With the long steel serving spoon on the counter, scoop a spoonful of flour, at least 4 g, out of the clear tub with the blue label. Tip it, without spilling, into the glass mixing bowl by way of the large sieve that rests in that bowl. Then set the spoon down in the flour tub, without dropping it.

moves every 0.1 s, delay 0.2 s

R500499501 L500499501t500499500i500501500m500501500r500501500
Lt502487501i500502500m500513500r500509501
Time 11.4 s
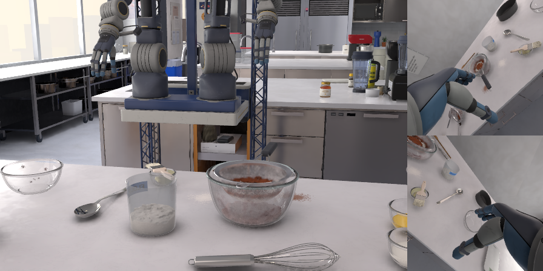C513 R418530619500600500477500403080t513490603i518589604m503590605r489590602e441434707 L538521612500600500523500597081t513510603i518411604m503411605r489410602e510434697

Lt504478502i500513503m500518501r499518503
Lt504476501i500518503m499514502r499518502
Li500517502m500517498r500517500
Lm500517496r501511499
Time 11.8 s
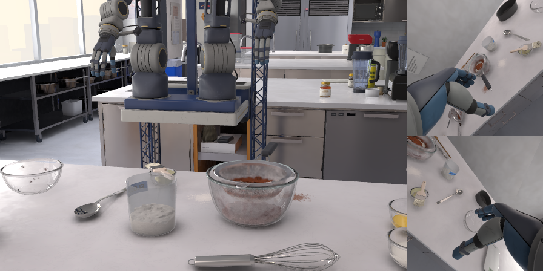C513 R418530619500600500477500403080t513490603i518589604m503590605r489590602e441434707 L537521612500600500523500597061t515495605i518419606m503424606r489422604e510434696

Li500507499m500517495r501508498
Li500506499m500516494
Li500505499m501515493
Li500504499m501514492
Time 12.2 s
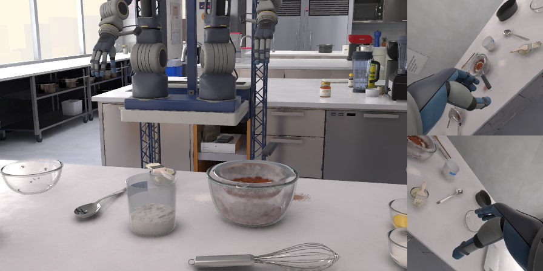C513 R418530619500600500477500403080t513490603i518589604m503590605r489590602e441434707 L537521612500600500523500597032t517483605i518434607m503444602r490437603e510434696

Lm501512492
Lm501511493
Lm501509495
hold
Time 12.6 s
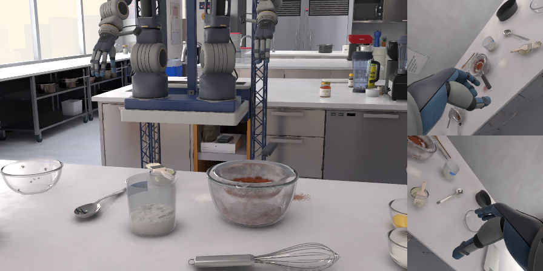C513 R418530619500600500477500403080t513490603i518589604m503590605r489590602e441434707 L537521612500600500523500597020t517483605i518439606m504462592r490438602e510434696

hold
hold
L500499503
hold
L501499502
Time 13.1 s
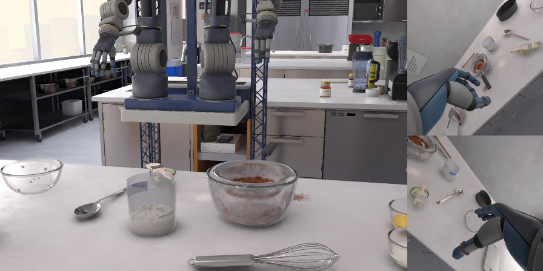C513 R418530619500600500477500403080t513490603i518589604m503590605r489590602e441434707 L537521612500600500523500597017t517483605i518439606m505469589r490438602e510434696

hold
hold
R500500502
R500504502e500505500 L500504501e500505500
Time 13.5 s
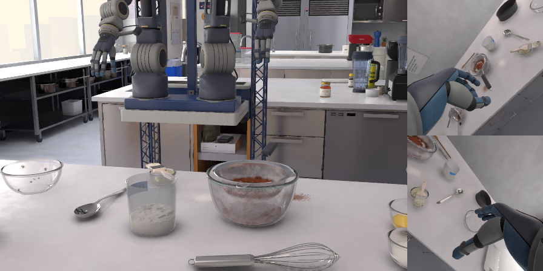C513 R418530619500600500477500403080t513490603i518589604m503590605r489590602e441434707 L538521612500600500523500597017t517483605i518439606m505469589r490438602e510434697

R500511501e500513500 L500511501e500513501
R500519501e500519500 L500519502e500519500
R500524501e499521497 L500524502e500521498
R500525501e499521497 L500525501e501521497
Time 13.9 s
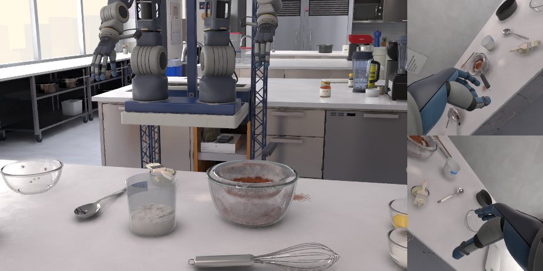C513 R418534619500600500477500403080t513490603i518589604m503590605r489590602e441437707 L538525612500600500523500597017t517483605i518439606m505469589r490438602e510437697

R500523501e499521498 L500523501e501521499
R500521502e500521500 L500520501e500521500
R500519502e500521501 L500519501e500521500
R500518501e500521501 L500519501e500521501
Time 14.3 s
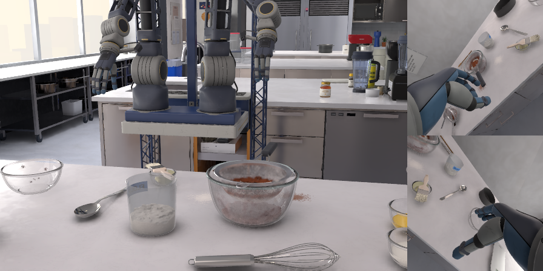C513 R418545619500600500477500403080t513490603i518589604m503590605r489590602e441446706 L538536612500600500523500597017t517483605i518439606m505469589r490438602e510446696

R500519501e500521500 L500519501e500521501
R500516501e501521503 L500515501e499521503
R500509501e502516504 L500508502e498516504
hold
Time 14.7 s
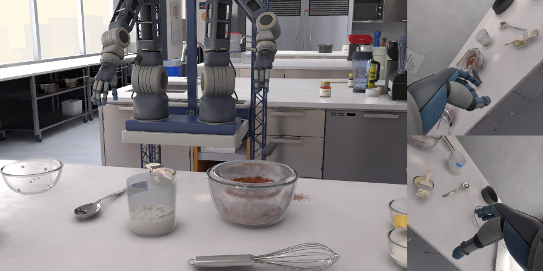C513 R418554619500600500477500403080t513490603i518589604m503590605r489590602e441455706 L538545612500600500523500597017t517483605i518439606m505469589r490438602e510455696

L500500501
R501499501 L500500501
hold
hold
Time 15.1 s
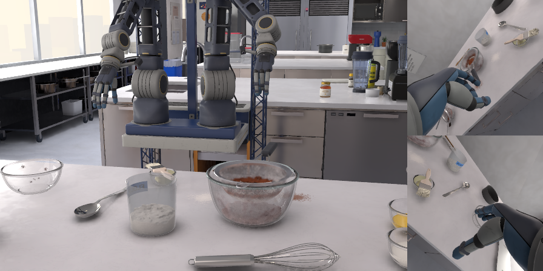C513 R418555619500600500477500403080t513490603i518589604m503590605r489590602e441459707 L538546612500600500523500597017t517483605i518439606m505469589r490438602e510460697

L482503488500492500500
L464507476500485500500
L462507475500485500500
L467506478500486500500
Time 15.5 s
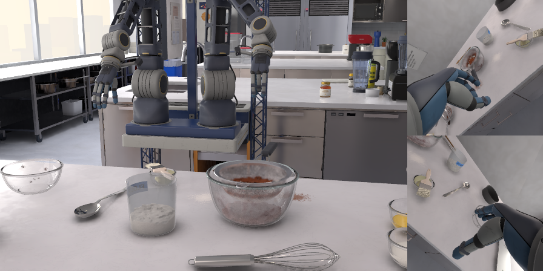C513 R418555619500600500477500403080t513490603i518589604m503590605r489590602e441459707 L532547609500600501515499599017t517483605i518439606m505469589r490438602e509459697

L471506481499488500500
L476505485499490500500
L480504488499491500500
L482504488500492501500
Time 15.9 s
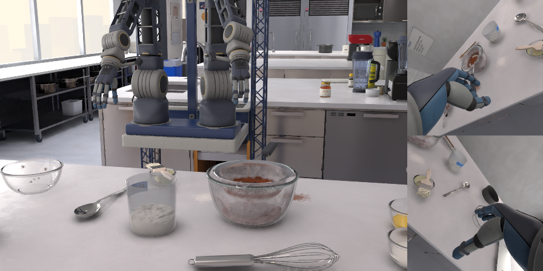C513 R418555619500600500477500403080t513490603i518589604m503590605r489590602e442459707 L518550600500600501496499600017t517483605i518439606m505469589r490438602e507459693

L482504488500493501500
L482505489500493500500
L482505489500492500500
L482504489500492501500
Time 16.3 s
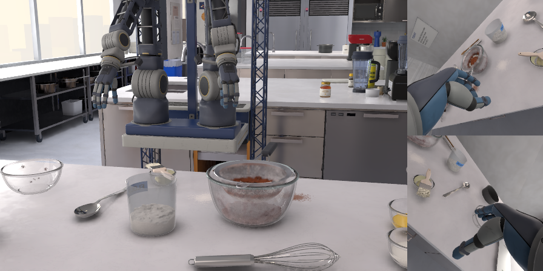C513 R418555619500600500477500403080t513490603i518589604m503590605r489590602e442459707 L509552595500600501485499599017t517483605i518439606m505469589r490438602e505459688

L483504489499492500500
L483504489499492500500
L476506484500490500500
L466509477499486500500e518510455
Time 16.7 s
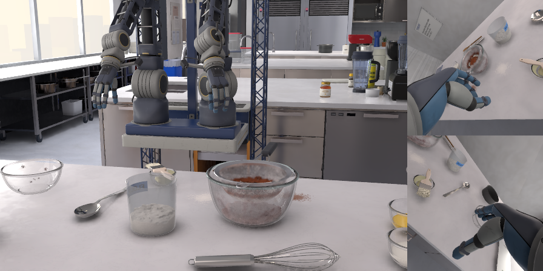C513 R418555619500600500477500403080t513490603i518589604m503590605r489590602e442459707 L501555590500600501473500596017t517483605i518439606m505469589r490438602e507460681

L460512473499483500500e514516443
L459513471499482500500
L458514472500482500500
L458514472500483500500
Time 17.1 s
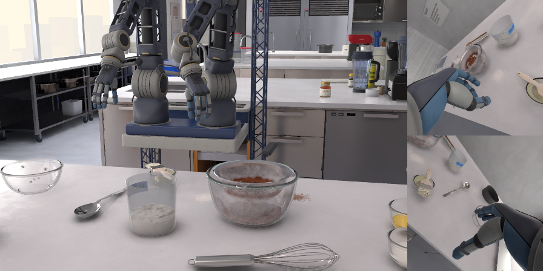C513 R418555619500600500477500403080t513490603i518589604m503590605r489590602e441459707 L485559580500600500453500588017t517483605i518439606m505469589r490438602e512464663

L459514472499483500500
L459514472499483500500
L459514473500483500500
L459516473500483500500e465543461
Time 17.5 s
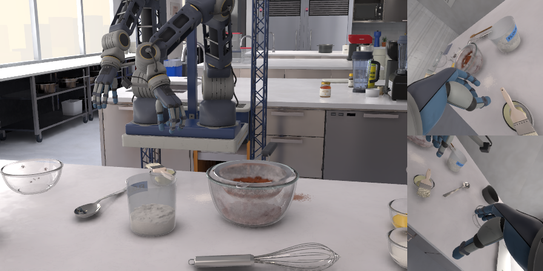C513 R418555619500600500477500403080t513490603i518589604m503590605r489590602e442459707 L466566568500600500432500573017t517483605i518439606m505469589r490438602e504477639

L460517473499484500500e463546466
L462518474499485500500e460548473
L466521477499486500500
L470525480499487500500
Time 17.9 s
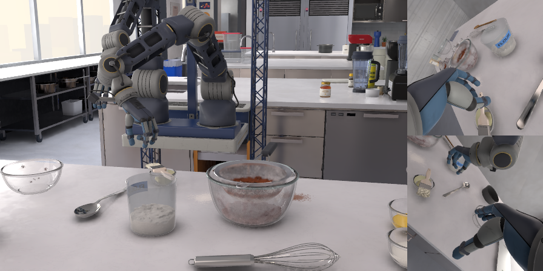C513 R418555619500600500477500403080t513490603i518589604m503590605r489590602e441459707 L447573557500600500415500553017t517483605i518439606m505469589r490438602e487495622

L475528483499489501500
L479531486499492501500
L485533489499494500500
L488534492500495500500
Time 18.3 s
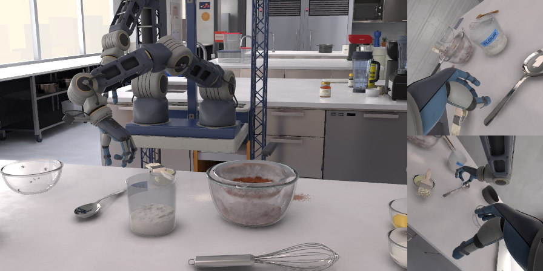C513 R418555619500600500477500403080t513490603i518589604m503590605r489590602e442459707 L434585549500600500407500537017t517483605i518439606m505469589r490438602e470518616

L493525495500497500500
L498511499
hold
L501498501499500500500
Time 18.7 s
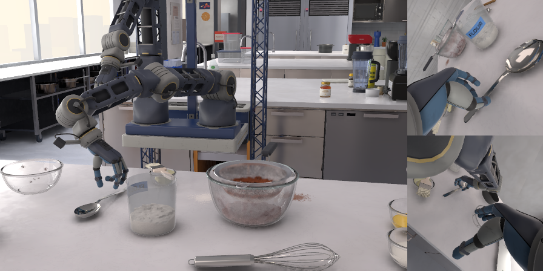C513 R418555619500600500477500403080t513490603i518589604m503590605r489590602e442459707 L429598546500600501405500531017t517483605i518439606m505469589r490438602e459538616

hold
hold
L501500501
L500502501
L500504501
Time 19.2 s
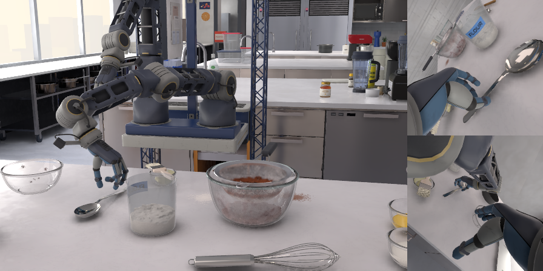C513 R418555619500600500477500403080t513490603i518589604m503590605r489590602e441459707 L429598546500600500405500531017t517483605i518439606m505469589r490438602e459538616

L501504501
L501504501
L501504501
L500504501
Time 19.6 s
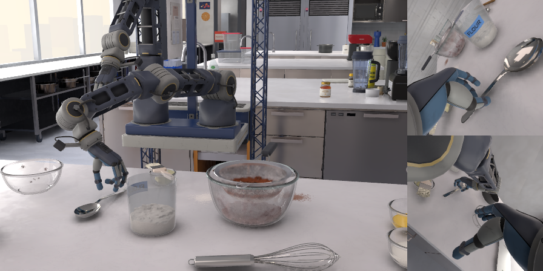C513 R418555619500600500477500403080t513490603i518589604m503590605r489590602e441459707 L429600546500600500405500531017t517483605i518439606m505469589r490438602e459539616

L501504501
L501504501
L501503500
L500503501
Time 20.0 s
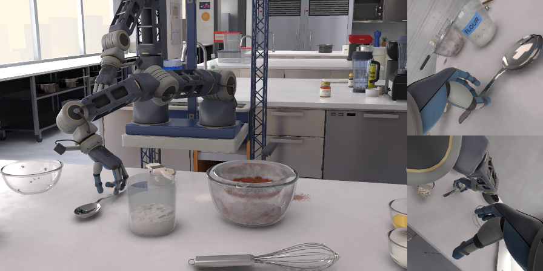C513 R418555619500600500477500403080t513490603i518589604m503590605r489590602e441459707 L429602546500600500405500531017t517483605i518439606m505469589r490438602e458541616

L500503501
L500504501
L500504501
L501503501
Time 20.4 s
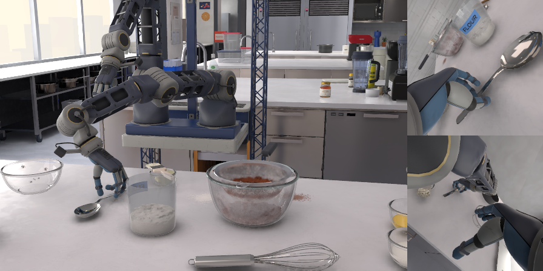C513 R418555619500600500477500403080t513490603i518589604m503590605r489590602e441459707 L430604546500600500405500531017t517483605i518439606m505469589r490438602e458542616

L501503501
L501503501
L500503502
L500503502
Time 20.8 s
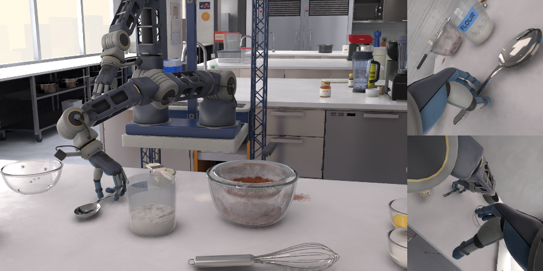C513 R418555619500600500477500403080t513490603i518589604m503590605r489590602e441459707 L430606546500600500405500531017t517483605i518439606m505469589r490438602e458544616

L501499501t499501500
Lt498501499i500501499
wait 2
Lt501500500i500499500
Li500499501
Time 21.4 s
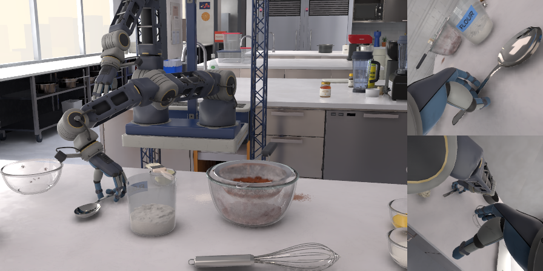C513 R418555619500600500477500403080t513490603i518589604m503590605r489590602e441459707 L430607546500600500405500531017t515483604i518440605m505469589r490438602e458544616

L500498502
hold
L500498501
hold
hold
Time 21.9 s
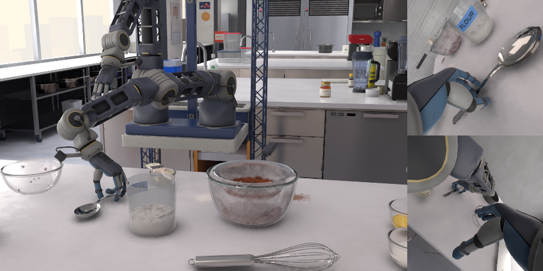C513 R418555619500600500477500403080t513490603i518589604m503590605r489590602e441459707 L429606546500600500405500531017t516483604i518439606m505469589r490438602e458544616

Lt500498501i500504500r500504500
Lt500493502i501505501r498505501
Lt500491501i501510498r499508499
Lt501488500i500510498r500509498
Lt501486498i500510497r501509498
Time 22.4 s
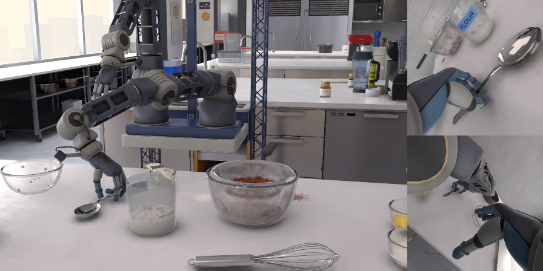C513 R418555619500600500477500403080t513490603i518589604m503590605r489590602e441459707 L429606546500600500405500531014t517481605i518442606m505469589r489441603e458544616

Lt501489498i499509497r501508498
Li499509496r501507498
Lt499492498i499509496r501508497
Lt498491497i499509496m499499500r501508497
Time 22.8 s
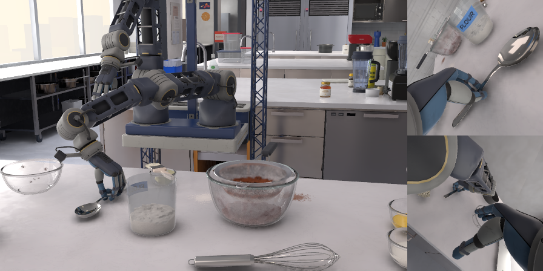C513 R418555619500600500477500403080t513490603i518589604m503590605r489590602e441459707 L429606546500600500405500531000t518468605i518453603m505469589r489451601e458544616

Lt497490497i499509496m499498501r501508497
Lt496489495i500509495m499496502r501508496
Lt496489495m500495504r501508496
L501497501t497488495m500494506r501508495
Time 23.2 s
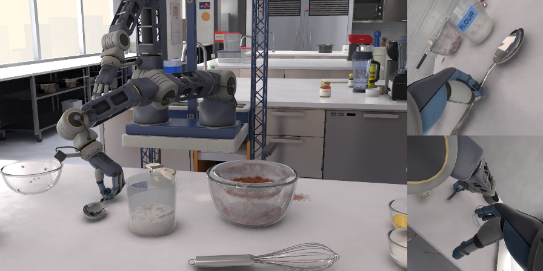C513 R418555619500600500477500403080t513490603i518589604m503590605r489590602e441459707 L429606546500600500405500531000t517467605i517456602m504470587r490457599e458544616

L501492501
L501487501
L500483501502499500500t495498500m501500502r501499501
L500481500504499499500t494498500m501501502r501497502
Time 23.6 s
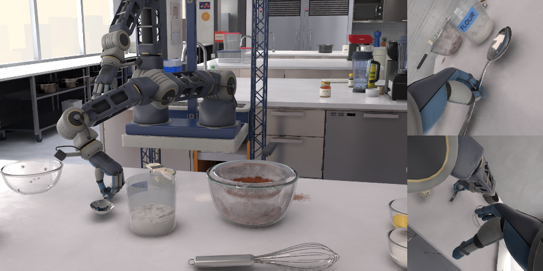C513 R418555619500600500477500403080t513490603i518589604m503590605r489590602e441459707 L429605546500600500405500531000t517466604i519458601m503468587r490461597e458543616

L500484501504500499500t493497500m500502501r500495503e482530510
L501491503t494493498m501502501r500496502e491516506
Lt496489496r500499500
L501499501t498486494m501499501r500503498
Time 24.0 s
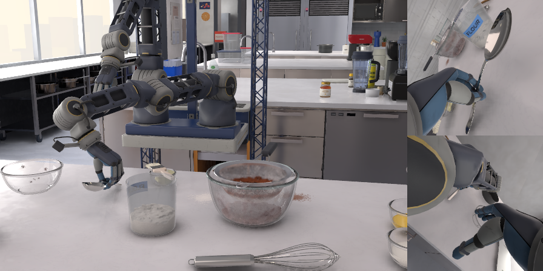C513 R418555619500600500477500403080t513490603i518589604m503590605r489590602e442459707 L429598546501600505405500530000t513469605i519461599m503469588r491458599e453550619

hold
Lt497496498m501498499r500505498
Lt497495498m501498500r500507497
L501497501500501500500t497494498i498505497m500497500r501507496e504491497
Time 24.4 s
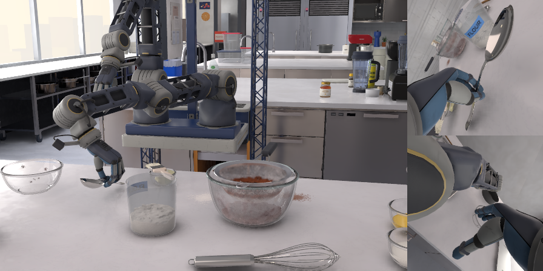C513 R418555619500600500477500403080t513490603i518589604m503590605r489590602e442459707 L430598546501600505405500530000t513467604i519460599m504469588r490457599e453551620

L504491502501503500500t497492498m500499501r501508496
L507485504502505500500t496492498r502508495
L508484506503505500500t497491497m499498502
L507485505504505500500
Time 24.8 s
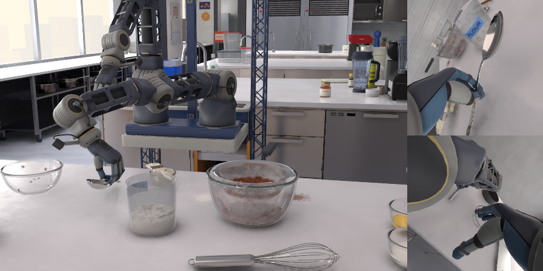C513 R418555619500600500477500403080t513490603i518589604m503590605r489590602e442459707 L430597546502600506405500532000t513466604i517459600m505469587r490459598e456544618

L507484504504505500500t497498499m500498501r500505497
L510482505505507499500t497497498m501497503
L513478505507512498500t497495497m501496504
L515476504509515498500t497492496m500497504
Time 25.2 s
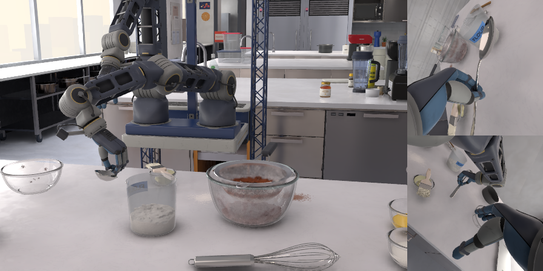C513 R418555619500600500477500403080t513490603i518589604m503590605r489590602e441459707 L433590548503599511408498540000t513467605i517459600m504470587r492461597e462531616

L516477502509515497500t496491496m499496505
L516479501509515496500t496489496m499495506
L516481500509516496500
L518481498509516495500
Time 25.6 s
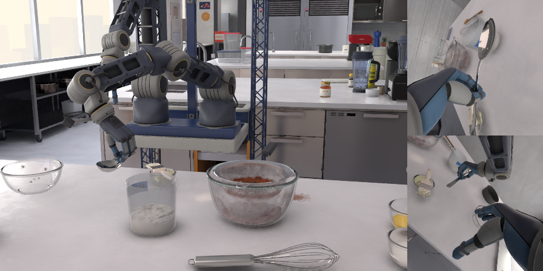C513 R418555619500600500477500403080t513490603i518589604m503590605r489590602e441459707 L440581549511597522418496557000t514468604i517460599m504470587r492462597e469521615

L520482496509515495500
L522482495508515494500
L524483495507515494500
L524483495507515493500
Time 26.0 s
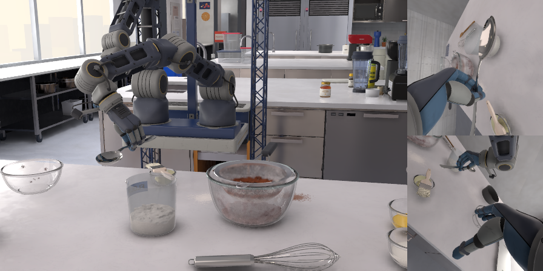C513 R418555619500600500477500403080t513490603i518589604m503590605r489590602e441459707 L448573547525592531433493574000t513467604i517460599m503469587r492461597e473515616

L524483494507516493500
L523483492507516492500
L524483490506515492500
L524484488505515492500
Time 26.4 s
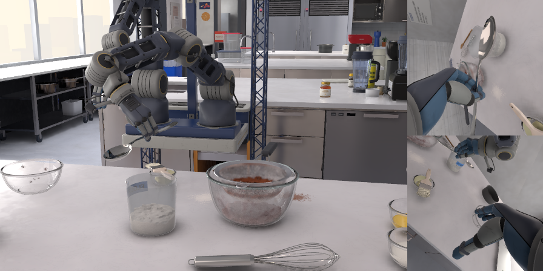C513 R418555619500600500477500403080t513490603i518589604m503590605r489590602e441459707 L459566544542585532452491587000t513467604i517460599m503469587r492461597e478510616

L523483486505516491500
L522484484505516491500
L521485482504515491500
L520486481503515491500e510501497
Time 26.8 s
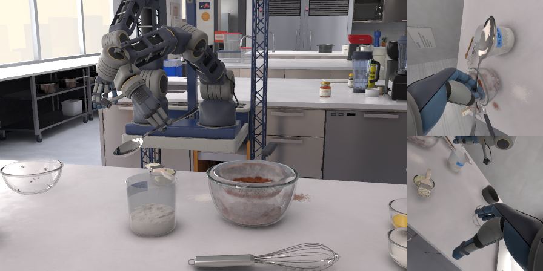C513 R418555619500600500477500403080t513490603i518589604m503590605r489590602e441459707 L469558537560575527472488595000t513467604i517460599m503469587r492461597e482507616

L519487481502516490500
L519487480502516490500
L518486478502515490500
L518487476501515490500
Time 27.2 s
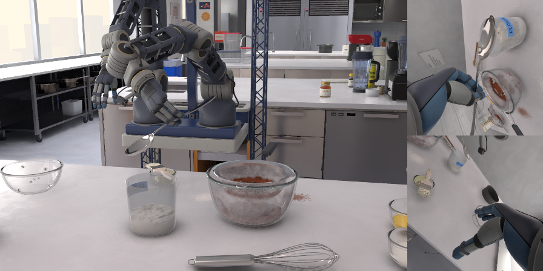C513 R418555619500600500477500403080t513490603i518589604m503590605r489590602e441459707 L478552528576564514494486599000t513467604i517460599m503469587r492461597e486506615

L515489475500516490500
L511492474500516490500
L507495475499515490500
L503497476498515490500
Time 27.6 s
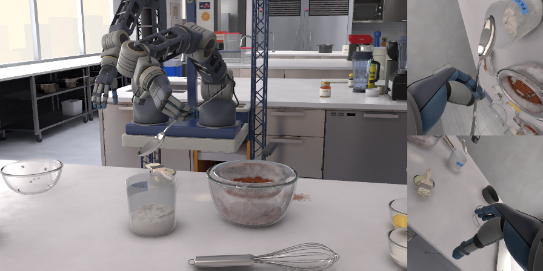C513 R418555619500600500477500403080t513490603i518589604m503590605r489590602e441459707 L485547516586551495515484598000t513467604i517460599m503469587r492461597e489507614

L501498476498516490500
L499499475498516490500
L499498475497516491500
L498499475496516491500
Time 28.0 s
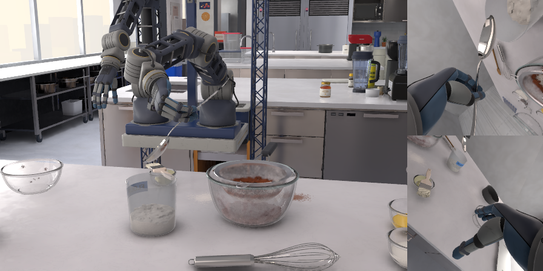C513 R418555619500600500477500403080t513490603i518589604m503590605r489590602e441459707 L486545504589537474535482592000t513467604i517460599m503469587r492461597e489511612

L498499474495516491500
L497500479496513493500
L499499490498506496500
hold
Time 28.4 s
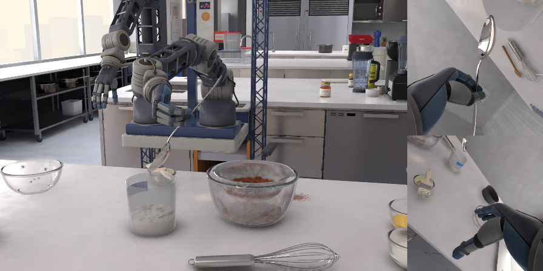C513 R418555619500600500477500403080t513490603i518589604m503590605r489590602e441459707 L485545491584523451553482583000t513467604i517460599m503469587r492461597e490517609

hold
L500499502
L500501507502500499500
L499505519507498497500e505485505
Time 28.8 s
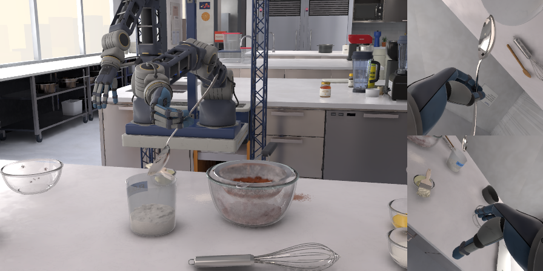C513 R418555619500600500477500403080t513490603i518589604m503590605r489590602e441459707 L484545488582519446557481580000t513467604i517460599m503469587r492461597e490519609

L497512523508496495500e503488505
L495523515504498493500
L495530506500499491500
L496531502498499492500
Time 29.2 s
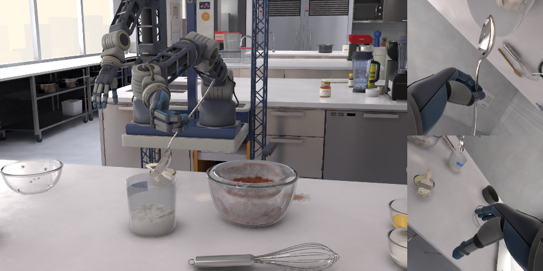C513 R418555619500600500477500403080t513490603i518589604m503590605r489590602e441459707 L483549495585517450553471580000t513467604i517460599m503469587r492461597e491514610

L497528502498500495500
L498525502
L499521502500500500500
L499519501501500501500
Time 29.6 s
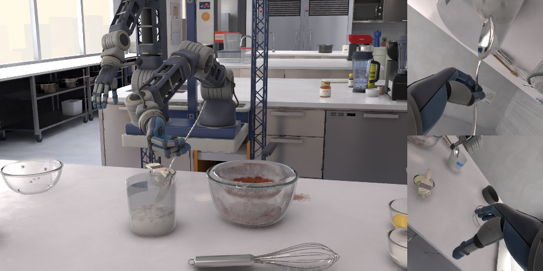C513 R418555619500600500477500403080t513490603i518589604m503590605r489590602e441459707 L482562495586508450550468581000t513467604i517460599m503469588r492461597e487520609

L498516501501500502500
L498514502
L497511502500500502500
L497509502501500504500
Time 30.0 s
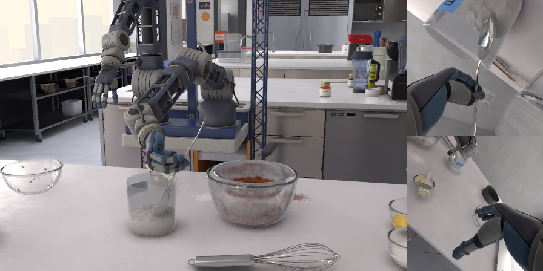C513 R418555619500600500477500403080t513490603i518589604m503590605r489590602e441459707 L481571496586510450550468581000t513467604i517460599m503469588r492461597e486525608

L497508502501500505500t497497499m501499501
L497507502501500507500t497495500m501499502
L496506502503500511500t497493499
L498503502504500515500t498489498m501497504
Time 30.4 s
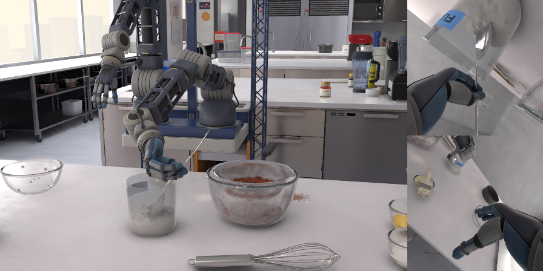C513 R418555619500600500477500403080t513490603i518589604m503590605r489590602e441459707 L480576496586515450552470580000t513468604i517460599m504469587r492461597e485527607

L500500501504500516500t498486496m500496505
L502497501503500517500t498484494m500495505
L505495501503500517500e522492500
L508495500504500517500
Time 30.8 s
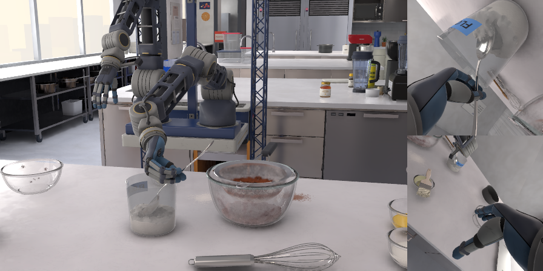C513 R418555619500600500477500403080t513490603i518589604m503590605r489590602e441459707 L479578496580537452557476578000t514468606i517460600m504469588r492461597e489525607

L510495500504500517500
L511494500504500517500
L511494500504501517500
L511494500504501517500
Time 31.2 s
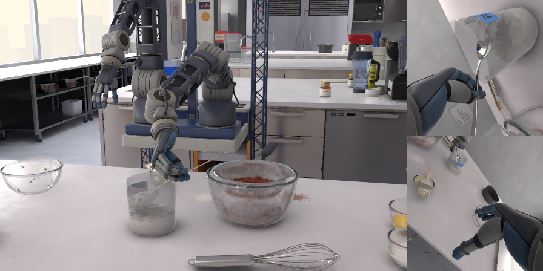C513 R418555619500600500477500403080t513490603i518589604m503590605r489590602e442459707 L482577496568559456562486577000t515467605i517459600m505468588r492461597e499521606

L510493500504500517500
L508492500504500517500
L507487501503500515500
L506479502502500510500
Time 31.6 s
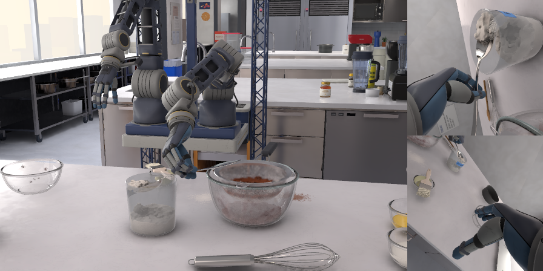C513 R418555619500600500477500403080t513490603i518589604m503590605r489590602e442459707 L486576495551577461565496576000t515467605i517459600m505468588r492461597e509521606

L504478502
L502487502
L501496502500500501500
hold
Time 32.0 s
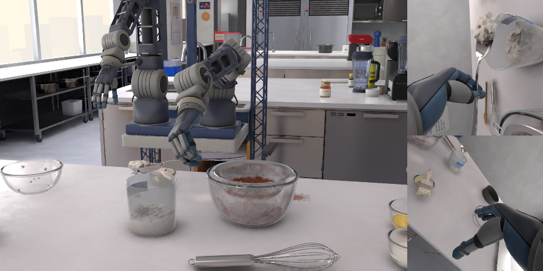C513 R418555619500600500477500403080t513490603i518589604m503590605r489590602e442459707 L487568495541584463565501576000t515466605i517459600m505468588r492461597e514520607

hold
hold
hold
L499498501
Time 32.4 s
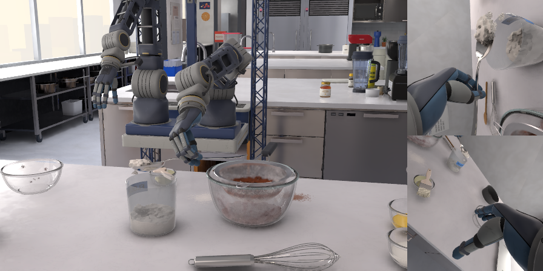C513 R418555619500600500477500403080t513490603i518589604m503590605r489590602e442459707 L487568495540584464565502576000t515466605i517459600m505468588r492461597e515520607

hold
hold
hold
L505500504502498505500
L512501507504496510500
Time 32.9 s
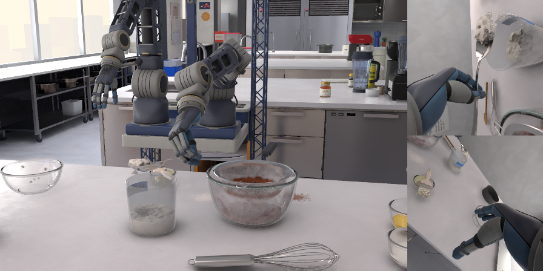C513 R418555619500600500477500403080t513490603i518589604m503590605r489590602e442459707 L487568495540584464565502576000t515466605i517459600m505468588r492461597e515520607

L518501510505494511500
L520500512505494510500
L524498512504494508500
L528497512503495506500
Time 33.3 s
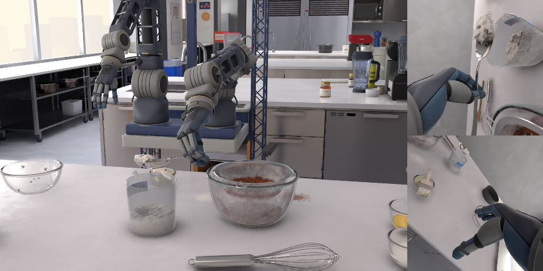C513 R418555619500600500477500403080t513490603i518589604m503590605r489590602e442459707 L492569498533590471560504580000t515466605i517459600m505468588r492461597e520520607

L530497511502498504500e526499508
L533498510501500503500
L536499510
L536498510
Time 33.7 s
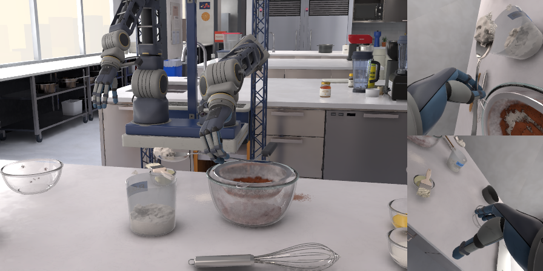C513 R418555619500600500477500403080t513490603i518589604m503590605r489590602e441459707 L503569502527594477555505584000t515466605i517459600m505468588r492461597e530517610

L537498510501500500500
L537498510
L537499510
L537499510
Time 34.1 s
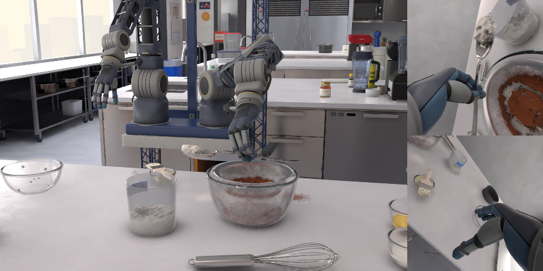C513 R418555619500600500477500403080t513490603i518589604m503590605r489590602e441459707 L520569505525594478555505584000t515466605i517459600m505468588r492461597e541517614

L537498510501500499500
L536498509501500498500e515507508
L533497509501500497500e513506507
L530497509501500496500e510503506
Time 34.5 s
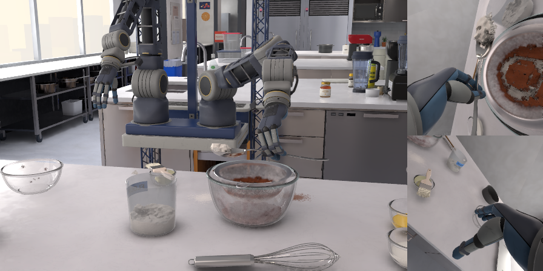C513 R418555619500600500477500403080t513490603i518589604m503590605r489590602e441459707 L536569508526594479555503584000t515466605i517459600m505468588r492461597e550518618

L525493507501500491500e502495504
L520490506501499485500e496487503
L512488505501499482500
L506488504500500482500
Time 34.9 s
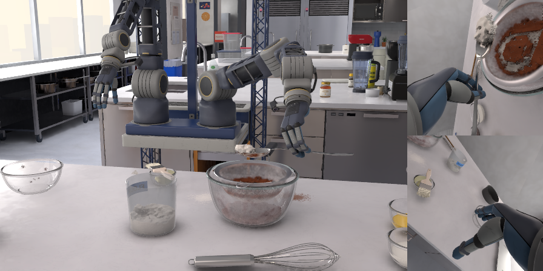C513 R418555619500600500477500403080t513490603i518589604m503590605r489590602e441459707 L550568510534592480555498584000t515466605i517459600m505468588r492461597e554519621

L500488503500500482500
L496489502499501482500
L494489500499502482500
L493489500500502482500
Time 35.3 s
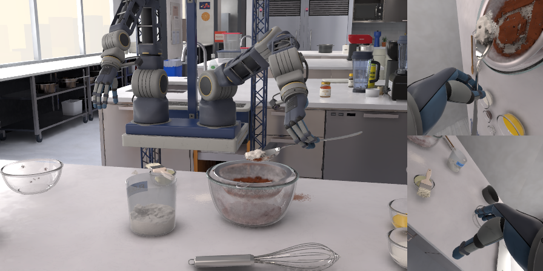C513 R418555619500600500477500403080t513490603i518589604m503590605r489590602e441459707 L554563511558579479552484584000t515466605i517459600m505468588r492461597e549510622

L490488500500502482500
L488488500500501483500
L487489500500501483500
L487490500500501483500t495498498
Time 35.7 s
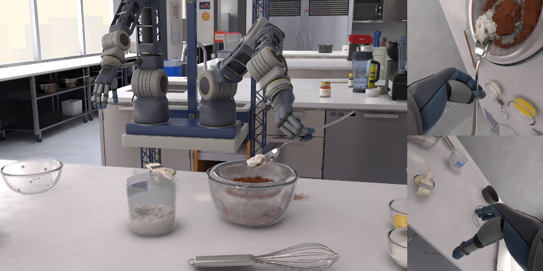C513 R418555619500600500477500403080t513490603i518589604m503590605r489590602e441459707 L552558511576560475548472583000t515466605i517459600m505468588r492461597e540503621

L486490500500501483500t495497497e481497495
L485490500501501483500t494496496
L485491501501501483500t494493495
L484492501500501483500t494491496m499496504
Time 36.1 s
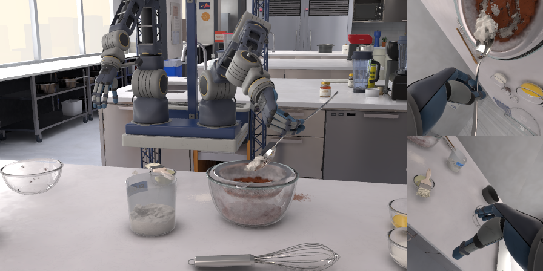C513 R418555619500600500477500403080t513490603i518589604m503590605r489590602e441459707 L547553510589538473541462583000t514468605i517460600m505469588r492461597e530500620

L483493500500501483500t494488496i500504498
L483493500500501482500
L482494501501500482500t495495500
L482495501501500482500t496493500
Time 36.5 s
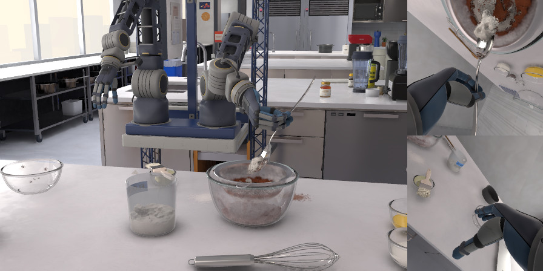C513 R418555619500600500477500403080t513490603i518589604m503590605r489590602e442459707 L540549510595513472531453583000t513468604i517460599m504469587r492462597e521500618

L482496500500500482500m500498502
L482497500500500482500t497488497i500505497
L481499501501500482500t497484494e484512491
L482500501501500483500t496487494m500499502e486513492
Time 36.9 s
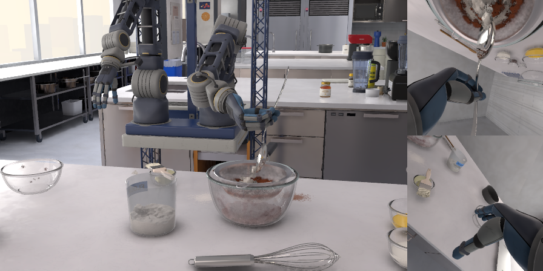C513 R418555619500600500477500403080t513490603i518589604m503590605r489590602e442459707 L532546510595486471518447583000t513469606i517460599m504468588r492461598e512502615

L489499501500500490500
hold
L500498501500500499500
hold
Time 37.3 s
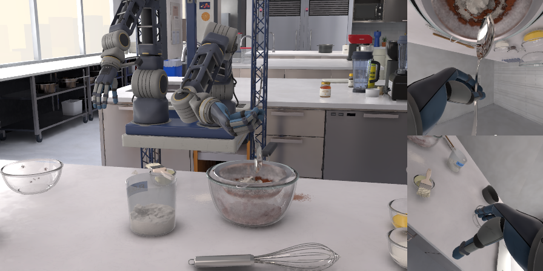C513 R418555619500600500477500403080t513490603i518589604m503590605r489590602e442459707 L525546511589465471506445583000t513468605i517460599m504468588r492460598e506507612

hold
L506490502499503507500
L512482502498507514500
L514480502499508517500
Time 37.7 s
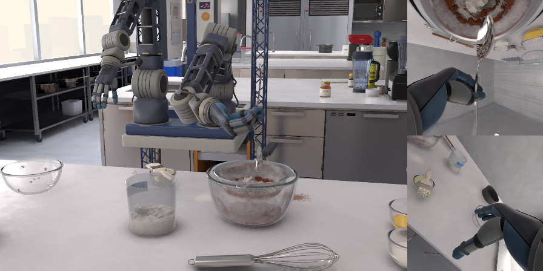C513 R418555619500600500477500403080t513490603i518589604m503590605r489590602e442459707 L525546511589465471505444583000t513468605i517460599m503468588r492460598e506507612

L511484500500507517500
L508486498500506517500
L505489497500506517500
L497492493500507516500
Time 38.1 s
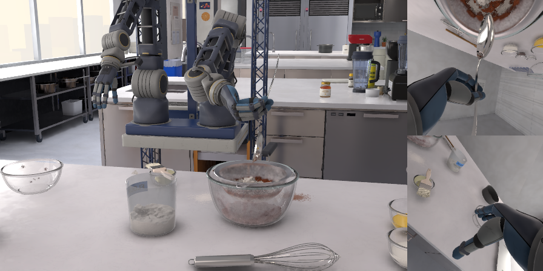C513 R418555619500600500477500403080t513490603i518589604m503590605r489590602e442459707 L530539510591486462526448582000t513468605i517460599m503468588r492461598e514497619

L486494489501507516500
L475497486502506516500
L468499484502505515500
L463500484502504511500e493516487
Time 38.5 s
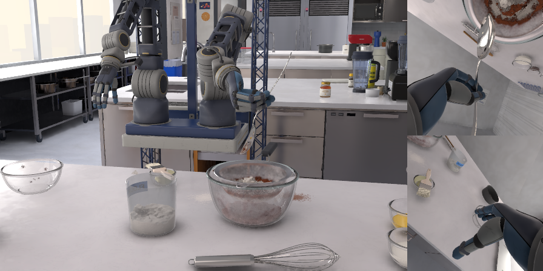C513 R418555619500600500477500403080t513490603i518589604m503590605r489590602e441459707 L528537506588509453546455577000t513468605i517460599m503468588r492461598e518494622

L461501485501503508500e489519485
L460503486501502506500
L459505487501502504500
L459508487500501503500
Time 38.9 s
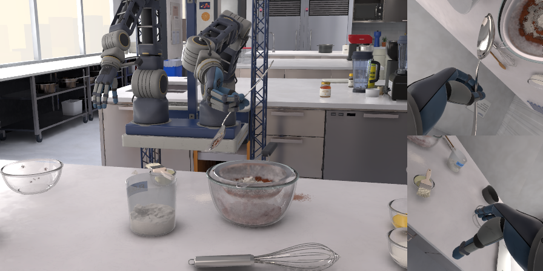C513 R418555619500600500477500403080t513490603i518589604m503590605r489590602e442459707 L512538500582526449558462572000t513468605i517460599m503468588r492461598e515500617

L459511488500501503500
L460514488
L463514490
L477509495
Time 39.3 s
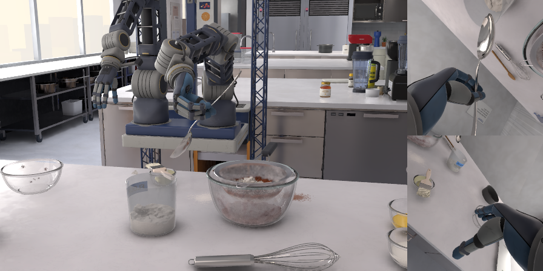C513 R418555619500600500477500403080t513490603i518589604m503590605r489590602e442459707 L493542494579531447561464570000t513468605i517460599m503468588r492461598e503510611

hold
L501498501
hold
hold
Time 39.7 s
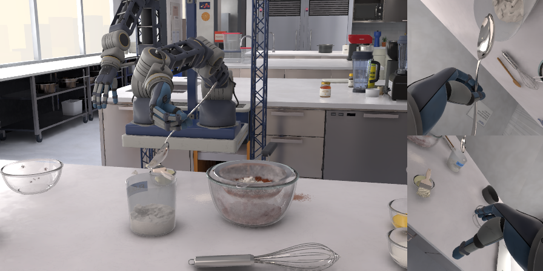C513 R418555619500600500477500403080t513490603i518589604m503590605r489590602e442459707 L483547492579531447561464570000t513468605i517460599m503468588r492461598e494518608

hold
hold
hold
L502498501
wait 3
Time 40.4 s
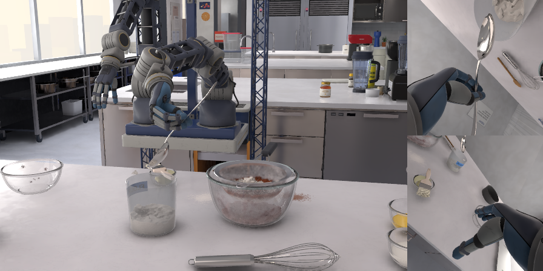C513 R418555619500600500477500403080t513490603i518589604m503590605r489590602e442459707 L483546492579531447561464570000t513468605i517460599m503468588r492461598e494518608

L499514502497501501500
L497530503494502501500
L496535503495502501500e506502498
L495533503e503509496
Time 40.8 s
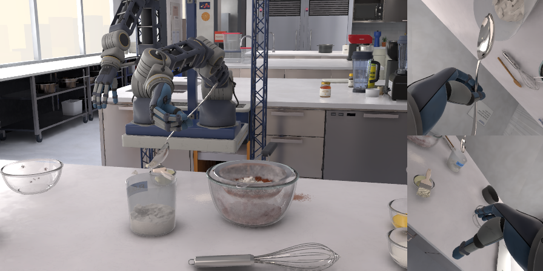C513 R418555619500600500477500403080t513490603i518589604m503590605r489590602e442459707 L483549492578531446562466571000t513468605i517460599m503468588r492461598e495518608

L495530503t496495498
L494526503t496493497
L495522503t497490496
L496520503t497487496
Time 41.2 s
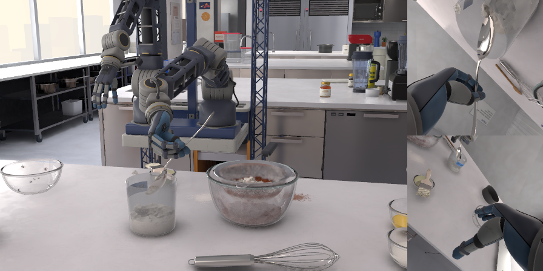C513 R418555619500600500477500403080t513490603i518589604m503590605r489590602e441459707 L481564492577529444564470571000t513468605i517460599m503468588r492461598e496520607

L497516503t498484495
L497514503500500501500t498483494i500505497
L497512503
L498511502500500501500
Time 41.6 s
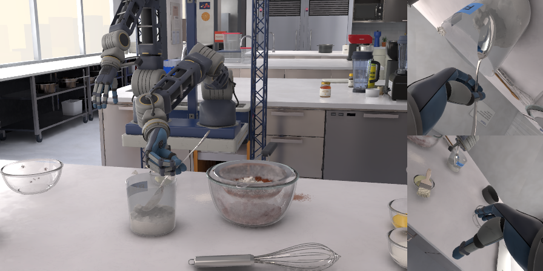C513 R418555619500600500477500403080t513490603i518589604m503590605r489590602e441459707 L479573493577529444563470571000t513468605i517460599m503468587r492461597e494523606

L499506502
hold
Lt496496498i499503498
Lt496494497m500499502
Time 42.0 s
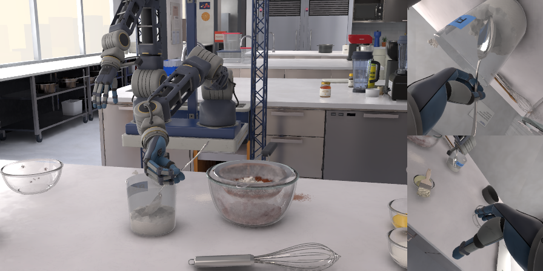C513 R418555619500600500477500403080t513490603i518589604m503590605r489590602e441459707 L478577494577530444564471571000t513467605i519461599m503468588r492460598e494525606

L500501501t497491496
Lt498488495
Lt499509499i501492503m501500500r501492503
Lt499514501i501493502r502493503
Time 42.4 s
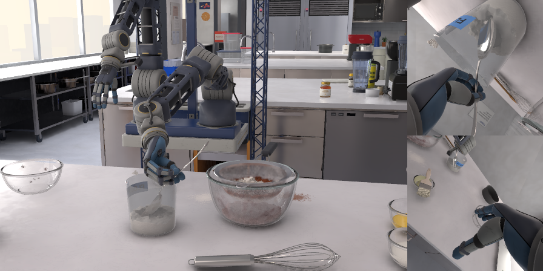C513 R418555619500600500477500403080t513490603i518589604m503590605r489590602e441459707 L478578494577530444564471571000t513469605i518462598m503468587r492461597e494525606

Lt499518501r502492503
Lt499520500i500492503m499500500r501493502
Lt498513499i500491504m499500500r501493501
Lt499505499i501491503r501493501
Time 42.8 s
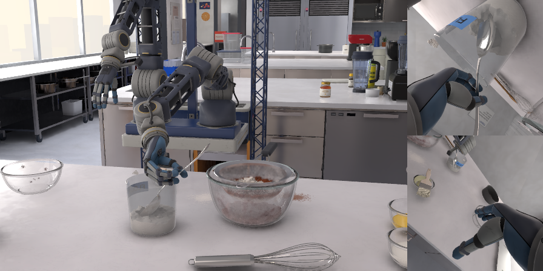C513 R418555619500600500477500403080t513490603i518589604m503590605r489590602e441459707 L478577494577530444564471571004t512480605i518459599m504468587r494454600e494525606

Lt499499500i502491503r501493501
Li503492502r501493501
Li503492502r501493500
Li504493502r501493500
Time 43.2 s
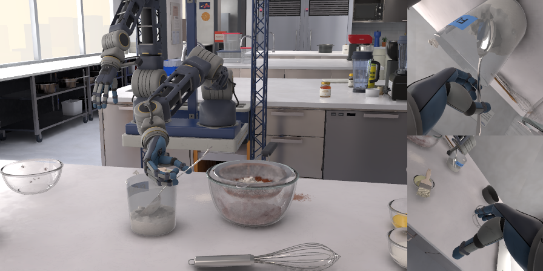C513 R418555619500600500477500403080t513490603i518589604m503590605r489590602e441459707 L478577494577530444564471571018t510491604i518453601m503468587r495446602e494525606

Li504493502r501493500
Lr501494500
Li503494501
L499504502501501500500i502494500r500498500
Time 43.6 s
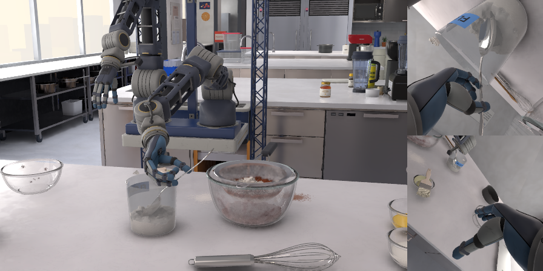C513 R418555619500600500477500403080t513490603i518589604m503590605r489590602e441459707 L478577494577530444564471571018t510490604i520451602m503468587r495437602e494525606

Li501494500
hold
Li500491502
hold
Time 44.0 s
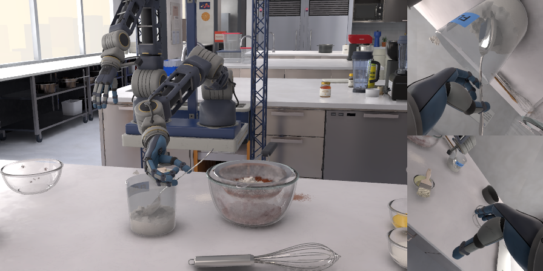C513 R418555619500600500477500403080t513490603i518589604m503590605r489590602e441459707 L478577494576531443564471571018t510490604i520451601m503468587r496434602e494525606

Li501491503
Li503491502
Li504491502
Li504491502
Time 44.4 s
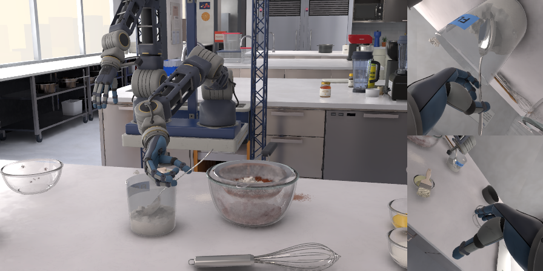C513 R418555619500600500477500403080t513490603i518589604m503590605r489590602e441459707 L478577494576531443564471571019t510490604i519449601m503468587r496433602e494525606

Li504491502
Li505491502
hold
hold
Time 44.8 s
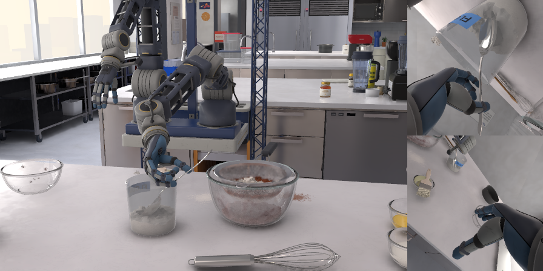C513 R418555619500600500477500403080t513490603i518589604m503590605r489590602e441459707 L478577494576531443564471571020t510490604i520446602m503468587r496433602e494525606

hold
hold
Li503493501
Li502493501
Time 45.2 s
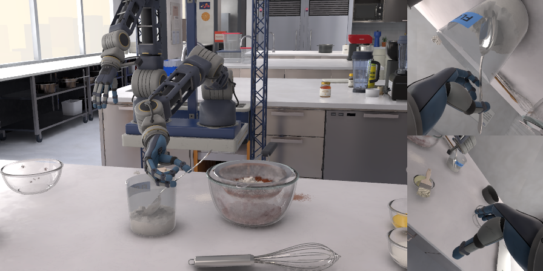C513 R418555619500600500477500403080t513490603i518589604m503590605r489590602e441459707 L478576494576531443564472571020t510490604i521446603m503468587r496433602e494525606

Li502493500
Li501494500
hold
Li503492501
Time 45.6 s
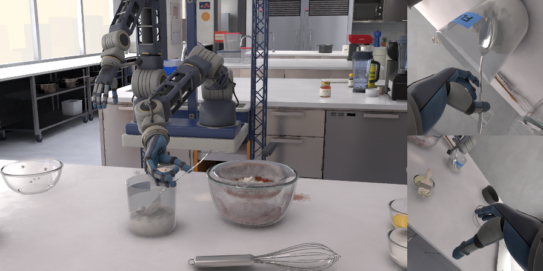C513 R418555619500600500477500403080t513490603i518589604m503590605r489590602e441459707 L478577494576531443564471571020t510490604i521446602m503468587r496433602e494525606

Li504491502
Li505491502
Li505491502
Li505491502
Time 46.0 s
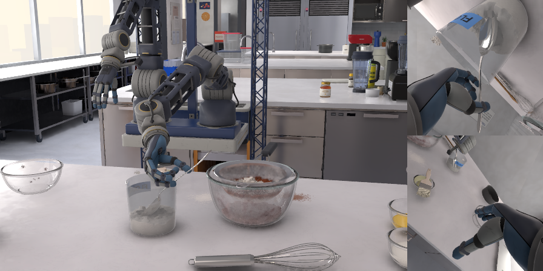C513 R418555619500600500477500403080t513490603i518589604m503590605r489590602e441459707 L478577494576531443564471571020t510490604i520445602m503468587r496433602e494525606

hold
Li504492501
hold
Li503494500
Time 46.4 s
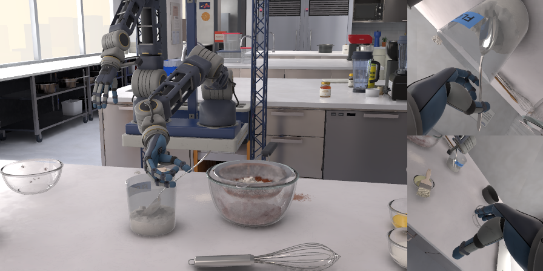C513 R418555619500600500477500403080t513490603i518589604m503590605r489590602e441459707 L478576494576531443564472571021t510490604i522443603m503468587r496433602e494525606

Li502495500
Li502495499
Li502494500
Li502493501
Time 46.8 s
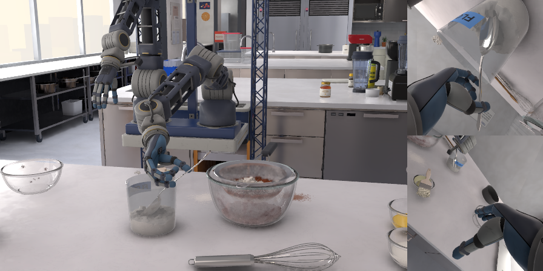C513 R418555619500600500477500403080t513490603i518589604m503590605r489590602e441459707 L478576494576531443564472571021t510490604i521444603m503468587r496433602e494525606

Li503491502
hold
Li504491502
Li505491501
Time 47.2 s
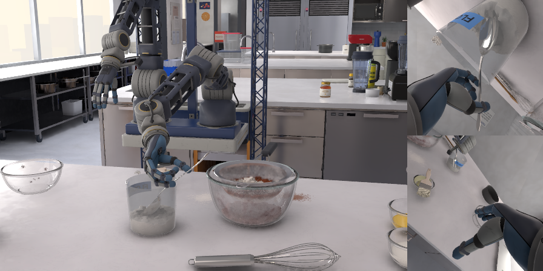C513 R418555619500600500477500403080t513490603i518589604m503590605r489590602e441459707 L478577494576531443564472571021t510490604i521444602m503468587r496433602e494525606

Li505491501
Li505491501
Li505491501
hold
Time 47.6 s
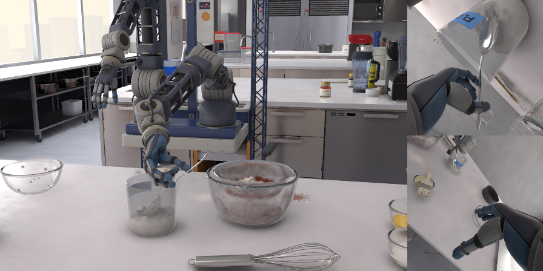C513 R418555619500600500477500403080t513490603i518589604m503590605r489590602e441459707 L478576494576531443564472571022t510490604i521443603m503468587r496433602e494525606

hold
hold
Li504491501
hold
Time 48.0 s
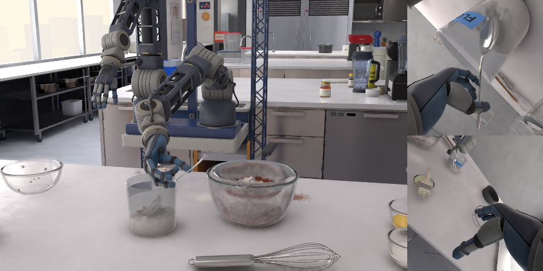C513 R418555619500600500477500403080t513490603i518589604m503590605r489590602e441459707 L478576494576531443564472571022t510490604i522442603m503468587r496433602e494525606

hold
Li503491501
Li503492501
hold
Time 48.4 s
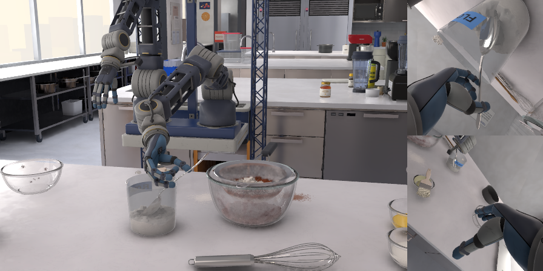C513 R418555619500600500477500403080t513490603i518589604m503590605r489590602e441459707 L478576494576531443564472571022t510490604i522442603m503468587r496433602e494525606

Li503493500
Li503494500
Li504494500
hold
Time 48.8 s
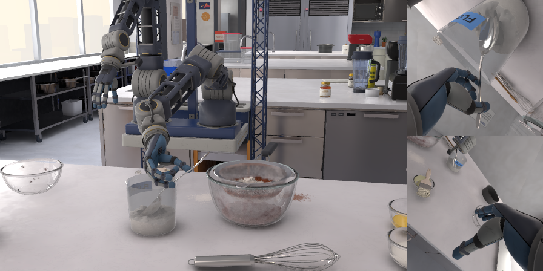C513 R418555619500600500477500403080t513490603i518589604m503590605r489590602e441459707 L478576494576531443564472571022t510490604i521441603m503468587r496433602e494525606

Li505493500
Li505492501
Li505491501
hold
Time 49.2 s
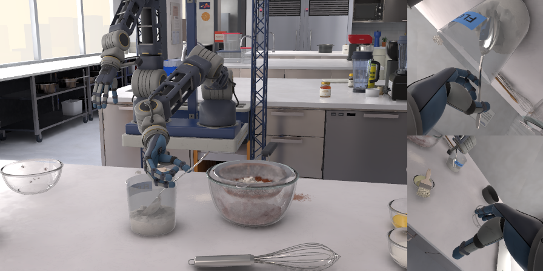C513 R418555619500600500477500403080t513490603i518589604m503590605r489590602e441459707 L478576493576531443564472571022t510490604i521442602m503468587r496433602e494525606

Li505491501
Li504491501
hold
Li504491501
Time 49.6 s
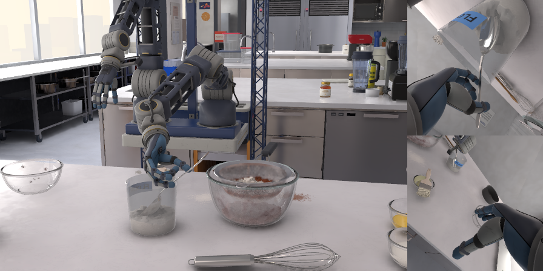C513 R418555619500600500477500403080t513490603i518589604m503590605r489590602e441459707 L478576493576531443564472571022t510490604i522441603m503468587r496433602e494525606

hold
Li503491501
hold
Li503492500
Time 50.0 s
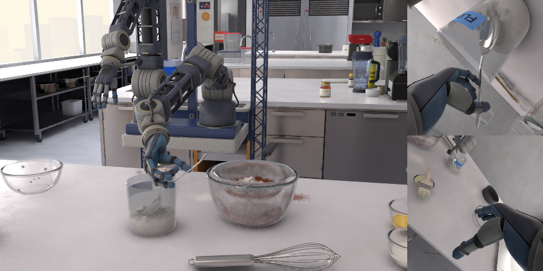C513 R418555619500600500477500403080t513490603i518589604m503590605r489590602e441459707 L478576493576531443564472571023t510490604i522441603m503468587r496433602e494525606

Li504493500
Li505494500
hold
hold
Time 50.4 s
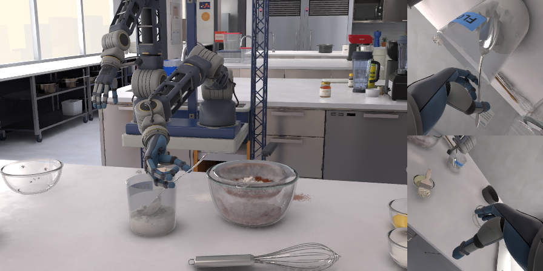C513 R418555619500600500477500403080t513490603i518589604m503590605r489590602e441459707 L478576494576531443564472571023t510490604i521441603m503468587r496433602e494525606

hold
Li505493500
Li505492500
hold
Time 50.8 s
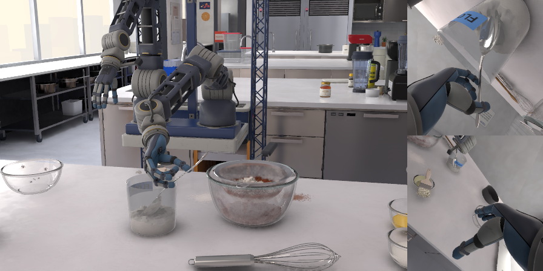C513 R418555619500600500477500403080t513490603i518589604m503590605r489590602e441459707 L478576493576531443564472571023t510490604i522441603m503468587r496433602e494525606

Li504491501
Li504491501
hold
Li504491501
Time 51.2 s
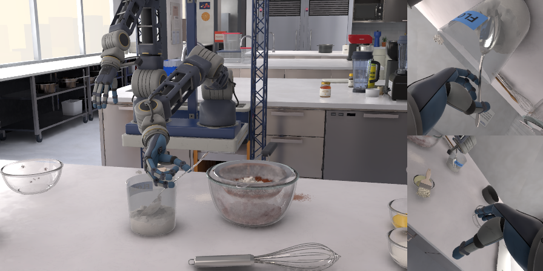C513 R418555619500600500477500403080t513490603i518589604m503590605r489590602e441459707 L478576493576531443564472571023t510490604i522441602m503468587r496433602e494525606

Li504491501
Li504491501
hold
hold
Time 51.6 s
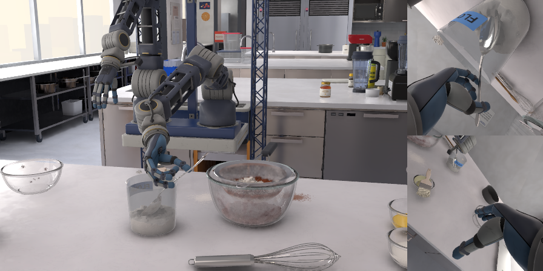C513 R418555619500600500477500403080t513490603i518589604m503590605r489590602e441459707 L478576493576531443564472571023t510490604i522439603m503468587r496433602e494525606

Li504493500
hold
Li505494500
Li505494500
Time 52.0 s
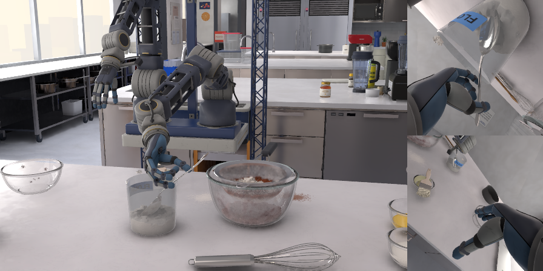C513 R418555619500600500477500403080t513490603i518589604m503590605r489590602e441459707 L478576493576531443564472571024t510490604i522439603m503468587r496433602e494525606

hold
hold
Li505492500
Li504492501
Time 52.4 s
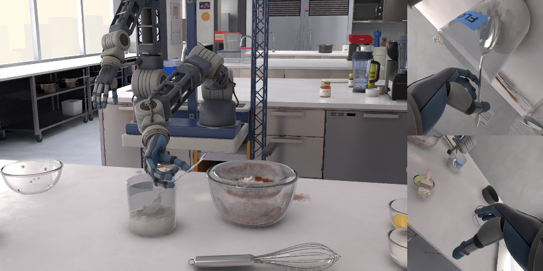C513 R418555619500600500477500403080t513490603i518589604m503590605r489590602e441459707 L478576493576531443564472571023t510490604i522440603m503468587r496433602e494525606

Li504491501
hold
Li504491501
hold
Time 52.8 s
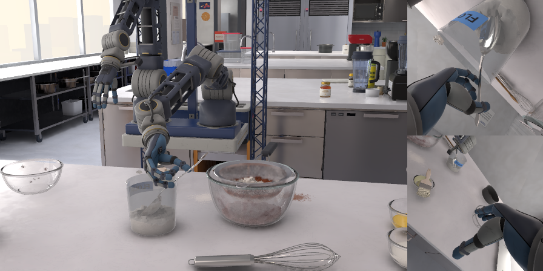C513 R418555619500600500477500403080t513490603i518589604m503590605r489590602e441459707 L478576493576531443564472571023t510490604i522440603m503468587r496433602e494525606

hold
hold
Li505494500
Li505495499
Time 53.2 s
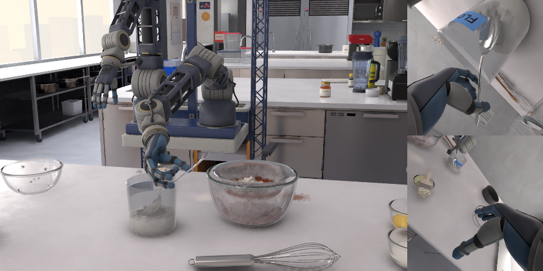C513 R418555619500600500477500403080t513490603i518589604m503590605r489590602e441459707 L478576493576531443564472571024t510490604i522439604m503468587r496433602e494525606

hold
Li504495499
Li504493500
Li504491501
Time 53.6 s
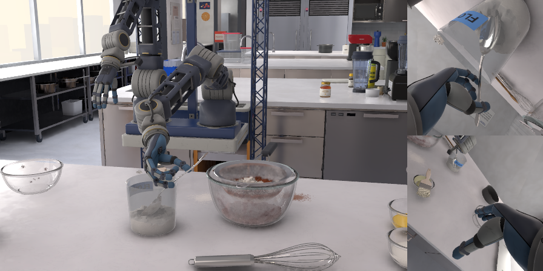C513 R418555619500600500477500403080t513490603i518589604m503590605r489590602e441459707 L478576493576531443564472571023t510490604i522440602m503468587r496433602e494525606

hold
hold
Li504491501
Li504491501
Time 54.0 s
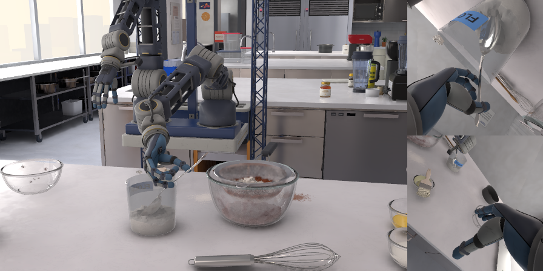C513 R418555619500600500477500403080t513490603i518589604m503590605r489590602e441459707 L478576493576531443564472571023t510490604i522440602m503468587r496433602e494525606

hold
Li505491501
hold
hold
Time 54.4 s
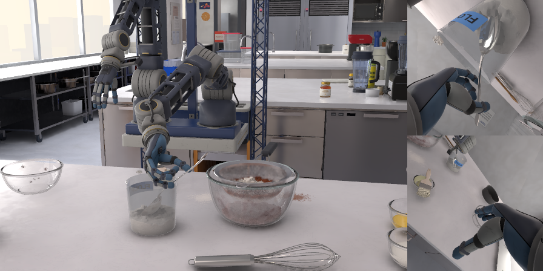C513 R418555619500600500477500403080t513490603i518589604m503590605r489590602e441459707 L478576493576531443564472571024t510490604i522439603m503468587r496433602e494525606

hold
Li505493500
Li505494499
hold
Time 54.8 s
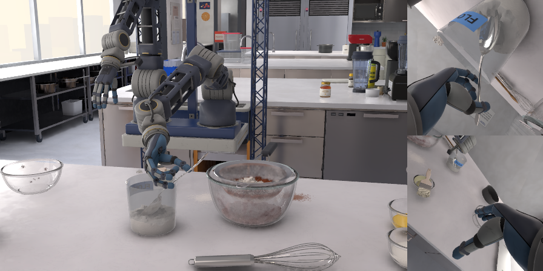C513 R418555619500600500477500403080t513490603i518589604m503590605r489590602e441459707 L478576493576531443564472571024t510490604i522438604m503468587r496433602e494525606

Li505494499
Li505492500
Li505491501
Li505491501
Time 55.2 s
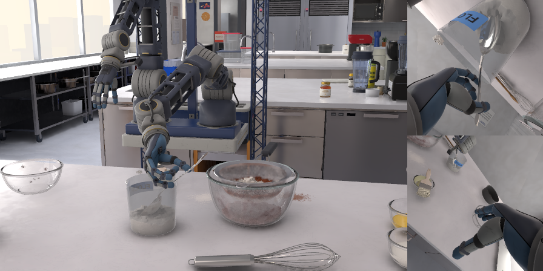C513 R418555619500600500477500403080t513490603i518589604m503590605r489590602e441459707 L478576493576531443564472571023t510490604i522440602m503468587r496433602e494525606

hold
Li505491501
hold
hold
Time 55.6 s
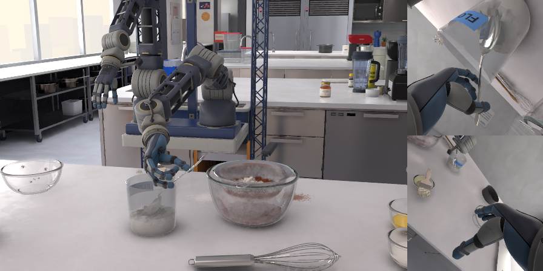C513 R418555619500600500477500403080t513490603i518589604m503590605r489590602e441459707 L478576493576531443564472571024t510490604i522439603m503468587r496433602e494525606

Li504491500
hold
hold
hold
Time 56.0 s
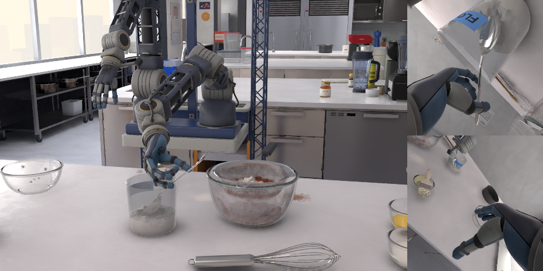C513 R418555619500600500477500403080t513490603i518589604m503590605r489590602e441459707 L478576493576531443564472571024t510490604i522438603m503468587r496433602e494525606

Li505491500
Li506491500
hold
hold
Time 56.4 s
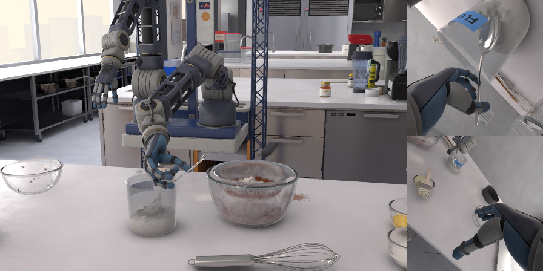C513 R418555619500600500477500403080t513490603i518589604m503590605r489590602e441459707 L478576493576531443564472571024t510490604i522438603m503468587r496433602e494525606

hold
hold
hold
hold
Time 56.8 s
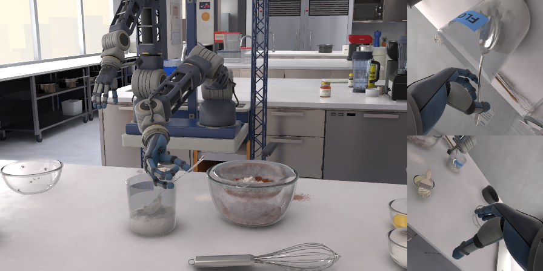C513 R418555619500600500477500403080t513490603i518589604m503590605r489590602e441459707 L478576493576531443564472571024t510490604i522437603m503468587r496433602e494525606

hold
hold
hold
hold
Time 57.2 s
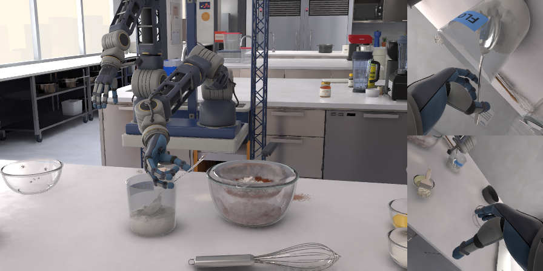C513 R418555619500600500477500403080t513490603i518589604m503590605r489590602e441459707 L478576493576531443564472571024t510490604i522437603m503468587r496433602e494525606

hold
hold
hold
hold
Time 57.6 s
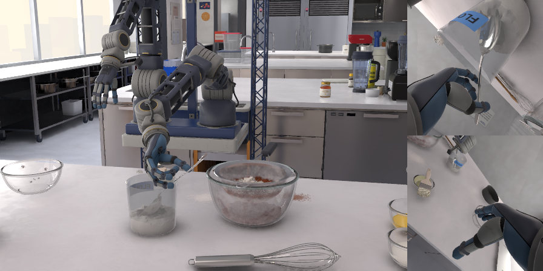C513 R418555619500600500477500403080t513490603i518589604m503590605r489590602e441459707 L478576493576531443564472571024t510490604i522437603m503468587r496433602e494525606

L499498503
L499488503
L499477502i504491500
L498468503501500500500i498496500r499499500
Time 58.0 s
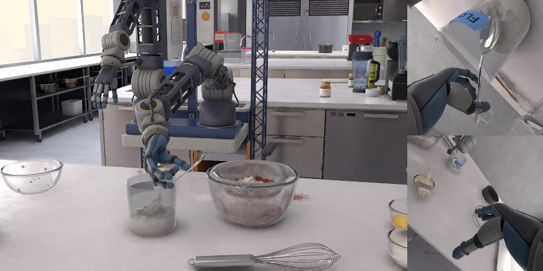C513 R418555619500600500477500403080t513490603i518589604m503590605r489590602e441459707 L478576494576531443564472571025t510490604i524436603m503468587r496433602e494524606

L494463509502500504500t500499500i496502501r497499500e506479507
L490461515503500508500i495503502r496499500e510474510
L489461521504499510500i495504502r496499500e511469513
L489462525504500510500i496503501r497499500e511467515
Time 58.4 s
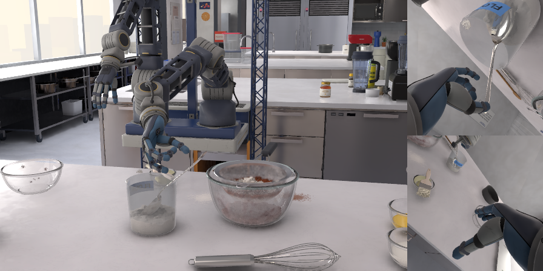C513 R418555619500600500477500403080t513490603i518589604m503590605r489590602e442459707 L477564495575534444565471570029t510490604i525428603m503468587r495433602e495517608

L491463529504500510500i496502500
L492466532504500510500i497501500r499500500
L494468536504500510500
L496471539504499509500
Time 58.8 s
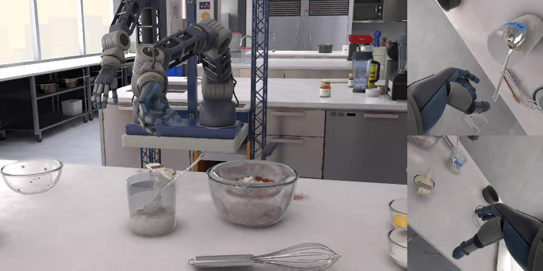C513 R418555619500600500477500403080t513490603i518589604m503590605r489590602e442459707 L472548506570548446569476568026t510489604i520432605m503468587r490432602e501502615

L498474541503499508500
L499478539503500507500e515472528
L500487525502500505500
hold
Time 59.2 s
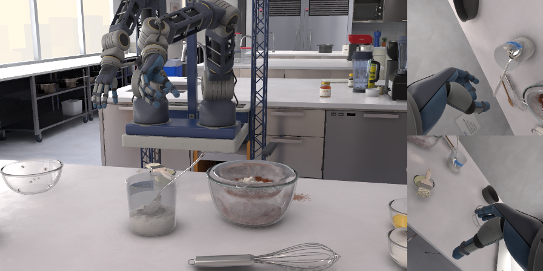C513 R418555619500600500477500403080t513490603i518589604m503590605r489590602e442459707 L471536523563560450571482568026t510489604i518432605m503468587r490432602e508486627

hold
hold
hold
hold
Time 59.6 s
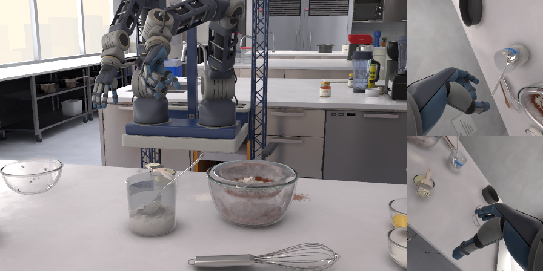C513 R418555619500600500477500403080t513490603i518589604m503590605r489590602e441459707 L471533529560563451572484567026t510489604i518432605m503468587r490432602e511482632

L500499501
L499499501
hold
hold
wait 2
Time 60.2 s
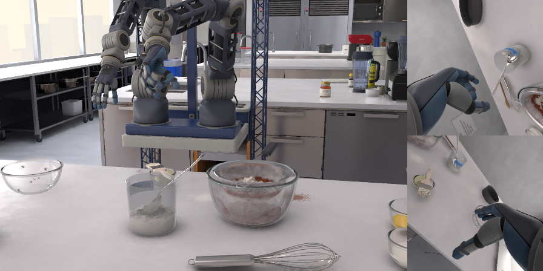C513 R418555619500600500477500403080t513490603i518589604m503590605r489590602e441459707 L471533529560563451572483567026t510489604i518432605m503468587r490432602e511482631

hold
hold
hold
hold
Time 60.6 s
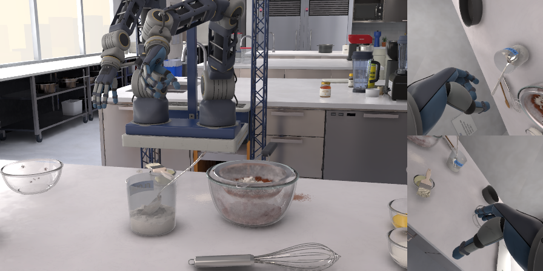C513 R418555619500600500477500403080t513490603i518589604m503590605r489590602e441459707 L471533529560563451572483567026t510489604i518432605m503468587r490432602e511482631

hold
hold
hold
hold
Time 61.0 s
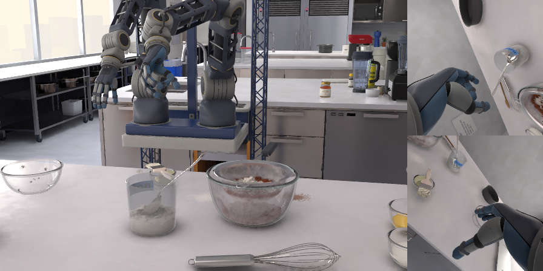C513 R418555619500600500477500403080t513490603i518589604m503590605r489590602e441459707 L471533529560563451572483567026t510489604i518432605m503468587r490432602e511482631

done
